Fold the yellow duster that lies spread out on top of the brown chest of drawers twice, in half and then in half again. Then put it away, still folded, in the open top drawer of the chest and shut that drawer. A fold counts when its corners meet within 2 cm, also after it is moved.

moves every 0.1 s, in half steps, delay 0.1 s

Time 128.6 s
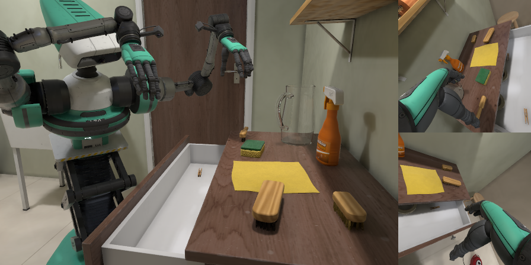C515 R463520436500600501553500415096t515488623i521606624m504606625r487607622l472604602e379493415 L530511504500600501446500584096t515512623i521394624m504394625r487393622l472396602e501526578

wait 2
R501502504503498500500
R501508512510498500500
R501516519516496501500e499508496
R502520523523494501500e495508494
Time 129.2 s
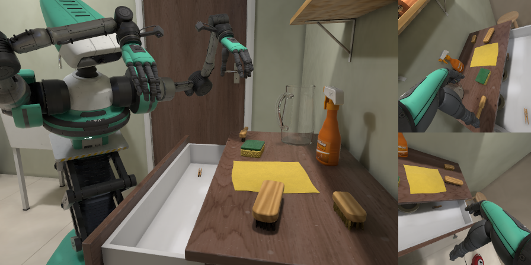C515 R464521438500600505554504416096t515488623i521606624m504606625r487607622l472604602e379494414 L530512504500600501446500584096t515512623i521394624m504394625r487393622l472396602e501526578

R502524533528494502500e496514491
R502524543536492501500e500518490
R501526553543492501500e496520488
R502522560550492501500e493520487 L498498501
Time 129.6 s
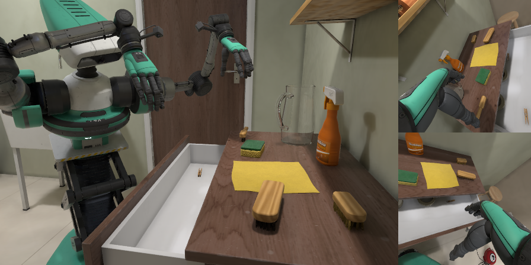C515 R464525445498598522557519420096t515488623i521606624m504606625r487607622l472604602e378497413 L530512504500600501446500584096t515512623i521394624m504394625r487393622l472396602e501526578

R498520568558494502500e494530485
R498508573566494502500e495534484
R497494578571496503500e492538481
R496480580577500504500e493538483
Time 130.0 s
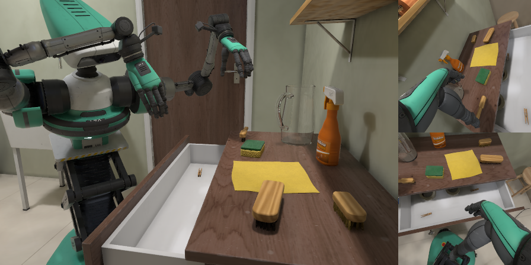C515 R464528462495578562561552440096t515488623i521606624m504606625r487607622l472604602e377502410 L530511504500600501446500584096t515512623i521394624m504394625r487393622l472396602e501526578

R496464577582504505500e490540483
R500446569589508507500e488540484
R503428555593512509500e488546484
R507414537598516513500e489548485
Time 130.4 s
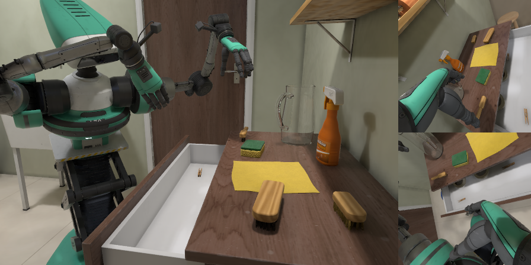C515 R463518478496531595556579477096t515488623i521606624m504606625r487607622l472604602e376509407 L530511504500600501446500584096t515512623i521394624m504394625r487393622l472396602e501526577

R514402512603520517500e484552485
R524396485606522520500e483552487
R533398454608526526500e485554489
R544404424607528531500e484552492
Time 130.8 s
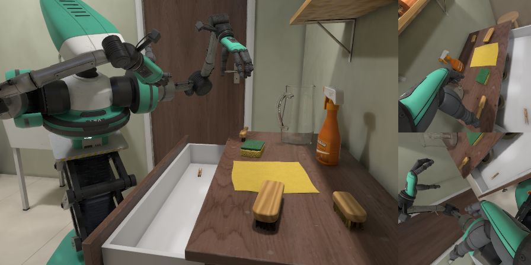C515 R467499480507471595548585522096t515488623i521606624m504606625r487607622l472604602e373519404 L530511504500600501446500584096t515512623i521394624m504394625r487393622l472396602e501526578

R554420394609530537500e484552492
R561440369606532541500e484546495
R567466350604532545500e485542496
R568492342602532549500e487534499
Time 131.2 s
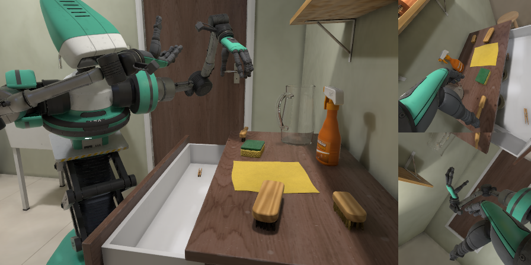C515 R480479455542419541538556573096t515488623i521606624m504606625r487607622l472604602e370528402 L530512504500600501446500584096t515512623i521394624m504394625r487393622l472396602e501526577

R567524340600530553500e490530500
R563552345597526556500e493524500
R559576356594524558500e496520501
R549596373588520560500e497516500
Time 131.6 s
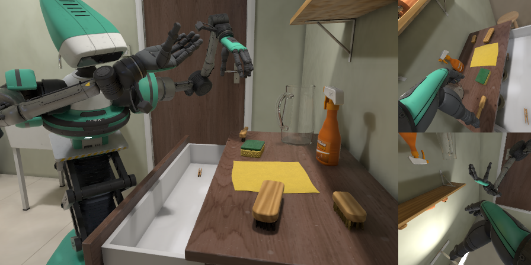C515 R493484425569430483540519590096t515488623i521606624m504606625r487607622l472604602e368534402 L530511504500600501446500584096t515512623i521394624m504394625r487393622l472396602e501525578

R538610396586516561500e498512501
R525620418583510561500e498512501
R513618439581506557500e498508501
R501616460577500555500e498510501
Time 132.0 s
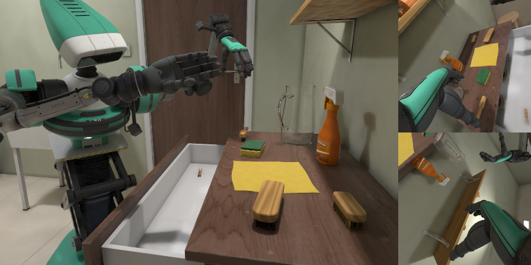C515 R502510400584492447551481584096t515488623i521606624m504606625r487607622l472604602e367536402 L530511504500600501446500584096t515512623i521394624m504394625r487393622l472396602e501525578

R492604476576498551500e500508500
R484588492572496544500e500504500
R480572500568494540500e500502500
R476552505565492535500e500500500
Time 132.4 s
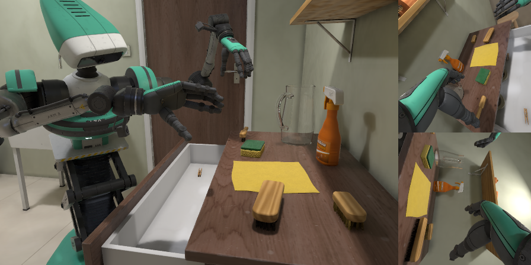C515 R500533397579546459560460569096t515488623i521606624m504606625r487607622l472604602e367538402 L530512504500600501446500584096t515512623i521394624m504394625r487393622l472396602e501526578

R474538509563490529500e500500500
R475524510558490522500e499500498 L500500500
R477510512553490519500e500498500
R477502512548490515500
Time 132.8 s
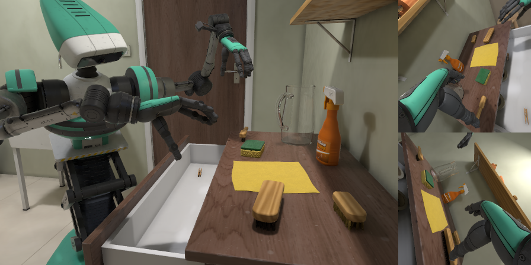C515 R496541399570570486564447555096t515488623i521606624m504606625r487607622l472604602e367538402 L530511504500600501446500584096t515512623i521394624m504394625r487393622l472396602e501526578

R478492511543490511500e500500500
R480490507537492507500e499498498
R484488505532492507500e499496498
R485486503528494504500e500498500
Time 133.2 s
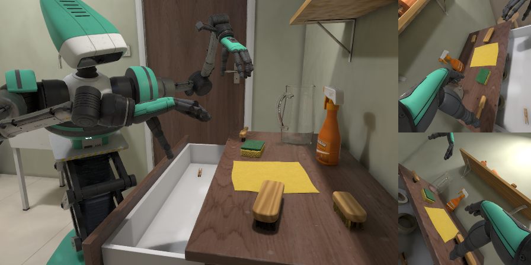C515 R490540402564576516566436541096t515488623i521606624m504606625r487607622l472604602e367538402 L530512504500600501446500584096t515512623i521394624m504394625r487393622l472396602e501526577

R488488504522494504500e501500502
R490488503517496503500
R494494502511496502500
R497496500
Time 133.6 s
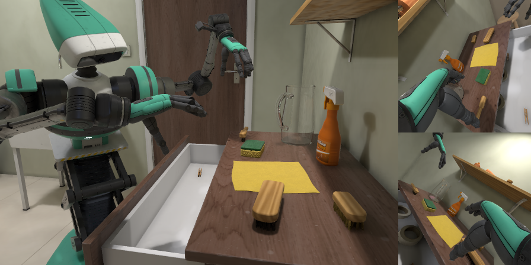C515 R488538404561574528566433534096t515488623i521606624m504606625r487607622l472604602e367538403 L530511504500600501446500584096t515512623i521394624m504394625r487393622l472396602e501525578

hold
hold
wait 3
Li499500500m500513500r500505501
Li496500500m500539491r500528499l501515506
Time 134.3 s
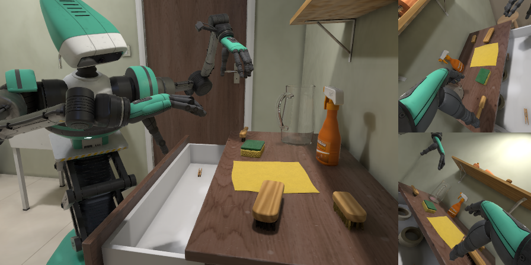C515 R488537404561573530566432533096t515488623i521606624m504606625r487607622l472604602e367538403 L530511504500600501446500584096t515512623i521394624m504394625r487393622l472396602e501525578

Li495500500m501556468r501560478l505546502
Li495500500m502546454r502559452l507563478
Lm502523460r504534447l506547454
Lm501506479l504519457
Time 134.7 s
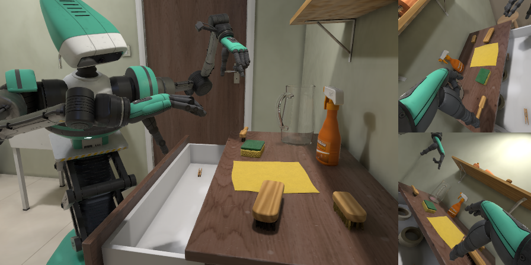C515 R488537404561573530566432533096t515488623i521606624m504606625r487607622l472604602e367538403 L530511504500600501446500584073t515512623i516395624m505454587r490458588l477454594e501525578

Lr500500488l500500479
Ll500498495
Lm500500499l501500498
Ll501500498
L499502496t500495502i500506502
L499508486500504500500l500500499
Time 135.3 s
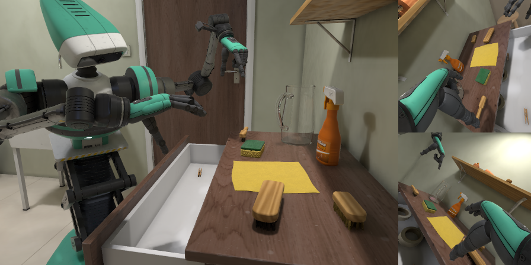C515 R488537404561573530566432533096t515488623i521606624m504606625r487607622l472604602e367538403 L530511504500600501446500584072t515512623i515395624m506456574r490460566l479461560e501525578

L500518466500508500500t500496501e510504490
L501532443500514500500t500497501i500503501e516504481
L500544421500518500500t500493502i500507502m500500499r500499498l500500498
L500554408500522500500t500498500i500501500m500501500r500500499l500500499
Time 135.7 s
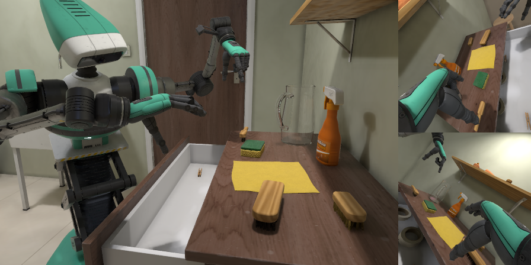C515 R488537404561573530566432533096t515488623i521606624m504606625r487607622l472604602e367538403 L530515498500600501450500587064t515507624i515401626m506456574r490460566l479461560e503526576

L500556404500524500500t500492501i500506501m500500499r500500498l500500499
L501556403499524498500t500485502i501513502m500500497r500500497l501500498
L500556401497524500500t500503499i500496499m500500501r500500501l500500501
R498500501502500499500 L500558401497524500500
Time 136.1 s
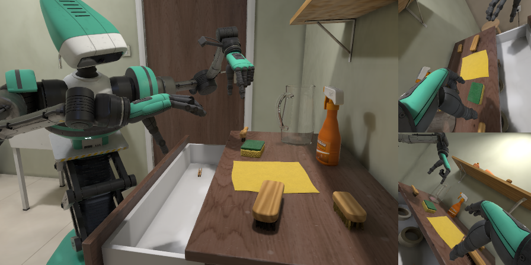C515 R488537404561574530566432533096t515488623i521606624m504606625r487607622l472604602e367538402 L531527477501600501467499594046t515495627i515412628m506456572r490460564l479461558e507524569

L500558401498522501500m500500502l500500502
R500500500e500500500 L502556400499522498500e522480442
Re500494500 L502556400499524498500e520476439
L503554402497524500500
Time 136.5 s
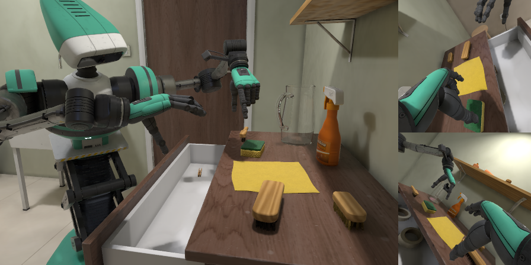C515 R488537404561573531565432533096t515488623i521606624m504606625r487607622l472604602e367539403 L531539456500600501483499599062t515505624i515401626m506457574r490460566l478461560e512521558

L503558402498522501500
L503558402497522500500e513480419
L501554403499522498500e509474417
L502548410498522497500e502478417
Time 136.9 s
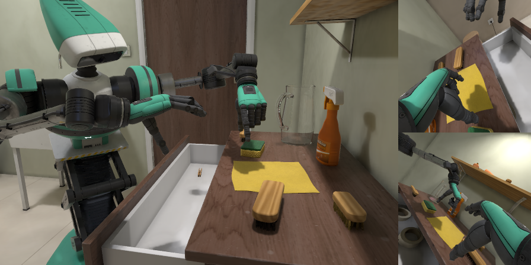C515 R488537403561573531565432533096t515488623i521606624m504606625r487607622l472604602e367538403 L531551436500600501499499600062t515505624i515401626m506457574r490460566l478461560e515517543

L503544426499518498500e501494426
L503528446497512500500e499494447
L502516472497506500500e498494467
L501502487e497490490
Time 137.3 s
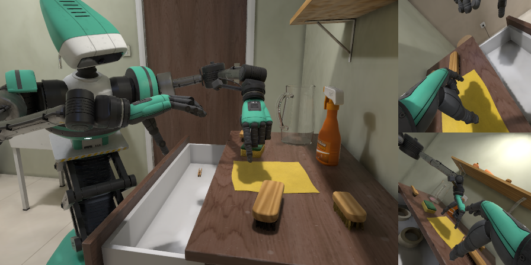C515 R488538404561573531565432533096t515488623i521606624m504606625r487607622l472604602e367538402 L531559423500600501511499599062t515505624i515401626m506457574r490460566l478461560e516514528

Le499494498
L498500501500500500500
hold
hold
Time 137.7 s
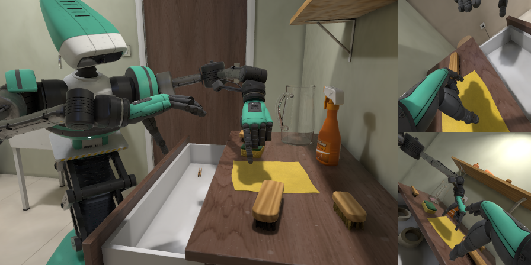C515 R488537404561573531565432533096t515488623i521606624m504606625r487607622l472604602e367538402 L531559422500600500511500599062t515505624i515401626m506457574r490460566l478461560e515513526

hold
hold
L500498503
L500498503
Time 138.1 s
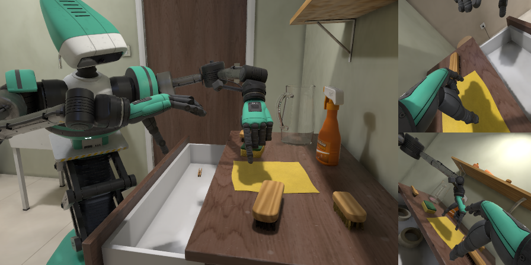C515 R488537404561573531565432533096t515488623i521606624m504606625r487607622l472604602e367538402 L531559422500600500511500599062t515505624i515401626m506457574r490460566l478461560e515513526

hold
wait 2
L497506502
L496516505500502500500
L496528508
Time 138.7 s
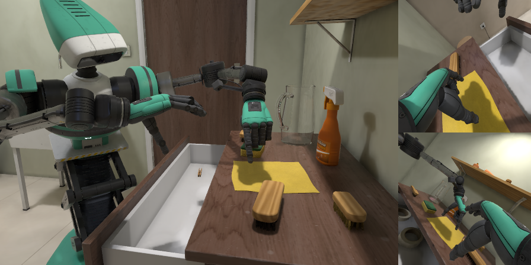C515 R488537404561573531565432533096t515488623i521606624m504606625r487607622l472604602e367538402 L531559422500600500511500599062t515505624i515401626m506457574r490460566l478461560e515513527

L497536507
L498538504
L498536501e500500500
L498528501
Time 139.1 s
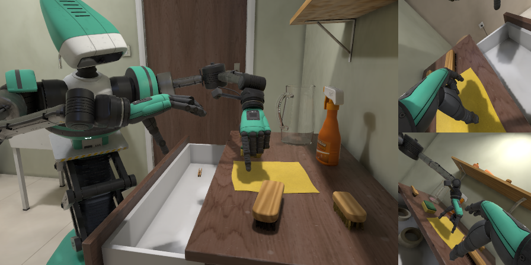C515 R488537404561573531565432533096t515488623i521606624m504606625r487607622l472604602e367538402 L531566423500600500512500599062t515505624i515401626m506457574r490460566l478461560e516515528

L498520501
L500514503
hold
L500500500
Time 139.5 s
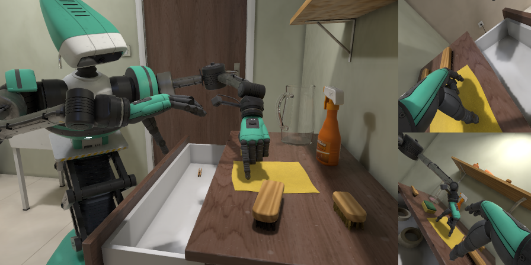C515 R488537404561573531565432533096t515488623i521606624m504606625r487607622l472604602e367538403 L530571423500600500512500599062t515505624i515401626m506457574r490460566l478461560e516515528

hold
hold
L500498500
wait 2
L500498497
hold
L500500500
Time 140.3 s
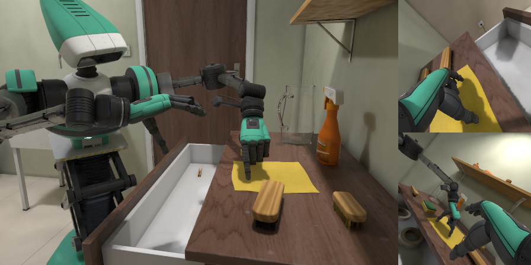C515 R488537404561573531565432533096t515488623i521606624m504606625r487607622l472604602e367538403 L531571423500600500512500599062t515505624i515401626m506457574r490460566l478461560e516515528

hold
hold
L500502500
L500506500
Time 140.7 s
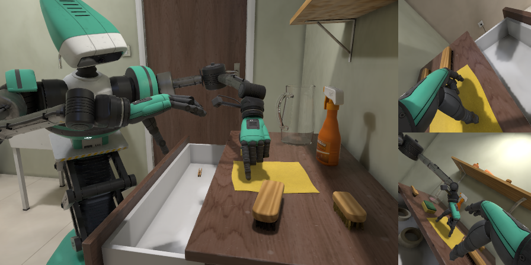C515 R488537404561573531565432533096t515488623i521606624m504606625r487607622l472604602e367538403 L531571423500600500512500599062t515505624i515401626m506457574r490460566l478461560e516515527

hold
hold
hold
L498502501
L498506501
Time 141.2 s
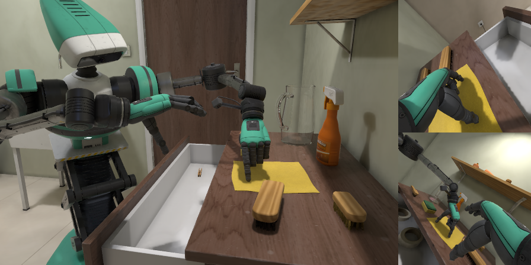C515 R488537404561573531565432533096t515488623i521606624m504606625r487607622l472604602e367538403 L531572423500600500512500599062t515505624i515401626m506457574r490460566l478461560e516515527

hold
hold
L490504503500502500500
L479504505500504500500
L467504509500506500500
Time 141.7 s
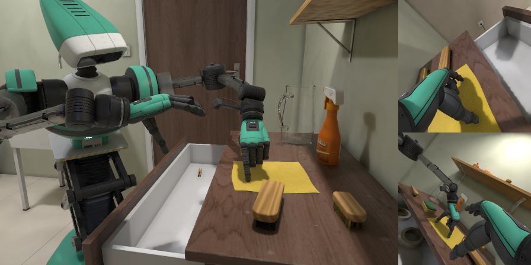C515 R488537404561573531565432533096t515488623i521606624m504606625r487607622l472604602e367538403 L530572423500600500513500599062t515506624i515401625m506457574r490460566l478461560e516515528

L459504512500506500500t501500500
L453504514501506502500
L451504514501506502500
L451504514501506502500
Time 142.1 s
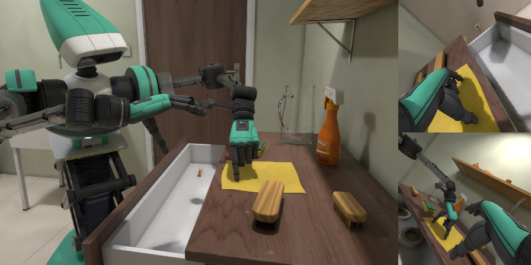C515 R488537404561573531565432533096t515488623i521606624m504606625r487607622l472604602e367538403 L523572425501600500517500599062t514506624i515401625m506457574r490460566l478461560e516515531

L453504514500506500500t502500501
L461504511
L469504508501504502500
L482504506i501501500
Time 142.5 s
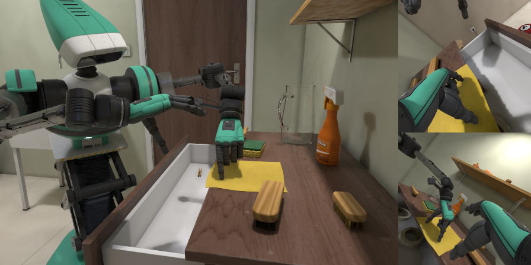C515 R488537404561573531565432533096t515488623i521606624m504606625r487607622l472604602e367538403 L515572427501600500520500598062t514506625i515401626m506457574r490460566l478461560e516514534

Lt501495501i500505501m500500499r500500499l500500499
Lt501490502i501511502m500500497r500500497l501500497
Lt501487502i500513502
Lt501490502i501510502m500500497r500500497
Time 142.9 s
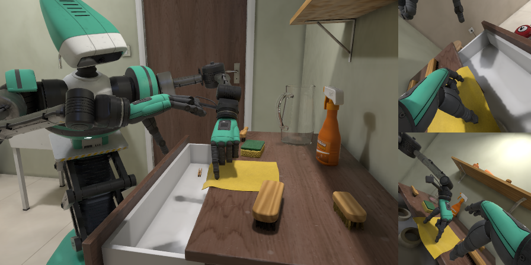C515 R488537404561573531565432533096t515488623i521606624m504606625r487607622l472604602e367538403 L512572428500600500521500598059t514504625i515404626m506456573r490460565l479461559e516514534

Lt501494501i500504501m500500497r500500497l501500498
Lt500499500i501500500m500500497l501500498
Rm500497500 Lm500500497r500500497l500500498
Ri498500500m500480498r500487501l500497502 Lm500500497r500500497l500500498
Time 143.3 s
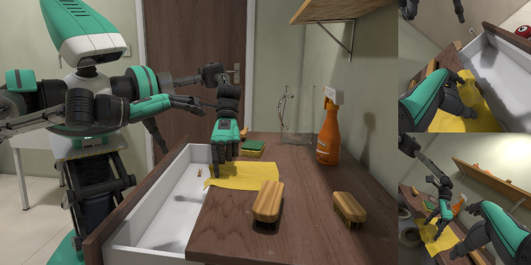C515 R488537404561573531565432533096t515488623i521606624m504606625r487607622l472604602e367538403 L512572428500600500521500598049t515498626i515411628m506456569r490460561l479461556e516514534

Ri496500500m500453483r500460494l502476507 Lt501499500m500500497l500500498
Ri495500500m502444459r502439468l506444494 Lm500500497r500499497l500499498
Rm502460454r503449451l507439465 Lt501498500m500500497l500499498
Ri498500500m502484467r502476453l504462454 Li500501500m500499498
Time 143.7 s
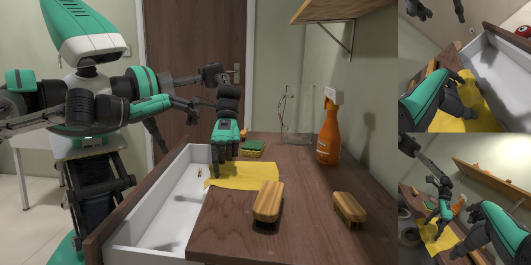C515 R488537404561573531565432533079t515488623i517606624m504559608r487565614l474576609e367538403 L512572428500600500521500598050t515498626i515411627m506456565r490460558l479460553e516514534

Rr501495474l501490464 Lm500499498r500499499l500499499
Rl500501488 L498508501
Rt500501500i500499500m500500499r500500497l501501495 Lr499498499l500499499
R503506500t500506501i500493501 L498500501t500501500i500498500m500500501r499498500l500499500
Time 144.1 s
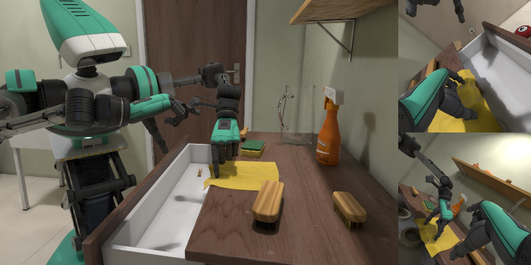C515 R488537404561573531565432533071t515488623i516605624m506543575r490540567l478538562e367538403 L512572428500600500521500598050t515498626i515411627m506455563r490459557l478459551e516514534

R507518503t500512501i500489501 L498486501t500502499i500496499m500500502r500499501l500500501
R516540505t500515501i500486501 L500468503t500503499i500496499m500501504r500501503l501501503
R524562510t500513500i500486500 L497452507t500505499i500493499m500501511r500502509l501503508
R531576512t500512500i500488500 L495456511496492498500t500499499i500501499
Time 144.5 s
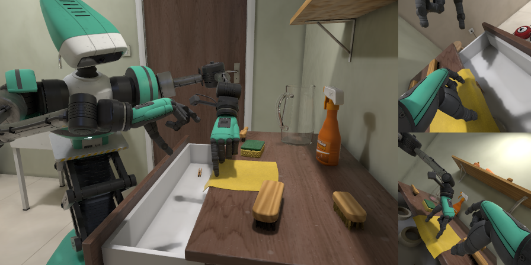C515 R489541404561573531565432533054t515499624i516594625m506543575r490540566l479539560e368540403 L512569428500600500521500598053t515500625i515408626m506456565r490458558l478459552e516513534

R531580512i500492500m500500499l500500499 L495474514491482494500t500492499i500508499r500501506
R527564510t500502500i500499500e522526514 L495488514486472491500t500490499
R517544507t500505500i500495500 L496492515483468490500t500490500i500509500
R510520503t501516499i501485499m500500498r500500498l500500498 L493492515483466490500t500496500i500504500m500500499
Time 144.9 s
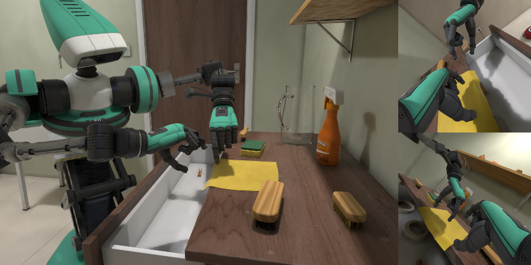C515 R495555406561573531565432533037t515510624i516582625m506543574r490540566l479539560e373547406 L511563430503600496513503599047t515496624i515411626m506456574r490460566l479461559e515512540

Rt499501500i499500500m500500501r500500501l501500500 L492494516485468489500t500499500i500501500m500500499
Ri499505500m500500501r500500501 L490496517485468489500t500499500i500501500m500500499
Rt499492500r500500501l500500501 L491498519483466490500t500492500i500507500m500500499r500500499l500499499
Rt500497500 L491498519483466490500t500498500i500502500m500500501r500500501l500499500
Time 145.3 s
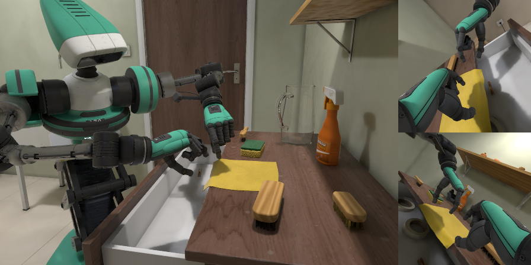C515 R497559407561573531565432533031t515515624i515579625m506543574r490540566l479539559e374548407 L510562433514598486489516598039t515491624i515416626m506456574r490460566l479461559e514514548

R498500501 L493498517485466489500r500500501
L493496517485466489500l500500501
L493498517486466491500t500501500
L493498517483468490500r500500499
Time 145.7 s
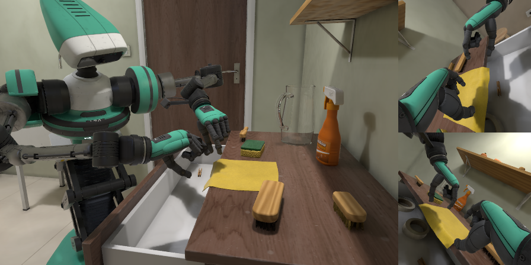C515 R497559407561573531565432533036t515512624i515582625m506543574r490540566l478539559e374548407 L509561436525594479467529590036t515488624i515419626m506456574r490460567l478460559e514516551

R500500500 L492498516485468489500e507506483
L492498516485466489500e506500471
L492498516485466489500
L495498516485466489500
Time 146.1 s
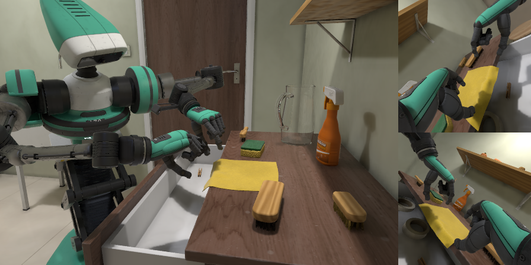C515 R497559407561573531565432533036t515512624i515582625m506543574r490540566l478539559e374548407 L509560439535590476453540579036t515488624i515418625m506456574r490460566l478461560e515517548

L493498517485466489500
L492498516485466489500
L492498516485466489500
L493498515485466489500
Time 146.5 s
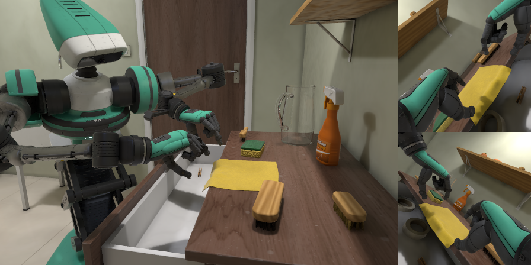C515 R497559407561573531565432533036t515512624i515582625m506543574r490540566l478539559e374548407 L507560443549584475438553558036t515488624i515418625m506456574r490460566l478461560e515514539

L493498515485466489500
L493498515485466489500e492476424
L491498514486468491500e468430412
L495496514486468491500e444388405
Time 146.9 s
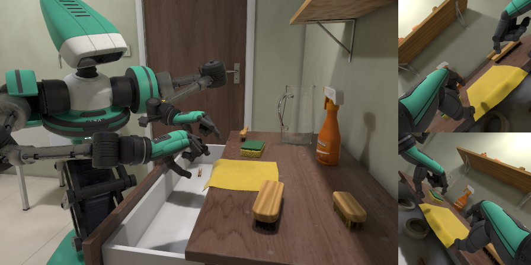C515 R497559407561573531565432533036t515512624i515582625m506543574r490540566l478539559e374548407 L506559446560577479431563535036t515488624i515418625m506456574r490460566l478461560e515512525

L499490516487468489500e424378409
L502494513491476491500e439420436
L502496506e469464471
hold
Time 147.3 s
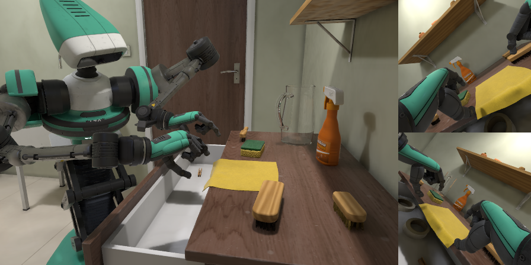C515 R496559407561573531565432532036t515512624i515582625m506543574r490540566l478539559e374549407 L505558449568571484431570516036t515488624i515418625m506456574r490460566l478461560e503492509

hold
hold
hold
hold
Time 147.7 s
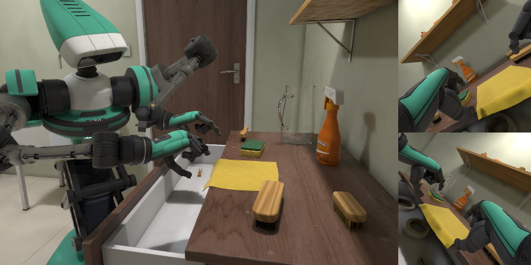C515 R497559407561573531565432533036t515512624i515582625m506543574r490540566l478539559e374548407 L506558449569571485431570515036t515488624i515418625m506456574r490460566l478461560e502491508

hold
R499498498
hold
hold
hold
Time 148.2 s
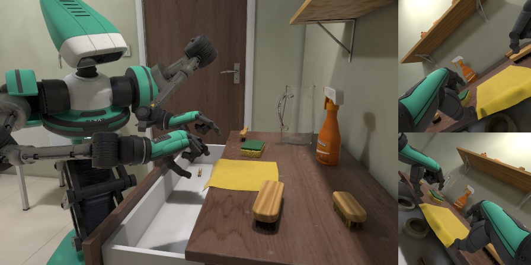C515 R497559406561573531565432533036t515512624i515582625m506543574r490540566l478539559e374548407 L506558449569571485430570515036t515488624i515418625m506456574r490460566l478461560e502491508

R502510506t500499500i500501500 L502512499500506500500t500501500i500499500e511514505
R504526509500502500500 L504528499500514500500e521530512
R507546513500504500500 L507550500500518500500e532552514
R507558513 L506564501500518500500e534564510
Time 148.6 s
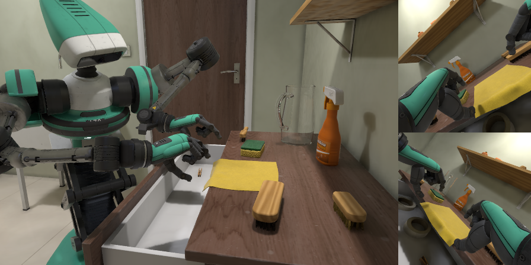C515 R497562408561573530566432532037t515511624i515582625m506543574r490540566l478539559e374549407 L506562448568571481432570519037t515489624i515418625m506456574r490460566l478461560e504493509

R503562508500502500500 L503566500500512500500e529564499
R504556505e505524514 L503556500e513548488
R512536506e514516509 L510536497
R524520512e524510510 L520518493
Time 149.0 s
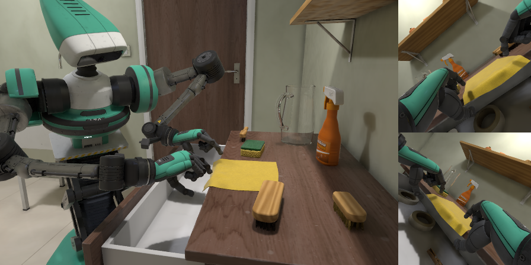C515 R498572409562573529566431531037t515511624i515583625m506543574r490540566l478539559e374554410 L507573448566571477433570524037t515489624i515418625m506456574r490460566l478461560e509505509

R535496514 L527500490
R534496520 L527498493
R530500518 L523498494
R525498511t500503500i500497500 L520498493t500497500i500503500
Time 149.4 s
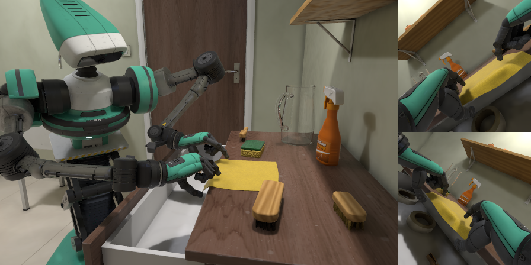C515 R505575412562573529566432531037t515511624i515583625m506543574r490540566l478539559e380555413 L512575447566571477433570524037t515489624i515418625m506456574r490460566l478461560e510506510

R514492505t500509500i500491500 L509492496t500491500i500508500
R503482500t500512500i500488500 L500484500t500488500i500512500
R494478499t500511500i500488500 L494480502t500489500i500512500
R494478499t500510500i500488500 L494478502t500490500i500512500
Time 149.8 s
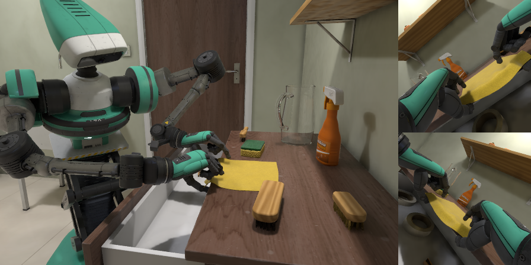C515 R507573413562573529566432531023t515520624i515573625m506543574r490540566l478539559e383555414 L514574446566571477433570524023t515480624i515427626m506456574r490460566l478461560e510505512

R496480498t500509500i500488500 L497482502t500491500i500512500
R496480498t500510500i500495500 L497484502t500490500i500506500
Rt500500499i501497500 L497490502t500499500i500505500
R496496498t500505498i501494498m500500499 L494496502t501496499i501506499m500500499l501500499
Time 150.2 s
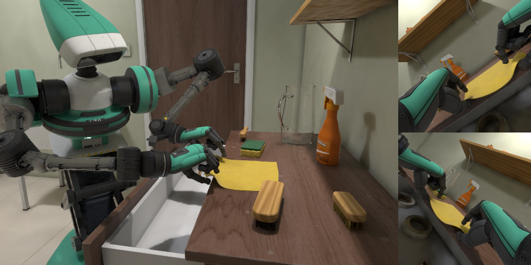C515 R506569413562573529566432531008t516529625i515562625m506543574r490540566l478539559e382553412 L513570446566571476433570524007t515469625i515438626m506456574r490460566l478461560e510503513

R496502498t500507498i501491498m500500497r500501498l501500498 L494502502t501493498i502510497m500500497r500499498l501500498
R494504499t500508499i501492498r500500497 L494504502t501491498i502510497r500500497l501500497
R494502499t499498501i499503501m500500501r500500501l500500501 L494502502t499499501i499496501m500500501r500500501l500500501
R494502499t499497501r500500502 L494502502t500501500i500499500m500500501r500500501l500500501
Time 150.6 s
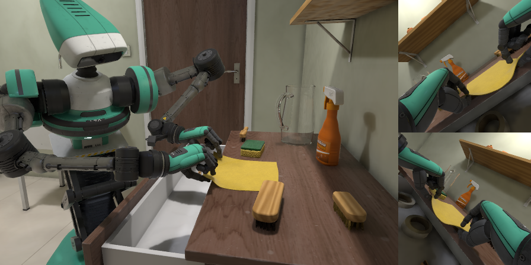C515 R505569412562573529566432531000t516536623i517554623m506543572r490540564l479539558e381553412 L512570447566571477433570524000t516463623i517448623m506456572r490460564l479461557e510503513

R494502499t500502500i500498500m500500501r500500501l500500501 L494502502t500496499i500505499m500500498r500499499l500500499
R494504499t500501501i500502501m500500501r500500501 L494504502t500501501i499496501m500500501r500500501l500500501
R496502498t500504499i500498499r500500499 L494502502
R495502496t500500501i500504501r500500501 L495502504t499503501m500500502
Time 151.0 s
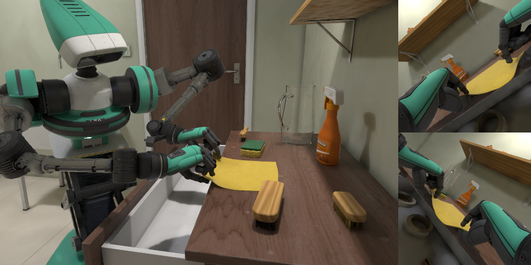C515 R504570412562573529566432531000t515535624i516556625m506543574r490540566l478539559e380554412 L511571447566571477433570524000t516463623i517447624m506456572r490459564l479461558e510504512

R495502496r500500501 L495502504t500501500m500500501
R494502499r500500501 L495502504
R497500500i499501500 L496502501
Rr500500499
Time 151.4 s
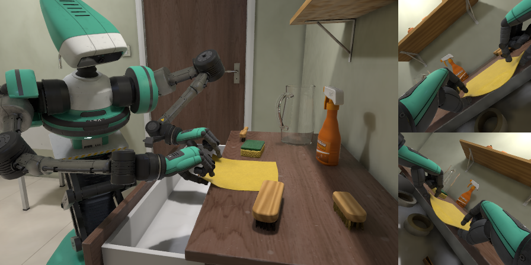C515 R503571411562573529566432531002t515535625i516559625m506543574r490540567l479539559e379554412 L510572447566571477433570524002t515466624i516441626m506456574r490460566l479461560e510504511

hold
Rt500504499i500498500 Lt500497500i500503500
Rt500507499i500496500 Lt500495500i501505500
Lt500495500i501506500
Rt500504500i501496500 Lt500495500i501506500
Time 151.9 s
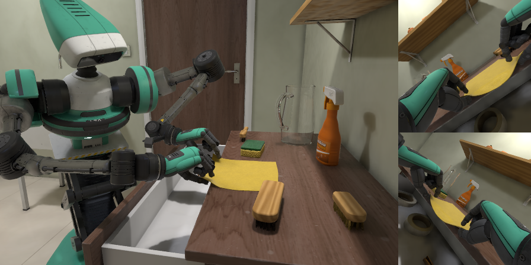C515 R503571411562573529566432531000t515538624i516558625m506543574r490540566l479539559e379554412 L510572447566571477433570524000t515464624i516443626m506456575r490460566l479461560e510504511

Rt500503500i501496500 Lt500495500i501506499
Rt500504500i501495500 Lt500494500i501507499
Rt500505500i501494499 Lt500493499i501507498
Rt500506499i501493498 Lt500495498i501506498
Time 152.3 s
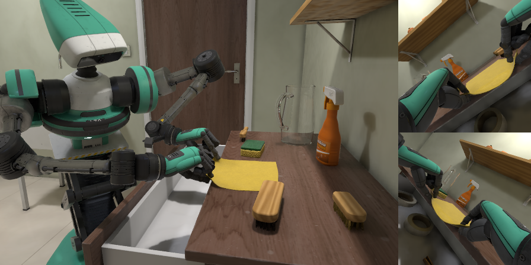C515 R503571411562573529566432531000t515540625i517555626m506543574r490540566l479539559e379554412 L510572447566571477433570524000t515461625i517446626m506456575r490460566l479461560e510504511

Rt500507499i501492498 Lt501488496i502513496m500500498r500500498l500500498
Rt500508497i501491497m500500499 Lt501481493i503518493m500500497r500500497
Rt501514494i502484494m500500497r500500497l500501498 Lt501478492i503520492m500500497l501500497
Rt502520491i504478491l501500497 Lm500500497r500500497
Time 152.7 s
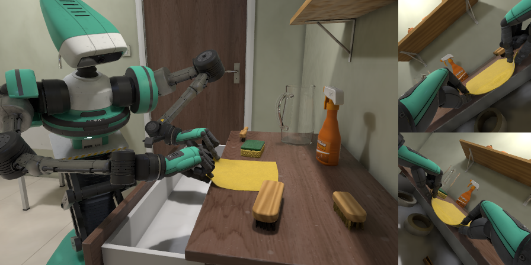C515 R503571411562573529566432531000t515541626i516555627m506543574r490540566l479539559e379554412 L510572447566571477433570524000t515461625i517447626m506456573r490460565l478461558e510504511

R500498500t502520492m500500497r500500497l501501497 L500496500m500500497r500500497l501499497
R503490500m500500497r500500497l501501498 L503490500m500500497r500500497
R504480499m500500497r500500497l501501498 L504482499m500500497r500500497l500500498
R507474500m500500497r500500497l500500498 L507476500m500500497r500500497l500500498
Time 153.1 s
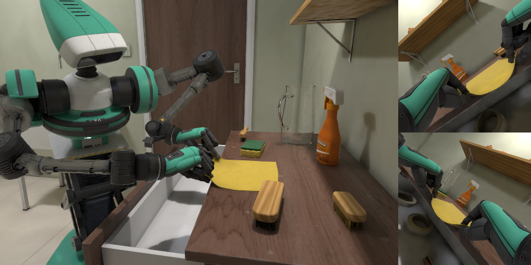C515 R504570411562573529566432531000t514542625i516553626m506544570r490540562l479540556e380554412 L510571447566571477433570524000t516460625i517447626m506456569r490460561l479460555e510504512

R509476499m500500497r500500497l500500498e506480495 L509476499m500500497l500500498
Rm500500497l500500498 L504484499m500500497r500499498l500499498
R502494499m500500497r500501497l500501498 Lm500500497l500499498
Rm500500497l500501498 L500498500m500499498r499499499
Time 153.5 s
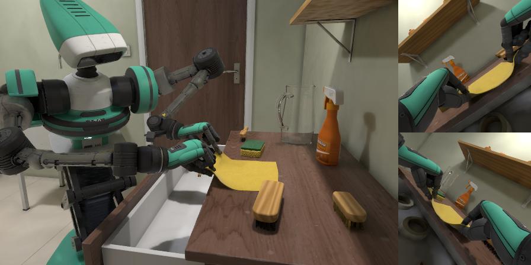C515 R505566411562573529566432531000t514542625i516553626m506544567r490540559l479540553e381551411 L512567447566571477433570524000t516460625i517447626m506456565r490460558l479460553e510502515

Lm500499498r499499499l500499499
Rm500501498r500501499l500501499
Lr500499499
Rm500501499r499502499 Lr500499499
hold
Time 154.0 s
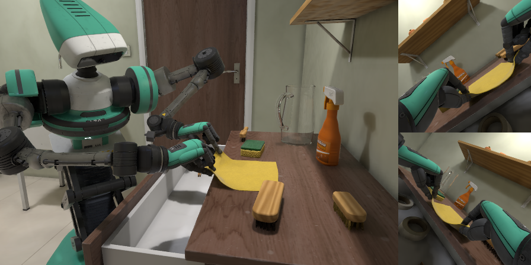C515 R505566411562573529566432531000t514542625i516553626m506545563r490542556l478542551e381551411 L512567447566571477433570524000t516460625i517447626m506455563r490458556l478458551e510502515

R501500502 Lr500499499
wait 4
Re503516508
Re505528514
Re507532517
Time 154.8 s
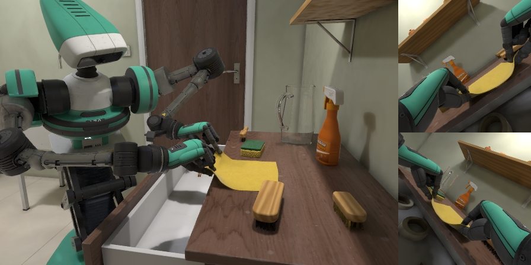C515 R505566411562573529566432531000t514542625i516553626m506545563r490543556l478542551e381552411 L512567447566571477433570524000t516460625i517447626m506455563r490457556l478458551e510502515

R500494503498504501500e501522512 L505494504502502503500
R497486507498510501500 L515486507506508508500
R498476514498516501500 L525474511511514515500
R498468521501522502500e467492482 L533466515514520519500
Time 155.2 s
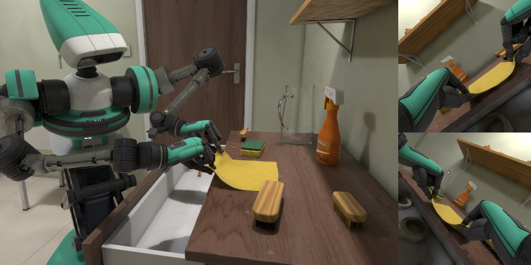C515 R505564412562574526568432529000t514542625i516553626m506545563r490543556l478542551e381556413 L513565447563574476432567528000t516461626i517447626m506455563r490457556l478458551e511501519

R499460526501526502500e466476473 L538460515516524523500
R497454527501528502500 L538456512518528524500
R497456527500528503500 L536456506516528523500
R498458524501526502500e478404466 L531458502516526518500
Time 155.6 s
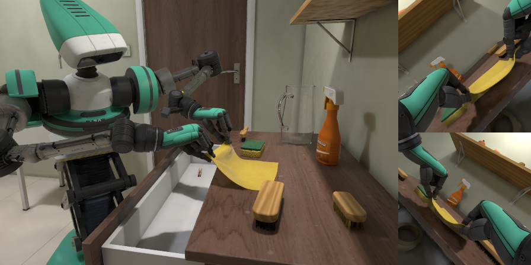C515 R505557416565575515573433516000t514542625i516553626m506545563r490543556l478542551e374551408 L521558450547585477429552547000t516461626i517447626m506455563r490457556l478458551e511503546

R496464525501522502500e488424479 L530462501515524514500
R497464527501524502500e498482497 L530460498516524515500
R498458528501528502500e511530509 L534456495517526517500
R500450527501534502500e523542515 L535450494518530514500
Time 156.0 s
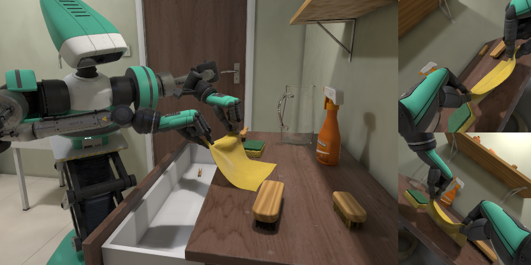C515 R504550421565576504576435503000t514542625i516553626m506545563r490543556l478542551e371538404 L526550450532592480433538564000t516460626i517447626m506455563r490457556l478458551e510512560

R500448527501536502500 L537448493517534513500
R499444530501538502500 L537444490513536511500
R499444533501540502500 L535444490509538506500
R499444536501540504500 L529444486505538504500
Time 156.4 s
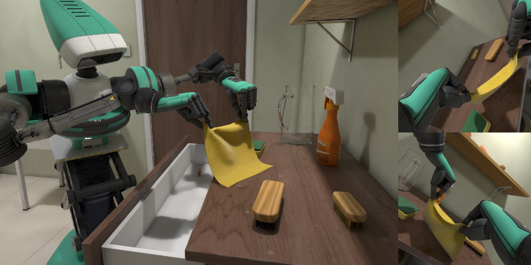C515 R504539426563577489575436484000t514542625i516553626m506545563r490543556l478542551e377545407 L533540448520597484447524581000t516460625i517447626m506455563r490457556l478458551e509511561

R500446537501540504500 L528446484504538505500
R501454536500540503500 L524454482502538506500
R500464534500540503500e565460535 L520464480501540504500
R500476534501540504500e561450537 L515474479497540507500
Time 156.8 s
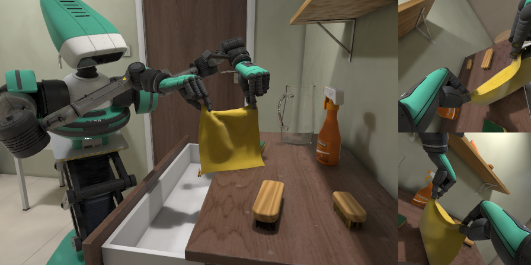C515 R504530433556578473569437464000t514542625i516553626m506545563r490543556l478542551e389541413 L538530445512598482470521593000t516460625i517447626m506455563r490457556l478458551e509505558

R500482534501538504500e555440539 L510482480493538507500
R502492526500532503500e543448533 L507492475492532506500
R500498510500526503500e529460523 L505500469492524503500
R499514481500516503500e504470502 L503512456497514502500
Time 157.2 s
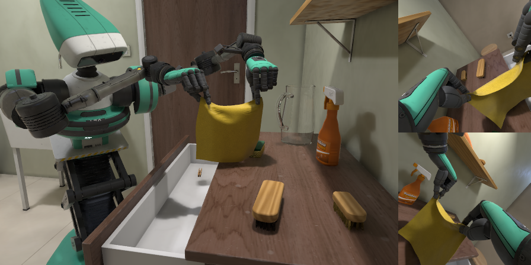C515 R503527438547579460559439448000t514543624i516554626m506545563r490543556l478542551e400530419 L540527440503597477493523597000t516460625i517447626m506455563r490457556l478458551e510503552

R500524456e480470482 L503522446
R500534438e466484470 L499534441
R500542436e467506472 L501544440499500498500
R501546437e471522477 L501546440
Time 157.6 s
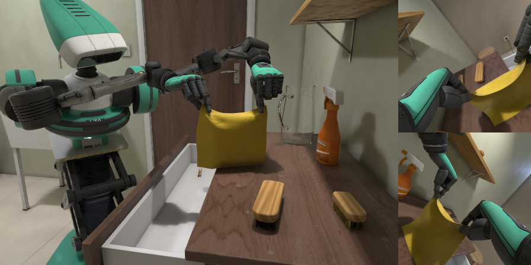C515 R503532429544579458557439445000t514543624i516553626m506545563r490543556l478542551e398525418 L540533429500597476497524597000t516460625i517447626m506455563r490457556l478458551e511500543

R503548439e473524480 L503544439
R502546442 L501544440
R499546441 L501546440
R502548452 L503548453
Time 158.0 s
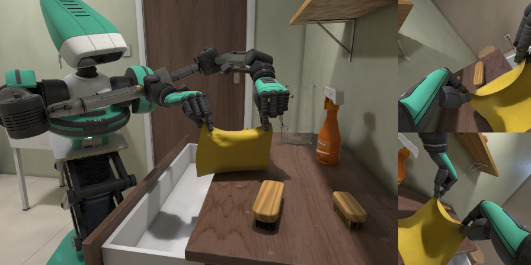C515 R504541418544580458557440445000t514543624i516553626m506545563r490543556l478542551e393530413 L541541419501597476497524597000t516460625i517447626m506455563r490457556l478458551e512500532

R504554472 L507554473
R513552498 L514552495
R521548515 L521548515
R519542530 L519544530
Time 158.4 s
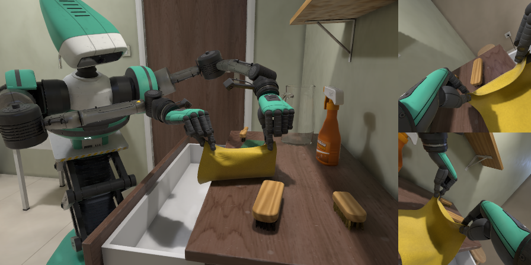C515 R506552412544580458557440445000t514543624i516553626m506545563r490543556l478542551e390535412 L543553412501597476497524597000t516460625i517447626m506455563r490457556l478458551e513503525

R511540539 L511542539
R501534539 L501534539
R497522534 L495524534
R495512521 L495512524
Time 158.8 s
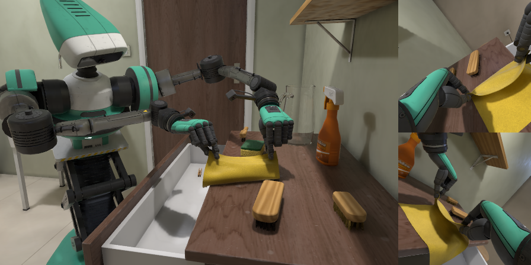C515 R508560419544580458557439445000t514543624i516553626m506545563r490543556l478542551e394540416 L545561419501597475497525597000t516460625i517447626m506455563r490457556l478458551e514508531

hold
hold
hold
hold
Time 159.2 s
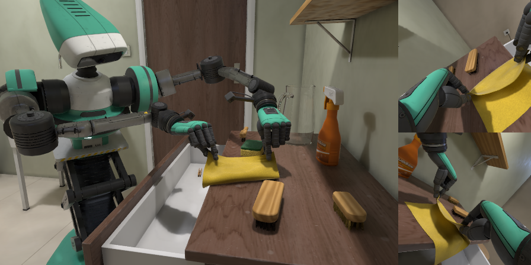C515 R507561421544580458557439445000t514543624i516553626m506545563r490543556l478542551e395541416 L544562421501597475497525597000t516460625i517447626m506455563r490457556l478458551e514508534

R498498501
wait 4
R496500501500492500500 L493500510503492500500
R490502500500484500500 L486502522506486501500
R484504502500478500500 L480504534508478501500
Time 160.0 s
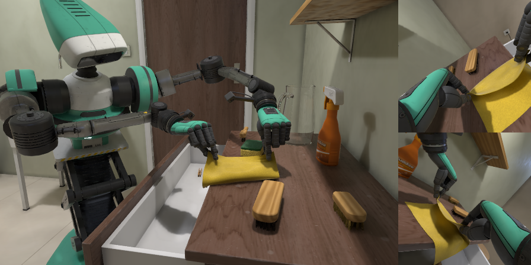C515 R507561421544580458557439445000t514543624i516553626m506545563r490543556l478542551e394541416 L544562422501597475496525597000t516460625i517447626m506455563r490457556l478458551e514508534

R482508503500476500500 L478510538511474502500
R484512505500476500500 L479520540511476502500e481454518
R485516506500482500500 L483528537508482501500e484462512
R490516510500490500500 L488532528506490501500
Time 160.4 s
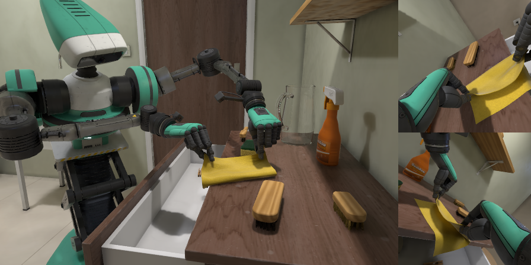C515 R504563422550579466566439456000t514543624i516553626m506545563r490543556l478542551e386542411 L540564429504598483480518596000t516460625i517447626m506455563r490457556l478458551e511500539

R495514511 L493530517
R499512508 L497528510
R500510507 L498524504
R500506507500508500500 L503516493500508500500
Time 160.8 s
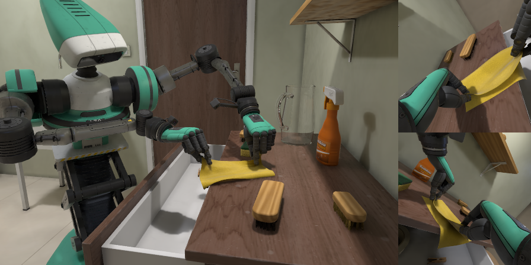C515 R503566424552579468568439459000t514543624i516553626m506545563r490543556l478542551e384544410 L538571433504599485475515596000t516460625i517447626m506455563r490457556l478458551e510498540

R502502506500516500500 L507508485503514500500t501479492
R507502507500520500500e533500518 L513508481501520502500
R509502506500520500500 L514508478500522500500
R510500507500518500500 L515508477500524500500
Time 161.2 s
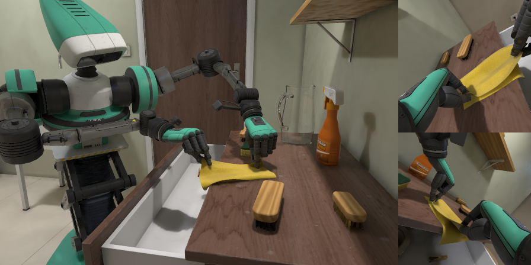C515 R503567425549579464564439453000t514543624i516553626m506545563r490543556l478542551e388545413 L539572431503599485483515597000t516460625i517447626m506455563r490457556l478458551e512503539

R510498507500516500500 L514508475500524500500
R512498506500514500500 L514508478500522500500
R511500505500510500500 L513508481500518500500
R507500503500506500500 L508506487500512500500
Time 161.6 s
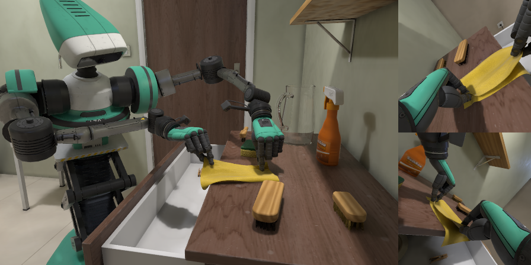C515 R505566426545579459558439446000t514543624i516553626m506545563r490543556l478542551e394545417 L542572427500599485498515599000t517460625i517447626m506455563r490457556l478458551e515509534

hold
R500500500
hold
hold
hold
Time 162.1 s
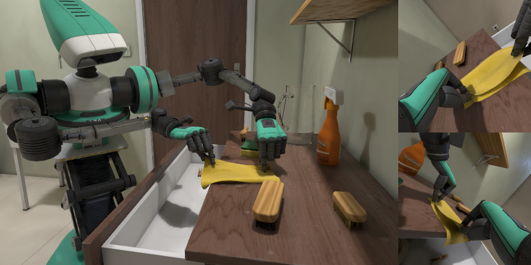C515 R506567427544579458557439444000t514543624i516553626m506545563r490543556l478542551e396545418 L543572425500599485504515599000t517460625i517447626m506455563r490457556l478458551e515510532

R501500502 L501500502496500501500
R501502504 L501494504493500500500
R501504509 L501490509487500502500
R499504513t503518493i504480492 L499488513484500502500t500480492
R500502510t502510496i502487495m500500503r500499502l500499501 L499492513488500501500t500487495i502513495m500500503r500501502l500501501
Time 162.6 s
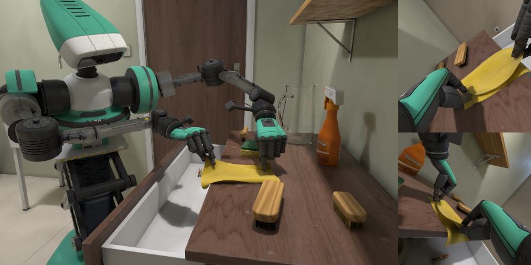C515 R506567427543579458557439444000t514543624i516553626m506545563r490543556l478542551e396546419 L543571426499598480503520598000t517460625i517447626m506455563r490457556l478458551e515512534

Rt501497499i500501499m500499506r500499503l501498505 Lt499501498i499499499m500501506r500502507l501502505
Rt501487500i498513500m500497509r500498508 Lt498510499i497489499m500501510r500502506
Rt501486500i498514500m500499508r500499505l500499504 Lt498513499i497487499m500501508l501502506
Rt501488500i499511499 Lm500500502r500500502l500501504
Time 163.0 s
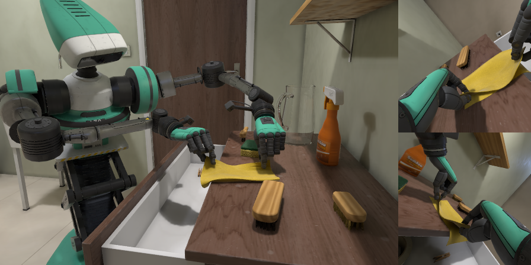C515 R506568428543579458557439444000t514539624i516556626m506543569r490541560l478540555e396546419 L543570427499597475503525597000t516462624i517445625m506456569r490459561l479460555e515513538

Rt501495500i500503499r500500502l500500502 Lt499505500i499495500m500500502r500500502l500500503
Rt500499500m500500501 L500500500t500501500i500499500r500500502
R498498501t500497500i500503500m500500501r500500502 L501500502t500502500i500498500r500500502
R491496509r500500502l501500501 L501496512t500503500i500497500r500500502
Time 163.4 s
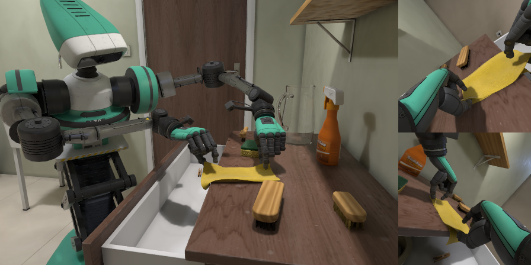C515 R506567428543579458557439444012t515528624i515566625m506543574r490541564l478540557e396546419 L543570427499597476503524597012t515472624i515434625m506457573r490459564l479461559e515513538

R483490517t500497500 L500490524i500497500
R474478526l500500501e495490494 L499478536
R468462528l500499501e495482489 L498468538
R459446522501496502500e483476480 L495456531500498500500
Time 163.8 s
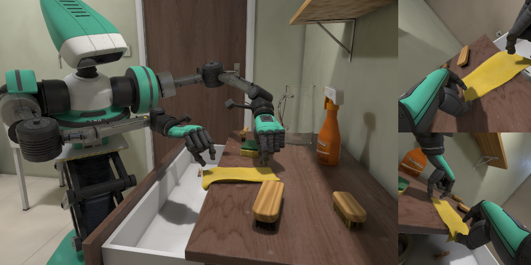C515 R503566431544579458557439444016t515525624i515569625m506543574r490540566l479540559e396546418 L543568431499597475503525597016t515475624i515431625m506456574r490460566l479461559e515514542

R447440509502490503500 L491456519503496500500
R427438491502482503500 L487462507510486503500
R409450477502476506500t500502500i500499500 L487476499518474504500
R406462452503472508500t500504500i500497500e374482438 L485482496521468505500
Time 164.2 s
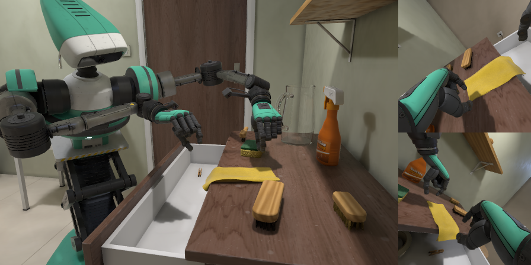C515 R493554434545580461561440448016t515525624i515569625m506543574r490540566l478539559e388541412 L542560436499597478499522597016t515475624i515431625m506456574r490460566l479461559e514512547

R411472431503470508500t500504500e357480446 L484484495520466503500
R417478417503470508500t500504500i500497500e347480460 L484486495520466503500
R422484413503470508500t500504500i500497500e349482476 L484490495521466505500
R426484408505470506500i500497500e358476494 L484488495521466505500
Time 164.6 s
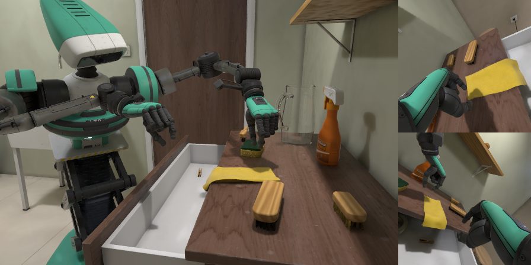C515 R477549424548583470572444459011t515528624i515566625m506543574r490540566l478539559e361538401 L539557435500599490479510597016t515475624i515431625m506456574r490460566l479461559e512503544

R426486408505472506500t500503500i500497500e366472506 L481490494518466504500
R426484408502472506500t500503500i500497500 L469488488508470501500
R426484411502472506500t500503500i500497500 L455496483500474497500
R432486416505474506500t500504500i500496500 L432498475493474493500
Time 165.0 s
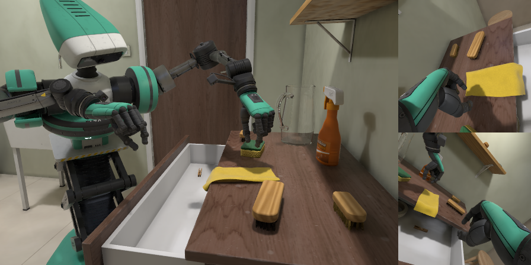C515 R462546407549585482581448473006t515532624i516563625m506543574r490540566l478539559e334533402 L536555434498600503457497590016t515475624i515431625m506456574r490460566l479461559e508493537

R439486423504476505500t500504500i500496500 L415502468490470493500e471450469
R455488444502482503500i500496500 L408504465487468492500e477466462
R470492465501488502500t500504500i501496500 L413504464487470492500t501503500i500497500e488486457
R488498487t500504500i501496500 L432506475489474491500t501509500i500491500e497500465
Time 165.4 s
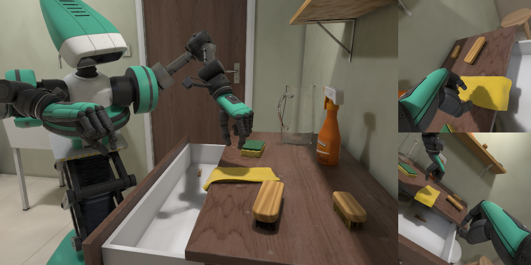C515 R448542389548587492586451487000t515537624i516558625m506543574r490540566l478539559e322529406 L519555428504600497438505579016t515475624i515431625m506456574r490460566l479461559e503484531

R498500497501496502500i501496500 L453506487488478487500t500514500i500486500e503506473
Rt499504500i500496500 L468506496486480481500e504508478
Ri500496500 L473504500482480476500e504510475
Rt500505499i500495499m500500499 L474506502481480474500e504512468
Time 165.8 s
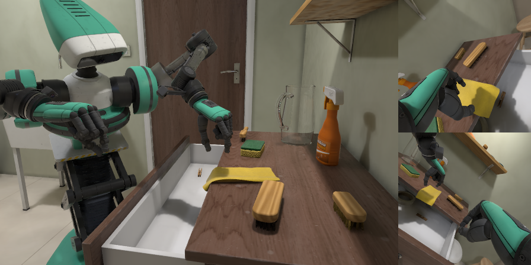C515 R446542387548588495587452490000t515541624i517554626m506543574r490540566l478539559e321529406 L509556424515598489428518567035t515487624i515418625m506456574r490460566l479461559e503485525

Rt501511496i502488496m500500497r500500498l501501498 L476506500480482472500e503514460
Rt501512496r500500497l501501497 L477508502482482471500e500516453
Rt501505498i501495498m500500497r500500497 L477508502482480471500e499522444
Ri501496499m500500497r500500497l500500498 L477508502482480471500e496526436
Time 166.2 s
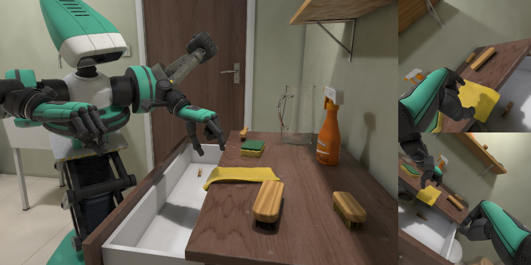C515 R446542388548588495587452490000t515542624i516552626m506543572r490540564l479540558e321529406 L505557424535591479425540553038t515490624i515417625m506456574r490460566l479461559e504488517

Rm500500497r500500497l500500498 L476506500480482472500e492526434
Rt501504498m500500497r500501498 L476506500481484474500e503548439
L478508501485484476500e514570448
Le513556471
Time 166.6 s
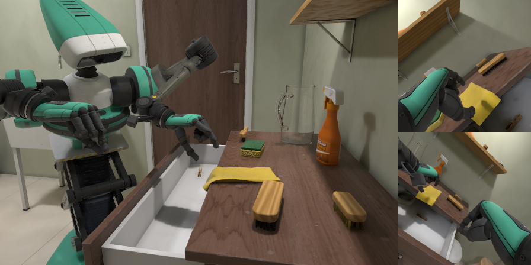C515 R446542388548588495587452490000t515541624i517553626m506544568r490541561l479540555e321529406 L501558424554580474429560536038t515490624i515417625m506456574r490460566l479461559e503494505

Rt500505499 L498504501496496495500
Rm500500501
hold
hold
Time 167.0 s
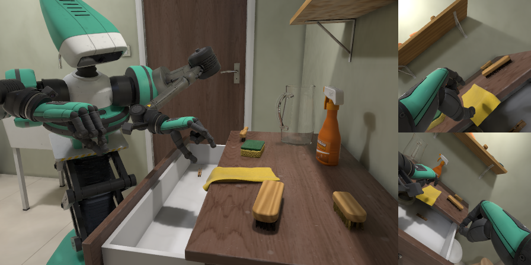C515 R446542388548588495587452490000t515541624i517552626m506544568r490541561l479540555e321529406 L500559424560575473431566530038t515490624i515417625m506456574r490460566l479461559e505501501

Ri501497499 L503512498t501505500i500495500
L506528495e503520490
Rt501504498 L511552495500498500500t500504500e509546486
L514568492e509562481
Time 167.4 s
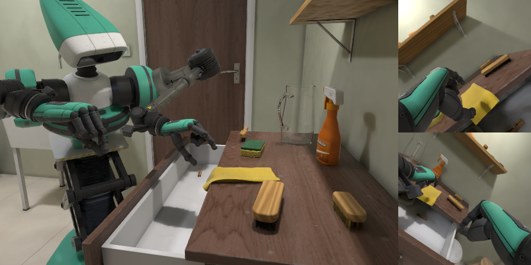C515 R446542388548588495587452490000t515541624i517552626m506544568r490541561l479540555e321529406 L500560424560575473431566530042t515492624i515414625m506456574r490460566l479461559e505503500

L514570492500498500500e507564483
L513556493e503548488
Rt500504499 L518544494e509538499
L529518486
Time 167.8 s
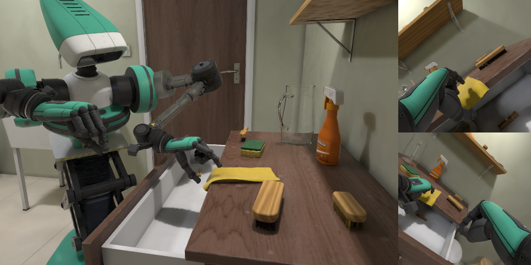C515 R446542388548588495587452490000t515541624i518552626m506544568r490541561l479540555e321529406 L503574422561575474431566529045t515494624i515412625m506456574r490460566l479461559e507514497

L534504485
L529496489t500496500i500504500
L515488497t500490500i500509500
Ri500497499 L503480500t500487500i500513500
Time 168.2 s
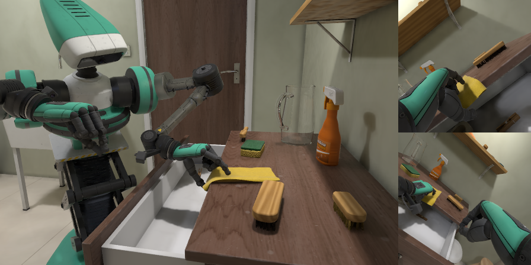C515 R446542388548588495587452490000t515541624i518552626m506544568r490541561l479540555e321529406 L509577420561575474431566529044t515494624i515412625m506456574r490460566l479461559e508516499

L496476501t500488500i500512500
L494478502t500491500i500512500
L494478502t500492500i500512500
L495478504t500492500i500512500
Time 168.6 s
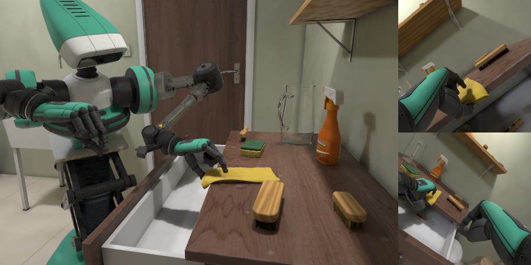C515 R446542388548588495587452490000t515541624i517553626m506544568r490541561l479540555e321529406 L509573420561575474431566529023t515480624i515427625m506456574r490460566l479461559e508514500

L495484504t500491500i500505500
L495492504t500504500i500505500
L494498502t501497499i501505499
L494500502t501492498i502511497m500500498r500500498l500500498
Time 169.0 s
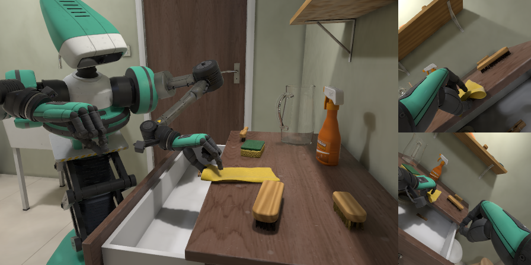C515 R446542388548588495587452490000t515541624i517553626m506544568r490541561l479540555e321529406 L508570420561575474431566529011t515473624i515437626m506456574r490460566l479461559e508513501

L494502502t500498500i500501500m500500501r500500501l500501500
L495502504t499498501m500500501r500500501l500500501
L495502504t500499501
L495502504t500496500
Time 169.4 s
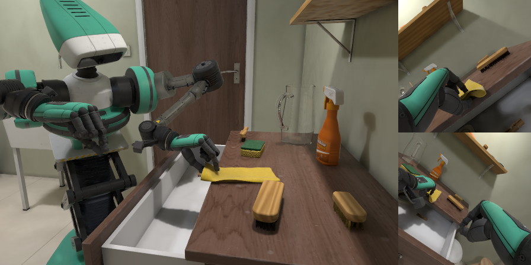C515 R446542388548588495587452490000t515541624i517553626m506544568r490541561l479540555e321529406 L507570420561575474431566529007t515471624i516442625m506457574r490460566l478461559e508513500

L494502502i500503499
L492502503t501491497i502510497m500500498r500500498l501500498
L492502503t500499500i500501500m499500500r500501500l501500500
Rt500503499 L494504502t500495499i500503499m500500499r500500499l500500499
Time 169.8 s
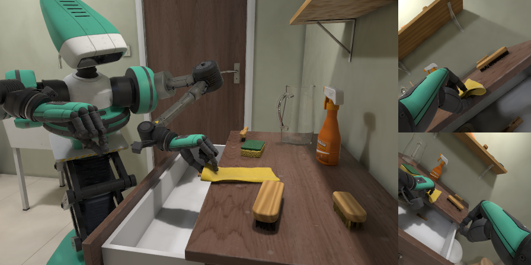C515 R446542388548588495587452490000t515541624i517553626m506544568r490541561l479540555e321529406 L506571421561575474431566529001t515466624i516444624m506456574r490460566l479461560e508513500

Lt501492498i501506498m500500497r500500497l500500497
Ri500497499 L498500501t501490497l501500497
Rt500503498 Lt500494498i501505498m500500497r500500497
Lt500497499i500502499m500500497r500500497l501499498
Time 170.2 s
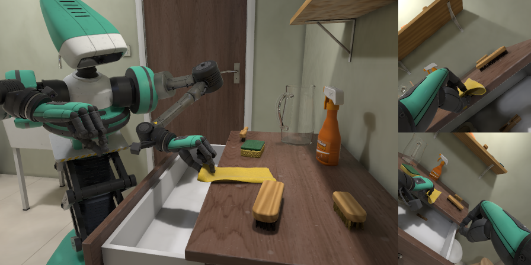C515 R446542388548588495587452490000t515541624i517553626m506544568r490541561l479540555e321529406 L505571421561575474431566529000t516462623i517447624m506456572r490460564l479461557e508514499

Lt500499500i500501500m500500497l500500498
Lt500501501i500499501m500500497r500499498l500500498
Ri501498499 L498500501i500498501l500499499
L497502502m500500501r500499500l500500501
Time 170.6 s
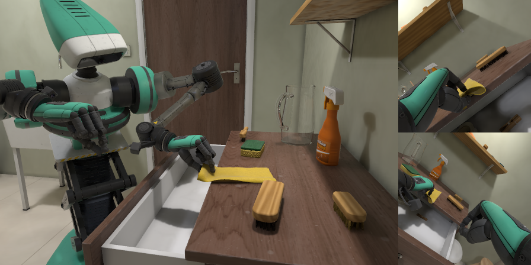C515 R446542388548588495587452490000t515541623i517552626m506544568r490541561l479540555e321529406 L505571421561575474431566529000t516463623i517447624m506456568r490460561l479460555e508513499

L495502504t499500500m500500502r500500502l500500502
L495502504m500500503
Lt499501500m500500503r500500502l500500502
Ri500497499 L497500500t500501500r500500502
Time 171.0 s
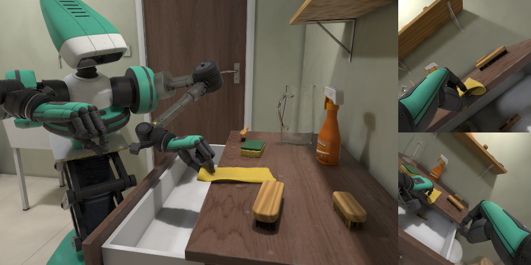C515 R446542388548588495587452490000t515541623i518553626m506544568r490541561l479540555e321529406 L504572422561575474431566529000t515463624i517445625m506456569r490459562l479460556e508514499

Lm500500502l500500502
L498500501t500495499i500505499
Lt501489497i501510497m500500498r499500499l500500499
Lt502485494i503514494m500500497r500500497l501500498
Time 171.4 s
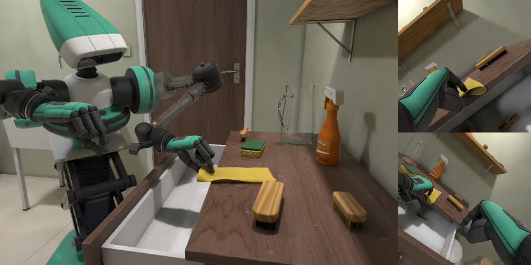C515 R446542388548588495587452490000t515541623i517553625m506544568r490541561l479540555e321529406 L504572422561575474431566529000t515463624i517446625m506456572r490459563l479460558e507514499

L500498500t502485494i503514494m500500497
L500490500m500500497r500500497l501499498
L503476500m500500497r500500497l500500498
Rt500504499 L506462501t500485495m500500497l500500498
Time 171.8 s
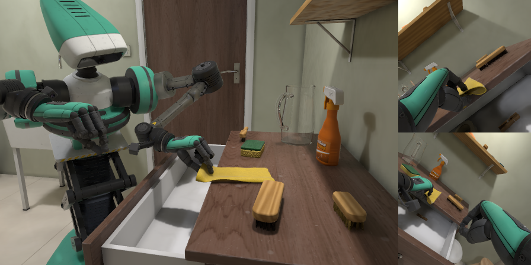C515 R446542388548588495587452490000t515541623i517553625m506544568r490541561l479540555e321529406 L504571422561575474431566529000t517462623i519447625m506456568r490459561l479460555e508514499

L508454501500498503500m500500497r500499497l500500498
L512454499497492512500m500500497l500499498
L517460500493486525500m500499498l500499498
L522464499492484533500i500515494m500499498r499499499
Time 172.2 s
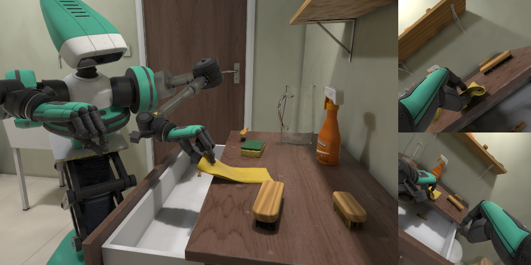C515 R446542388548588495587452490000t514541623i517553625m506544568r490541561l479540555e321529406 L505564422560576474429565528000t517461624i519447625m506456565r490459558l479460553e508510503

L523468501490482534500l500499499
L523468501490482534500r499499499
L523470501489482535500t502484494r500499499e504480522
L527474500490482534500i503515494e503480525
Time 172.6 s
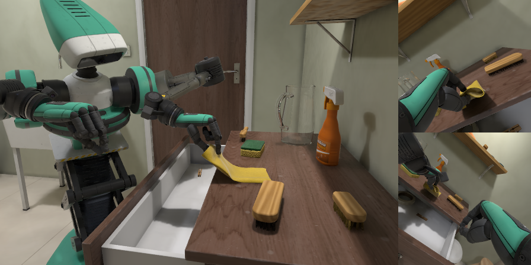C515 R446542388548588495587452490000t514541623i517553625m506544568r490541561l479540555e321529406 L509557422543587476413547514000t515462624i516447625m506455563r490458556l478458551e510509508

L529480499491484536500
L533492501495490538500
L537502500498496538500
L542510500501500539500t501483494
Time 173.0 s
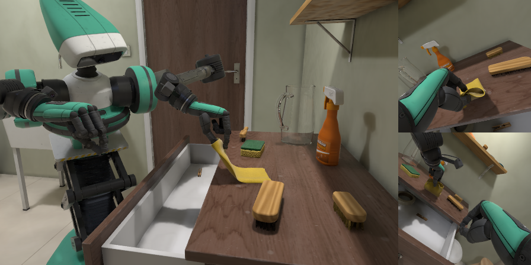C515 R446542388548588495587452490000t514541623i517553625m506544568r490541561l479540555e321529406 L514554422525593474404527503000t516462624i518448625m506455563r490457556l478458551e511507513

L542514500501500539500
L539520499501500539500
L537526500499500540500i501515493e506510515
L534526500500500537500e504506512
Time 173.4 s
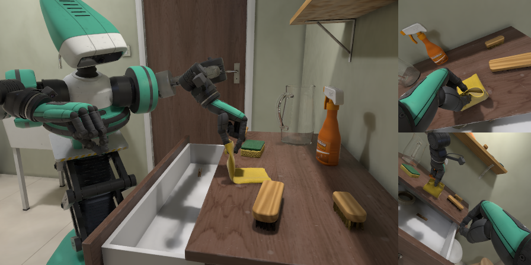C515 R446542388548588495587452490000t514541623i517553625m506544568r490541561l479540555e321529406 L522557421496597475400496502000t516462624i519448625m506455563r490457556l478458551e513510518

L527522500499500530500
L517514500500500520500
hold
hold
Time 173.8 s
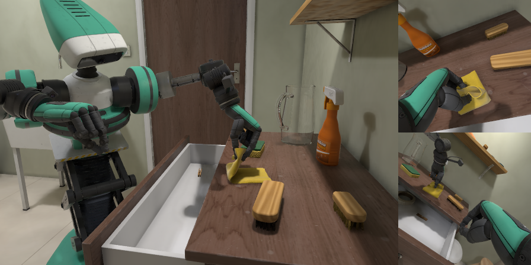C515 R446542388548588495587452490000t514541623i517553625m506544568r490541561l479540555e321529406 L526561421476594475403476502000t517462624i521448625m506455563r490457556l478458551e514512520

hold
hold
hold
L510502500
L524504500e498492501
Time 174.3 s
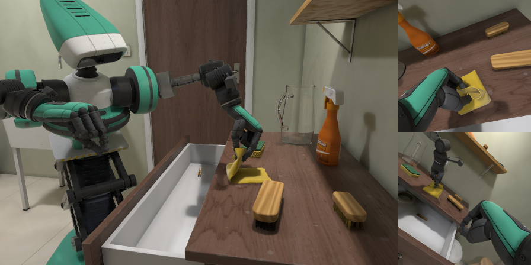C515 R446542388548588495587452490000t514541623i517553625m506544568r490541561l479540555e321529406 L527562421474593475404474502000t517462624i521448625m506455563r490457556l478458551e514512520

L539506499e496486495
Rt500503499 L543506498e498494497
L540512498
L534522500
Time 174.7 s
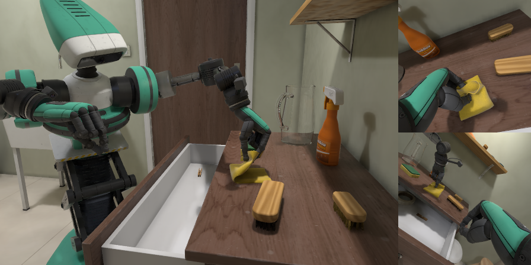C515 R446542388548588495587452490000t514541623i517553625m506544568r490541561l479540555e321529406 L533563421474593475404474502000t517462624i521448625m506455563r490457556l478458551e514510519

L524522500
L516520501
L507512500t499490496i497509496m500500503r500501502l501501501
Lt499501499i496497499m500501506r500501503l501501503
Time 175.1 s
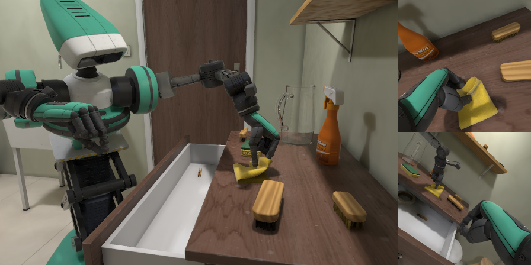C515 R446542388548588495587452490000t514541623i517553625m506544568r490541561l479540555e321529406 L538567421474593475404474502000t517462624i521448625m506455563r490457556l478458551e514512518

Lt499510500i496488500m500501510r500502508l501502507
Lt500511501i497485501m500501508r500501505
Lt500510501m500501504
Lt500504500i499495500m500500502r500500502l500501502
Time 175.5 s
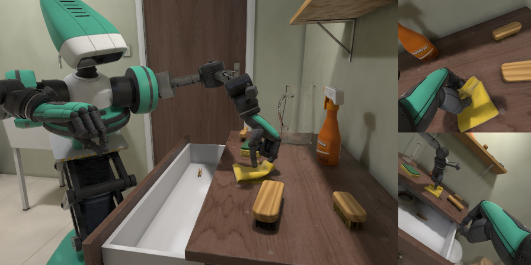C515 R446542388548588495587452490000t514541623i517553625m506544568r490541561l479540555e321529406 L539568421474593475404474502007t515469624i516438625m506456572r490459563l479460557e514512518

hold
L501498502t500501500i500499500r500500502
Ri500498499 L510496500t500503500i500497500r500500502l500500501
L523492501
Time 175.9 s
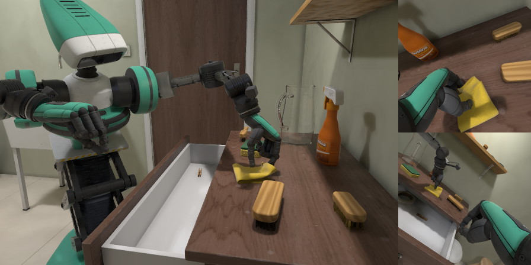C515 R446542388548588495587452490000t514541623i517553625m506544568r490541561l479540555e321529406 L539568421474593475404474502013t515473624i515433625m507456574r490459564l479461559e514512518

L534480500
L536468499t500503500i500498500
L524456495502500496500
L505454494505500494500
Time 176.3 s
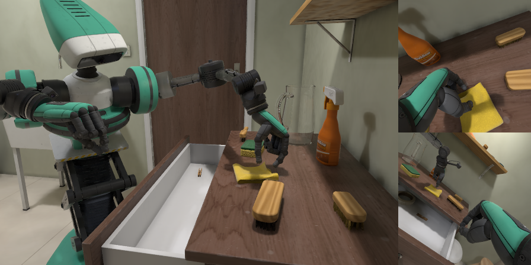C515 R446542388548588495587452490000t514541623i517553625m506544568r490541561l479540555e321529406 L545565421474593475404474502018t515476624i515430625m507456574r490459566l478461560e514512517

Rt501503499 L481464487514502485500
L462478478521504478500
Ri501497499 L448490473526504471500
L447494474526502471500
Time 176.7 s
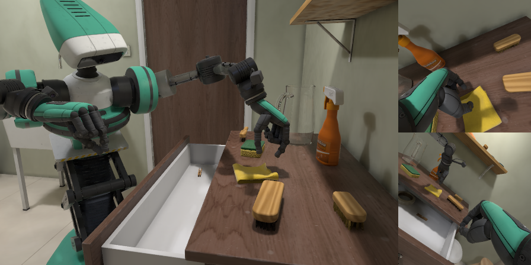C515 R446542388548588495587452490000t515541623i517553625m506544568r490541561l479540555e321529406 L544558419480596481402480501020t515478624i515429625m507456574r490459566l478461560e511507511

L455496478522502476500
L465496483515502484500
L481498491509502491500
hold
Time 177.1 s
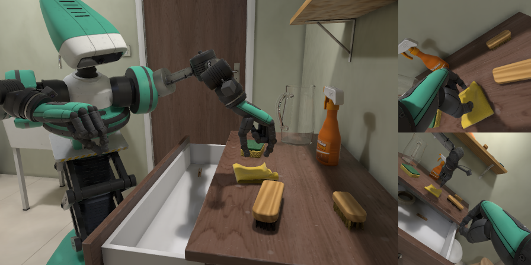C515 R446542388548588495587452490000t515541623i518553625m506544568r490541561l479540555e321529406 L534557414498600498400498502020t515478624i515429625m507456574r490459566l478461560e506503501

hold
L502506513500498500500i500499500
L504512526500494500500e514508522
L510520547500492500500e523512538
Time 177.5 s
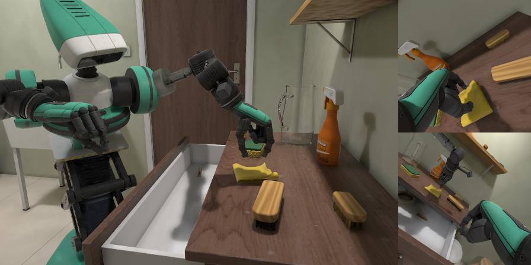C515 R446542388548588495587452490000t515541623i518553625m506544568r490541561l479540555e321529406 L534557415500600500400500502020t515478624i515429625m507456574r490459566l478461560e505503501

L513528559500490500500
L512532558500490500500
L507536544
L503536525501496502500
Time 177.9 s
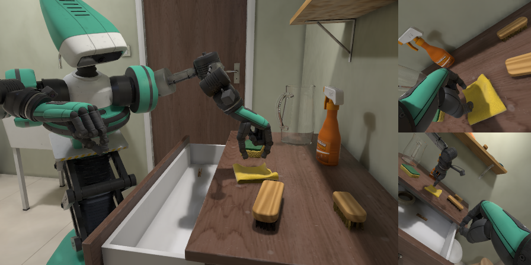C515 R446542388548588495587452490000t515541623i518553625m506544568r490541561l479540555e321529406 L536563425500600500400500496021t515478624i515428625m507456574r490459566l478461560e510505509

L503538510
L500534503
L500528500
L500516500
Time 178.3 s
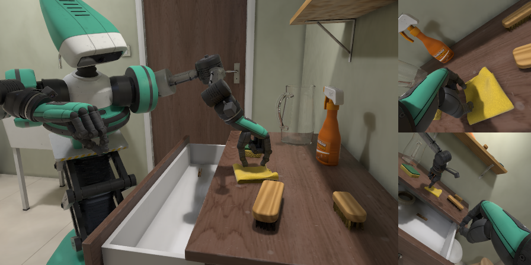C515 R446542388548588495587452490000t515541623i518553625m506544568r490541561l479540555e321529406 L536570428500600500400500494021t515478624i515428625m507456574r490459566l478461560e511508511

L498506501
L492504506500504500500
L483504510500506500500
L475504513500508500500t500502500i499500500
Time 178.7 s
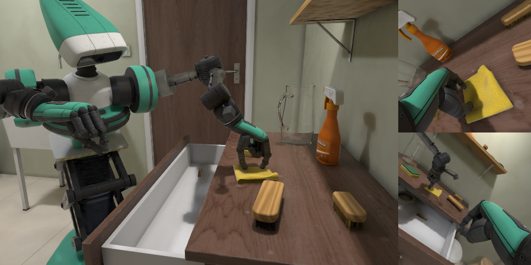C515 R446542388548588495587452490000t515541623i518553625m506544568r490541561l479540555e321529406 L536571428500600500400500494020t515477624i515428625m507456574r490459566l478461560e511508512

L469504515500510500500
L467504516501512502500
L466506517501512502500
L466506517501510502500t499503501
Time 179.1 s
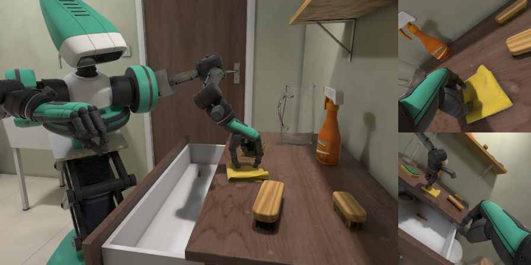C515 R446542388548588495587452490000t515541623i518553625m506544568r490541561l479540555e321529406 L530571431500600499400500501020t515477624i515427625m507456574r490459566l478461560e512507516

L465506516501510502500
L466506517501510502500
L466506517503512500500t499504501i500502501
L469506515503510500500i501502501
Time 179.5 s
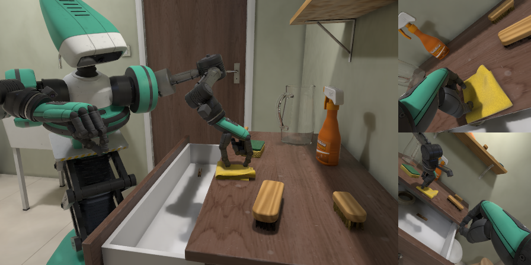C515 R446542388548588495587452490000t515541623i518553625m506544568r490541561l479540555e321529406 L524571434500600499400500508020t515477624i514427625m507456574r490459566l478461560e513507519

L475506513501508502500
L484508509e504510509
L494506505t500504500
L498496501i500501499
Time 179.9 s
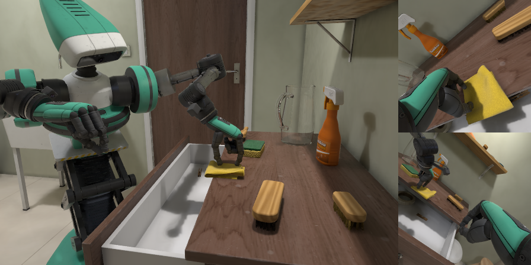C515 R446542388548588495587452490000t515541623i518553625m506544568r490541561l479540555e321529406 L519571436500600499401500513021t515478625i515429626m507456574r490459566l478461560e513507522

L498482501
L496464501i500500499
L492450499500502497500i499496500
L484458499498504487500t500506500i499491500
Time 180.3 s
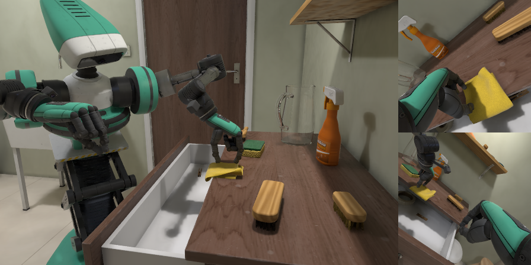C515 R446542388548588495587452490000t515541623i518553625m506544568r490541561l479540555e321529406 L519568436500600500401500514023t515481625i516430625m507456574r490459566l478461560e513506522

L479472498495506476500t500509500i499487500
L473486497492508469500i500490500
L469490495493508466500
L468494496491508464500
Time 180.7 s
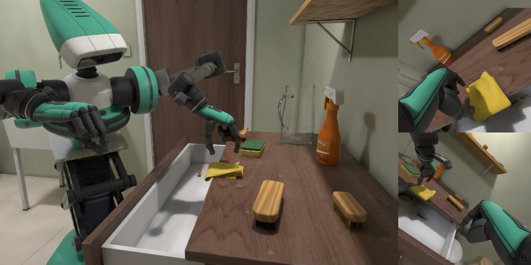C515 R446542388548588495587452490000t515541623i518553625m506544568r490541561l479540555e321529406 L515561436513599497402514517037t515489625i515417625m507456574r490459566l478461560e512503522

L465496496491508464500
L465496496491508464500
L466496495491508464500e489496461
L468496496493508463500
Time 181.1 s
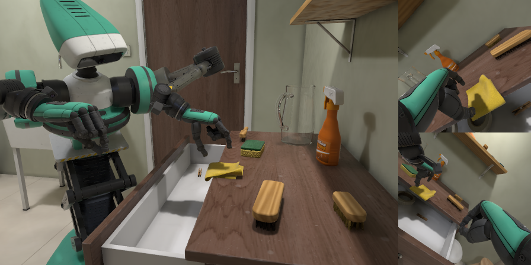C515 R446542388548588495587452490000t515541623i518553625m506544568r490541561l479540555e321529406 L510560434537592489410539521039t515490625i515416625m507456574r490459566l478461560e509500516

L468498496494508465500
L470498497494508467500
Ri500497499 L473498497493508473500
L484498499495504484500
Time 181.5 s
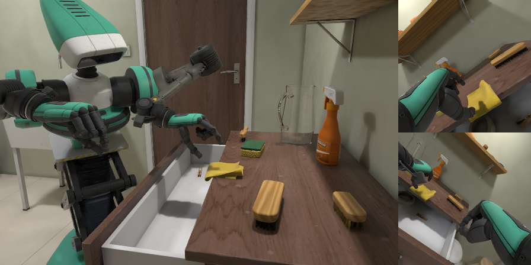C515 R446542388548588495587452490000t515541623i518553625m506544568r490541561l479540555e321529406 L504559433555581483422558523039t515490625i515416625m507456574r490459566l478461560e506499507

hold
hold
hold
hold
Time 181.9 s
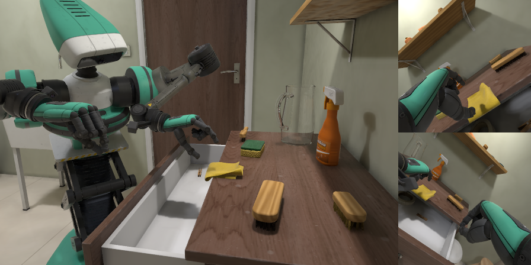C515 R446542388548588495587452490000t515541623i517553625m506544568r490541561l479540555e321529406 L502559433563575479429566523039t515490625i515416625m507456574r490459566l478461560e505499503

L502512499
L505526496
L510550493
Re500502500 L513564493e508544480
L511568495e509554481
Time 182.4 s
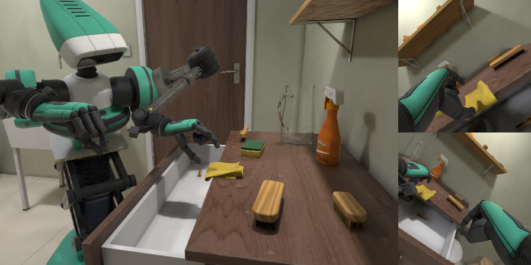C515 R446542388548588495587452490000t515541623i517553625m506544568r490541561l479540555e321529406 L503562432563575479428566523039t515490625i515416625m507456574r490459566l478461560e505501501

L511558495e513552491
L520536493
L529522492
L535498487
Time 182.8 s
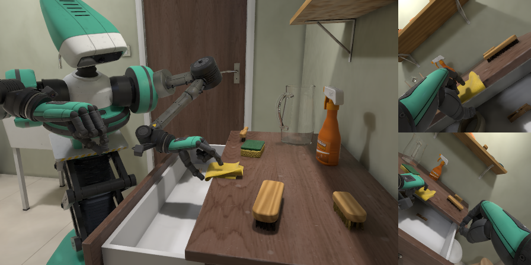C515 R446542388548588495587452490000t515541623i517553625m506544568r490541561l479540555e321530406 L505575431563575480428566523039t515490625i515416625m507456574r490459566l478461560e507511499

L530496493t500497500i500503500
L516490498t500491500i500509500
L502484499t500488500i500512500
L493478500t500489500i500512500
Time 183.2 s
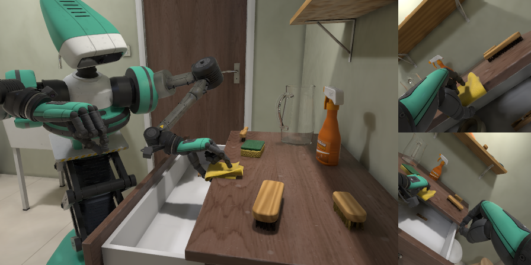C515 R446542388548588495587452490000t515541623i517553625m506544568r490541561l479540555e321530406 L512575429563575480428566523034t515487625i515419625m507456574r490459566l478461560e508510501

L494476502t500490500i500512500
L495478504t500490500i500512500
L495484504t500499500i500504500
L494490502t501492498i501506498m500500499r500500499l501500499
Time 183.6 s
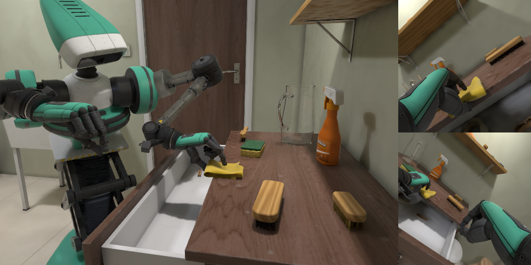C515 R446542388548588495587452490000t515541623i517553625m506544568r490541561l479540555e321530406 L511571429563575479428566523017t515477625i515432626m507456574r490459566l478461560e508508502

L494498502t501490498i501508498m500500497r500500497l501500498
L494502502t501490498i501508498l501500497
L494502502t500501501i500497502m500500502r500500501l500500501
L494502502t499500501i499497502
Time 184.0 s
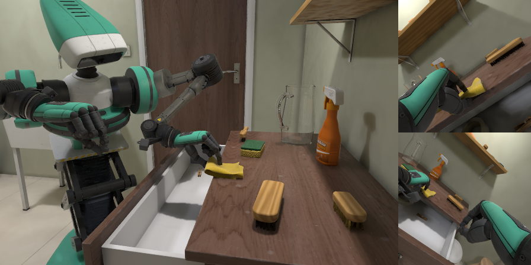C515 R446542388548588495587452490000t515541623i517553625m506544568r490541561l479540555e321530406 L509570430563575479428566523001t516466623i516443624m507456571r490459564l479461558e508508502

L492502503t500498500i500501500m500500502l500500501
L492504503t501488497i502513496m500500497r500500498l500499498
L492504503t500499500i500501500m499500500r500500501l501500500
L494504502i499496501l500500501
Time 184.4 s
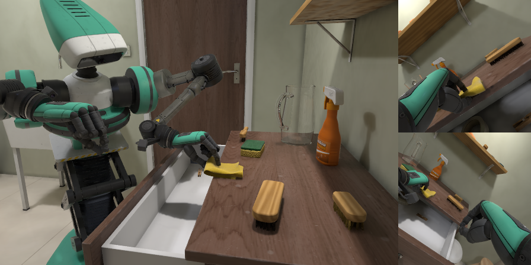C515 R446542388548588495587452490000t515541623i517553625m506544568r490541561l479540555e321530406 L508571430563575479428566523000t516463623i516444624m507456573r490459565l479461559e507508502

L494502502t499504502i499494502m500500502
L492502503t500502501i500497501
L492502503t500501500
hold
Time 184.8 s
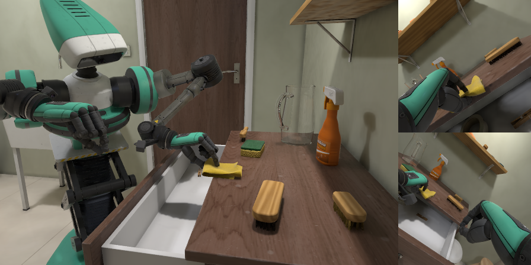C515 R446542388548588495587452490000t515541623i517553625m506544568r490541561l479540555e321530406 L507571430563575479428566523003t515466625i516440626m506456574r490459566l478461560e507509501

hold
Lt500497500i500504500
Lt500495500i500506500
Li500506500
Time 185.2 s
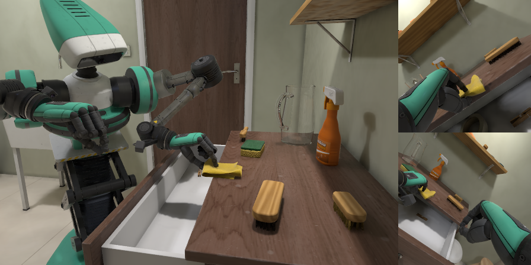C515 R446542388548588495587452490000t515541623i517553625m506544568r490541561l479540555e321530406 L506572431563575479428566523001t515465624i516442626m506456574r490459566l478461560e507509500

Lt500495500i501507499
Lt500495500i501507499
Lt500495500i501507498
Lt500493499i501508498
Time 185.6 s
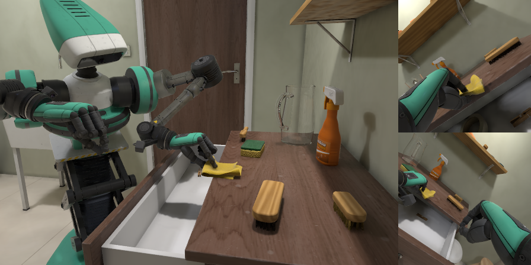C515 R446542388548588495587452490000t515541623i517553625m506544568r490541561l479540555e321530406 L506572431563575479428566523000t515462625i516446626m506456574r490459566l478461560e507509500

Li501506498
Lt501485495i502512496m500500498r500500498l501500498
Lt502480492i504520492m500500497r500500497l501500497
L500498500t502479491i504522491m500500497
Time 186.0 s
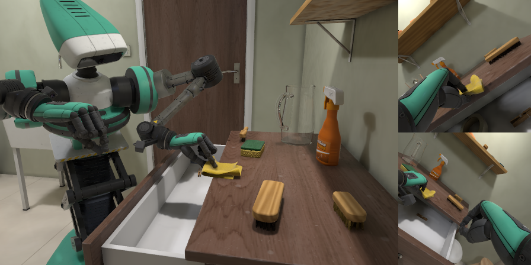C515 R446542388548588495587452490000t515541623i517553625m506544568r490541561l479540555e321530406 L506572431563575479428566523000t515461626i516446626m506456573r490459565l479461559e507509501

L503488500m500500497r500500497l501500497
L504478499m500500497r500500497
L503480500m500500497l500500498
Lm500500497r500500497l500500498
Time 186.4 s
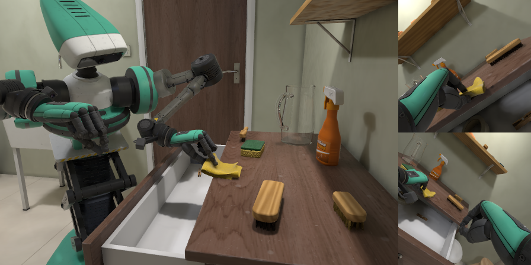C515 R446542388548588495587452490000t515541623i517553625m506544568r490541561l479540555e321530406 L507569430563575479428566523000t515462625i516447626m506456569r490460562l479461555e507508502

Lm500500497l500500498
Lm500500497r500500497l500499498
L500498500m500500497r500499497l500499498
Lm500500497
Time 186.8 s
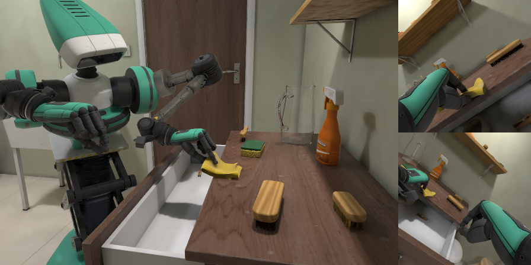C515 R446542388548588495587452490000t515541623i517553625m506544568r490541561l479540555e321530406 L507569431563575479428566523000t515462625i516447626m506456566r490460559l479461553e507507502

Lm500499498l500499499
L500498500r499499499l500499499
Lm500499499
Lr499499499l500499499
Lr500498499
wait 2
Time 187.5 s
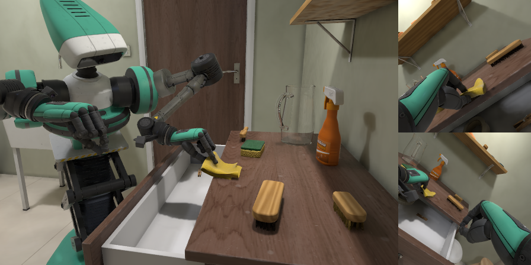C515 R446542388548588495587452490000t515541623i517553625m506544568r490541561l479540555e321530406 L507568430563575479428566523000t515462625i516447626m506455563r490457556l478458551e507507502

L503474500
L507450500501502502500
L509440499506512505500
L508448501511524509500
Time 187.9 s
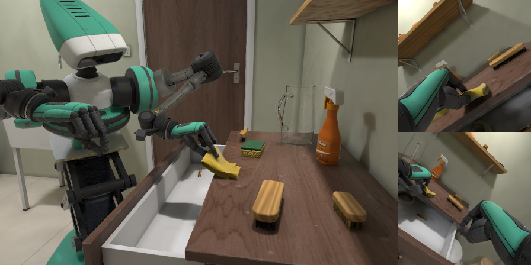C515 R446542388548588495587452490000t515541623i517553625m506544568r490541561l479540555e321530406 L508562430562576479428565524000t515462625i516447626m506455563r490457556l478458551e508505505

L505452504515532511500
L502454503515534511500
L497460507515536511500
L495468511514536512500
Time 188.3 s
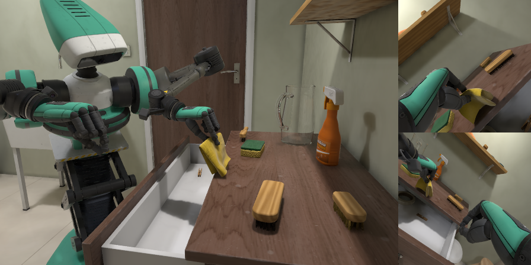C515 R446542388548588495587452490000t515541623i517553625m506544568r490541561l479540555e321530406 L509553430551582475431557546000t515462625i517447626m506455563r490457556l478458551e510500520

L490476517515534514500
L486486522515534514500
L480494527515534514500
L476502532514534512500
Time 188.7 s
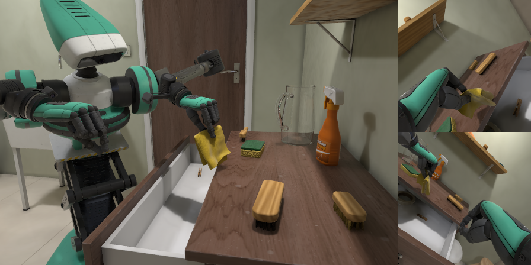C515 R446542388548588495587452490000t515541623i517553625m506544568r490541561l479540555e321530406 L506549434538589473441545567000t515462625i517447626m506455563r490457556l478458551e512502537

L473506534515534511500
L473508534515534511500
L472506533515536514500
L473508534515536514500
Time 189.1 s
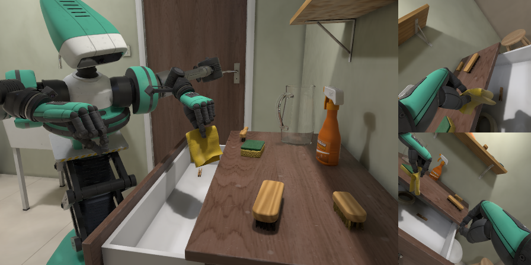C515 R446542388548588495587452490000t515541623i517553625m506544568r490541561l479540555e321530406 L501550440526593475454535582000t515462625i517447626m506455563r490457556l478458551e512509550

L475508533517534513500
L475510530515534511500
L478512528517534513500
L482516526517534513500
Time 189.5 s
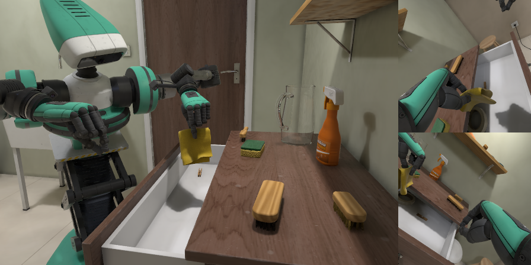C515 R446542388548588495587452490000t515541623i517553625m506544568r490541561l479540555e321530406 L494553447511598482475521595000t515462625i517447626m506455563r490457556l478458551e511517559

L484522522515534511500
L485528521516532508500
L487540519521530505500
L488550518526528498500
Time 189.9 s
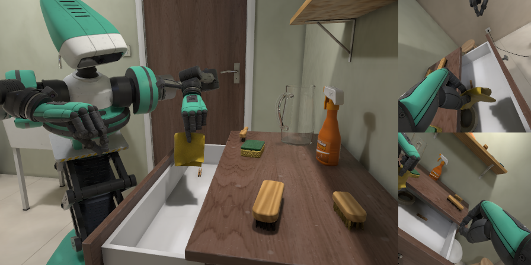C515 R446542388548588495587452490000t515541623i517553625m506544568r490541561l479540555e321530406 L491558452501600492497508600000t514462625i517447626m506455563r490457556l478458551e510521562

L491562511529528496500
L497568507528528494500
L501572504526528496500
L502570503525528497500e511476447
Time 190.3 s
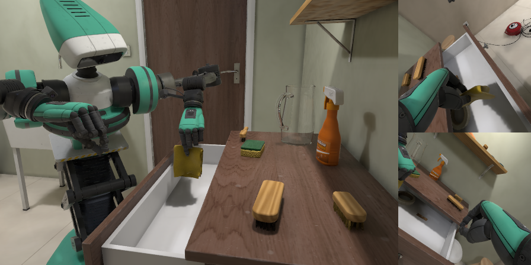C515 R446542388548588495587452490000t515541623i517553625m506544568r490541561l479540555e321530406 L489570455504599511516489598000t514462625i517447626m506455563r490457556l478458551e512516556

L501556502520522498500
L498538501514516499500
L498520501506508498500
hold
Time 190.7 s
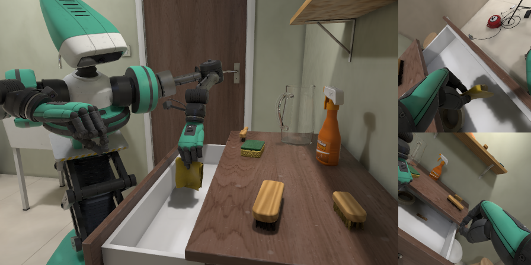C515 R446542388548588495587452490000t515541623i517553625m506544568r490541561l479540555e321529406 L489581456507597523530476592000t514462625i517447626m506455563r490457556l478458551e514512547

hold
L501498502
hold
hold
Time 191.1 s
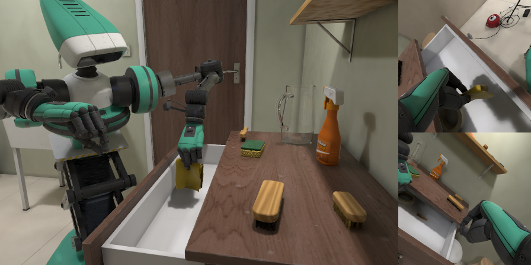C515 R446542388548588495587452490000t515541623i517553625m506544568r490541561l479540555e321529406 L490581456508597523530476592000t514462625i517447626m506455563r490457556l478458551e514512547

L500498500
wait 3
L499510496
Rt500503499 L499522488
L498538477
L497546465
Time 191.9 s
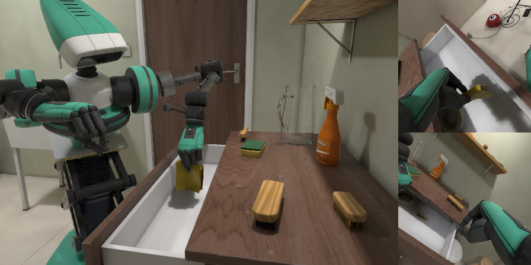C515 R446542388548588495587452490000t515541623i517553625m506544568r490541561l479540555e321529406 L490583455508597523530476592000t514462625i517447626m506455563r490457556l478458551e514511545

L493542453
L491532443500500500500
L487526438
L487530441
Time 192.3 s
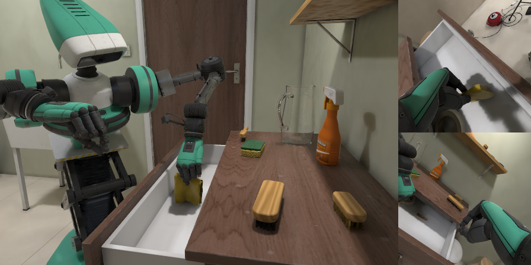C515 R446542388548588495587452490000t515542623i517553625m506544568r490541561l479540555e321529406 L488591446508597524530475592000t514462625i517447626m506455563r490457556l478458551e515508532

L486534443
L487536445499500498500
L490538448
L491536450
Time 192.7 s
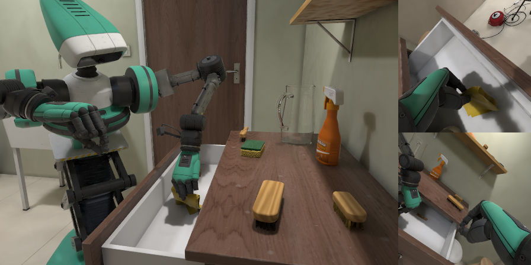C515 R446542388548588495587452490000t515542623i517553625m506544568r490541561l479540555e321529406 L486597436507597524530475592000t514462625i517447626m506455563r490457556l478458551e513508517

L489530451
L490522453
L492514461
L495508469t502479492
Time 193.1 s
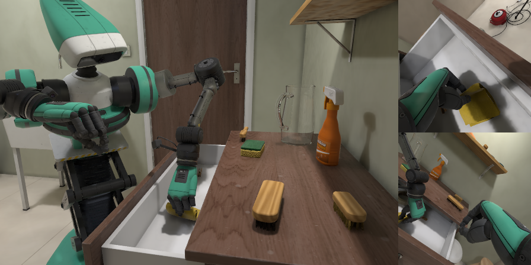C515 R446542388548588495587452490000t515542623i517553625m506544568r490541561l479540555e321529406 L484604425508597524530475592000t514462625i517447626m506455563r490457556l478458551e510511505

L497504482t502487495i502513495m500501503r500501502l500501501
Lt501501498i500498499m500501506r500502505l501502505
Lt501511499i499487499m500501510r500504507l500501506
Lt501512500i499485499m500500509r500502507l501502507
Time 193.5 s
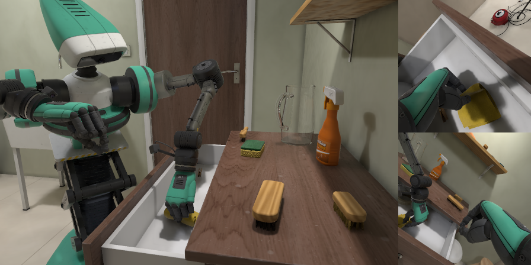C515 R446542388548588495587452490000t515542623i517553625m506544568r490541561l479540555e321529406 L483606420508597524530475592000t514462625i516446626m506456565r490458558l478459552e508513501

Lt500512501i498486500m500501504
Lt500505500i499495500m500500502r500499503
Lt500501500r500500502l500500501
L499498498t500501500i500499500
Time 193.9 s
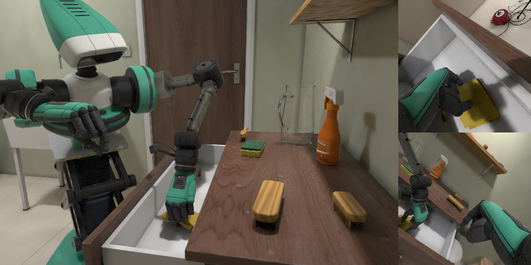C515 R446542388548588495587452490000t515542623i517553625m506544568r490541561l479540555e321529406 L483606420508597524530475592015t515474625i515432625m507457573r490460565l479461559e508513501

L497496492
L494492482
L493484470
L491476464e492506481
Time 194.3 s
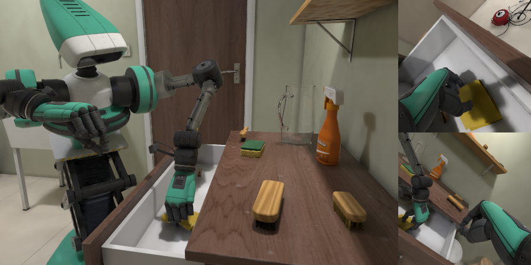C515 R446542388548588495587452490000t515542623i517553625m506544568r490541561l479540555e321529406 L482606418508597524530475592017t515475624i515431625m507456574r490460566l478461559e508513500

L492458469e495502489
L494440477e497490500
L497426485e497476507
L498430494e499476508
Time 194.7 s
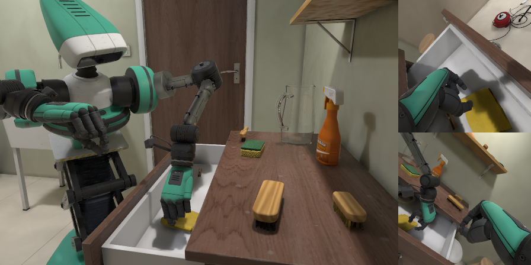C515 R446542388548588495587452490000t515542623i517553625m506544568r490541561l479540555e321529406 L481598412507597524530475592017t515475624i515431625m507456574r490460566l478461559e506513498

L499446498e500480510
L499466498e500488507
L500482500
hold
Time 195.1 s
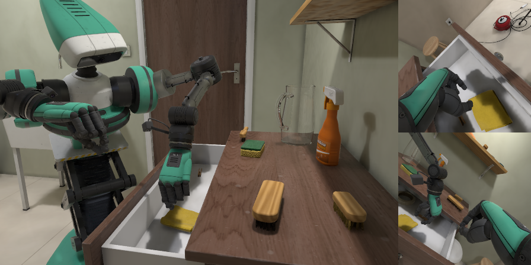C515 R446542388548588495587452490000t515542623i517553625m506544568r490541561l479540555e321529406 L481587411508597524530475592017t515475624i515431625m507456574r490460566l478461559e506508499

hold
hold
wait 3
L500502500
hold
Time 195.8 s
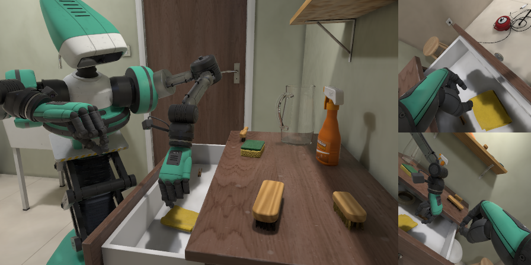C515 R446542388548588495587452490000t515542623i517553625m506544568r490541561l479540555e321529406 L481586411508597524530475592017t515475624i515431625m507456574r490460566l478461559e506508499

hold
hold
R501502512 L498486501
R501506529 L498468501
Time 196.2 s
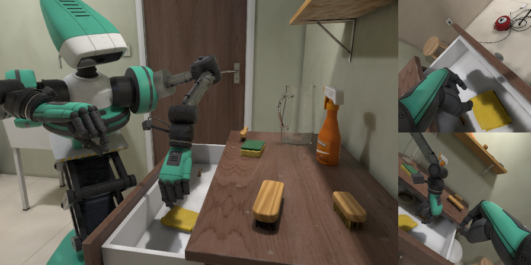C515 R446542388548588495587452490000t515542623i517553625m506544568r490541561l479540555e321529406 L481586411508597524530475592017t515475624i515431625m507456574r490460566l478461559e506508499

R504512556500498503500 L500438500
R504516581499494506500 L500414500
R508520600500494507500 L498394501
R507524609502494506500e508494497 L501388504
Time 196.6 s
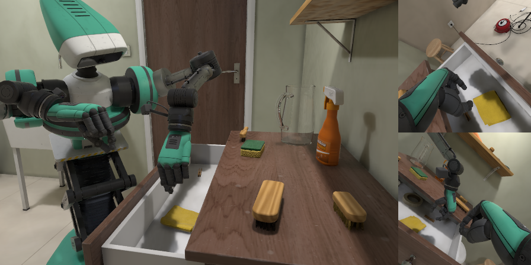C515 R447545400546589495588454492000t515542623i517553625m506544568r490541561l479540555e320529406 L481573411508597524530475592017t515475624i515431625m507456574r490460566l478461559e506504501

R509526612502494506500 L507390517498496501500
R509528612500492507500 L515402531496492501500
R509540607500492507500 L526426553493482500500
R503552596501492504500 L538446569488470501500
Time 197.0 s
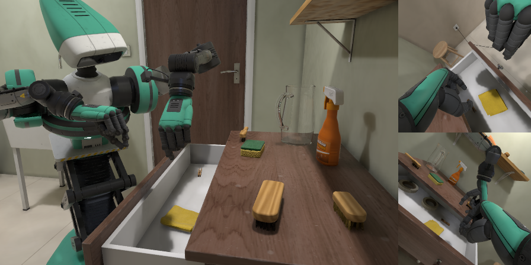C515 R448550419542591498591458495000t515542623i517553625m506544568r490541561l479540555e324529405 L482554414507597522528477593017t515475624i515431625m507456574r490460566l478461559e506497507

R497568574503488493500 L544462584486464501500e527506616
R492582550502484479500 L547466592484464502500
R485598523503482470500 L549472595484464502500
R481608508504480468500 L548472594486464501500
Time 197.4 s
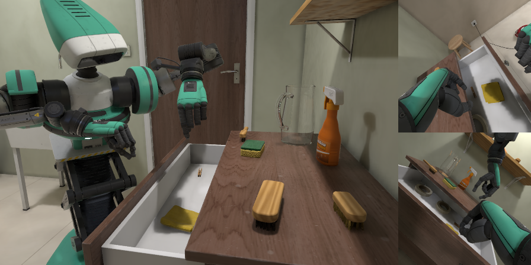C515 R449563435546589502589454502000t515542623i517553625m506544568r490541561l479540555e324538405 L490545430503599513506487599017t515475624i515431625m507456574r490460566l478461559e510497529

R482612498502480469500 L545474593486464501500
R488608497501482470500 L541476584488468501500
R503592500502488479500 L533482563491476501500
R518572504502494489500 L522488541494484499500
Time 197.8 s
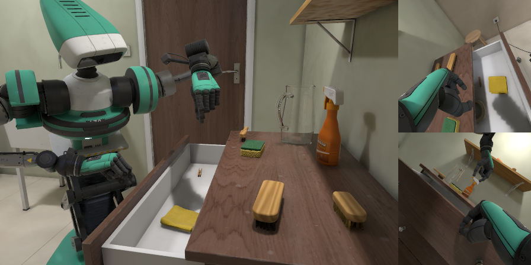C515 R446587436565575511574434512000t515542623i517553625m506544568r490541561l479540555e315550413 L500539449500600501480499598017t515475624i515431625m507456574r490460566l478461559e511507552

R532552504 L511494519
R540538501 L505498506
R542522497500500500500
R543510491
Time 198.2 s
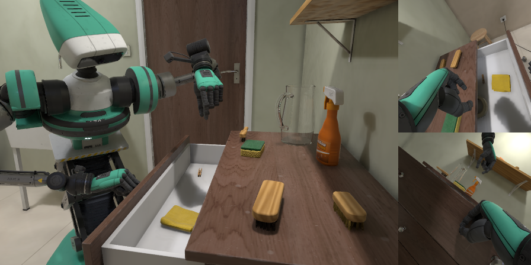C515 R453597437567573513572432513000t515542623i517553625m506544568r490541561l479540555e321560414 L503538453500600499475501597017t515475624i515431625m507456574r490460566l478461559e511512558

R549502489499502496500
R563504484501504494500i500499500
R579506480501504492500t501504499i500501501
R591508479501504492500m500502502
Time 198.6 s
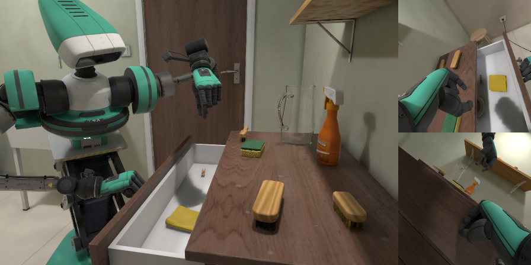C515 R461597435570570512569429512000t514539624i518548624m506542566r490541560l479540555e328566415 L501538453501600500475500597017t515475624i515431625m507456574r490460566l478461559e511512557

R592508478501504492500t501505498i500504501
R590510477503504493500
R585510478501506492500 L502502499
R585510478501506492500 L502502499
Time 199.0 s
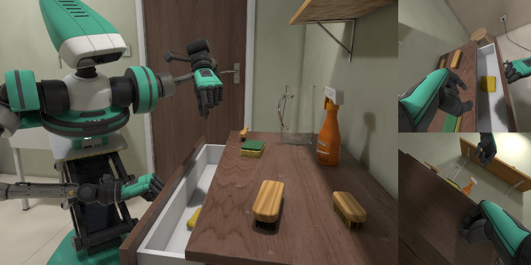C515 R477597432576564511564423510000t514537624i519546623m506543567r490541560l479540555e341572416 L502538453501600500475500597017t515475624i515431625m507456574r490460566l478461559e511512557

R587512477501506492500t500506498i499507503
R590512477501506492500
R588512478503506490500t501506498
R585512478503506490500
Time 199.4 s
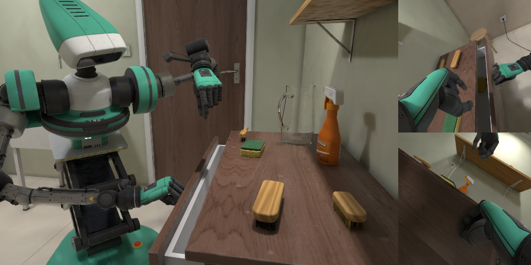C515 R490598429580559509559419507000t513535624i519544622m506543567r490541561l479540555e355577419 L502538453501600500475500597017t515475624i515431625m507456574r490460566l478461559e511512557

R570512481500504493500t502514496i500504502m500500501
R554512486499504496500t502513497i500506503r500500501l500500501
R535510490m500500502
Rt502513497i499504502
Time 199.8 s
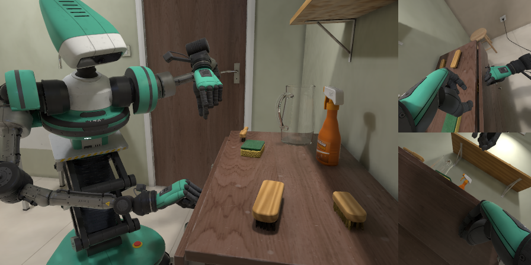C515 R502598426584554507554416505000t513535624i519543621m506544569r490541561l478540555e366579423 L502538453501600500475500597017t515475624i515431625m507456574r490460566l478461559e511512557

Rr500500501l501500501
Rt502513497i499503502
hold
Rt503514497i499502502
hold
L508504497
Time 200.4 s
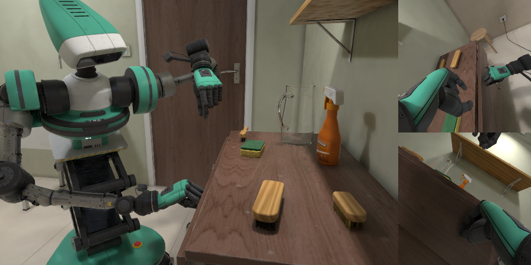C515 R502598426584554507554416505000t513535625i519543622m506544570r490541562l479540556e367579423 L502538453501600500475500597017t515475624i515431625m507456574r490460566l478461559e511512557

Rt503515496i499503501 L510504497
hold
hold
L503504498
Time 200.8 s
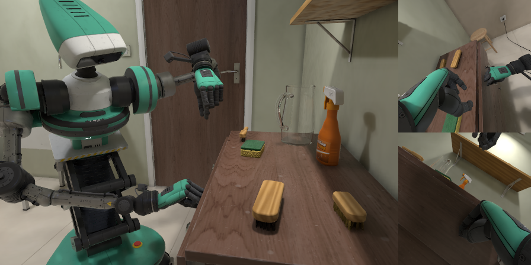C515 R502598426584554507554416505000t512535626i518542622m506544570r490541562l479540556e367579423 L503538453500600500475500597017t515475624i515431625m507456574r490460566l478461559e511512557

hold
R514508492
R521508492
R529508489
R535508487
R536508489
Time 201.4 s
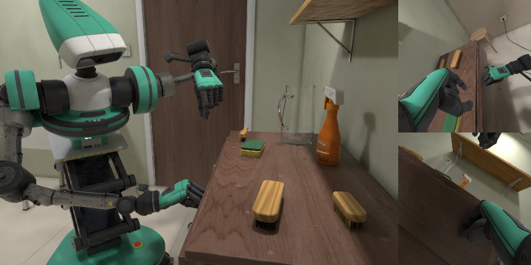C515 R504598426584554507554416505000t512535626i518542622m506544570r490541562l479540556e369578424 L502538453501600500475500597017t515475624i515431625m507456574r490460566l478461559e511512557

R535508487
R532508489
R525508490
hold
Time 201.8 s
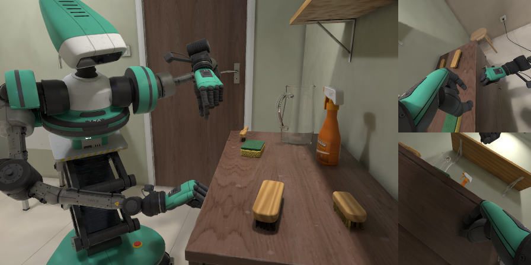C515 R508598425584554507554416505000t512535625i518543622m506544570r490541562l479540556e374577424 L503538453501600500475500597017t515475624i515431625m507456574r490460566l478461559e511512557

R513508493
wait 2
R514508492 L504502499
R519508492
R519508492
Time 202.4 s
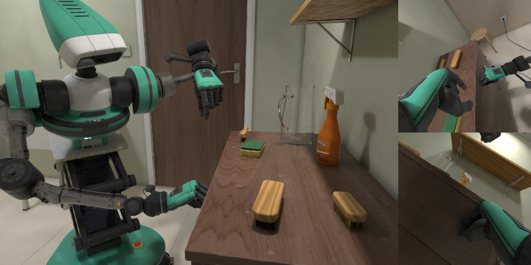C515 R509598425584554507554416505000t512535625i518543622m506544570r490541562l479540556e375577424 L503538453501600500475500597017t515475624i515431625m507456574r490460566l478461559e511512557

R517508493
hold
hold
R517508493
R521508492
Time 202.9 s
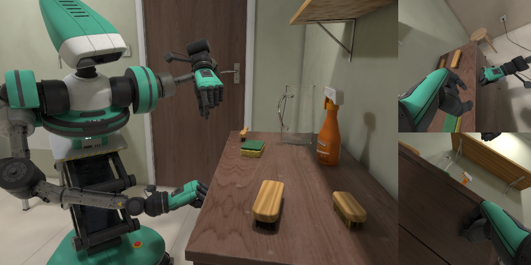C515 R510598425584554507554416505000t512535625i518543622m506544570r490541562l479540556e376576424 L503538453501600500475500597017t515475624i515431625m507456574r490460566l478461559e511512557

hold
R519508492
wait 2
R506506495t503513497i499505502m500500501r500500501
R490502497t503504499i498513504m500500502r500500502l500500501
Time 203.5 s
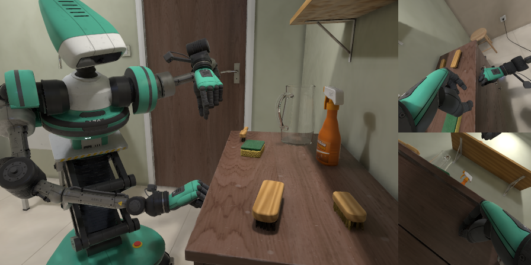C515 R510598425584555507554416505000t512535626i518542622m506544570r490541562l479540556e376576424 L502538453501600500475500597017t515475624i515431625m507456574r490460566l478461559e511512557

R461496504t503493499i497523504m500500504l500499502
R431484513t503488499i498522502r500500502l500499503
R409480521i498518500r500500502l500500502
R408478520i499508500l500500501
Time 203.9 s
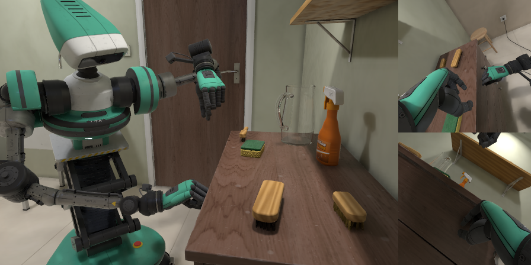C515 R506598425583555507554416505002t515534625i516558626m506544573r490541564l479539558e368579423 L504539453500600500475500597017t515475624i515431625m507456574r490460566l478461559e511512557

R429486514r500499501
R455490510
hold
R494498502
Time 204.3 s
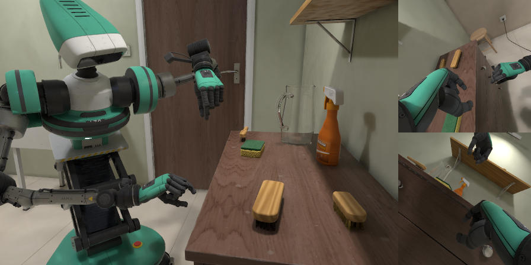C515 R489595429584554507554416505017t515524624i515570626m506544574r490540566l478539559e352581423 L503539453500600500475500597017t515475624i515431625m507456574r490460566l478461559e511512557

hold
hold
hold
hold
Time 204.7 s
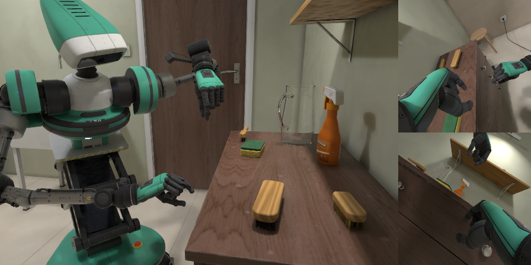C515 R488594429584554507554416505017t515524624i515570626m506544574r490540566l478539559e351581423 L503539453500600500475500597017t515475624i515431625m507456574r490460566l478461559e511512557

hold
hold
hold
hold
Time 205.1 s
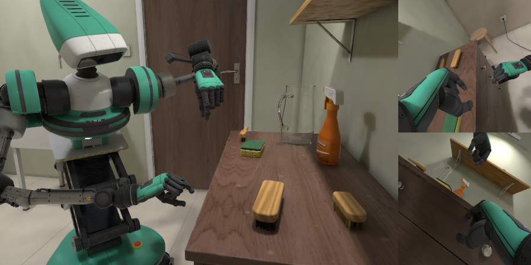C515 R488594429584554507554416505017t515524624i515570626m506544574r490540566l478539559e351581423 L503539453500600500475500597017t515475624i515431625m507456574r490460566l478461559e511512557

done
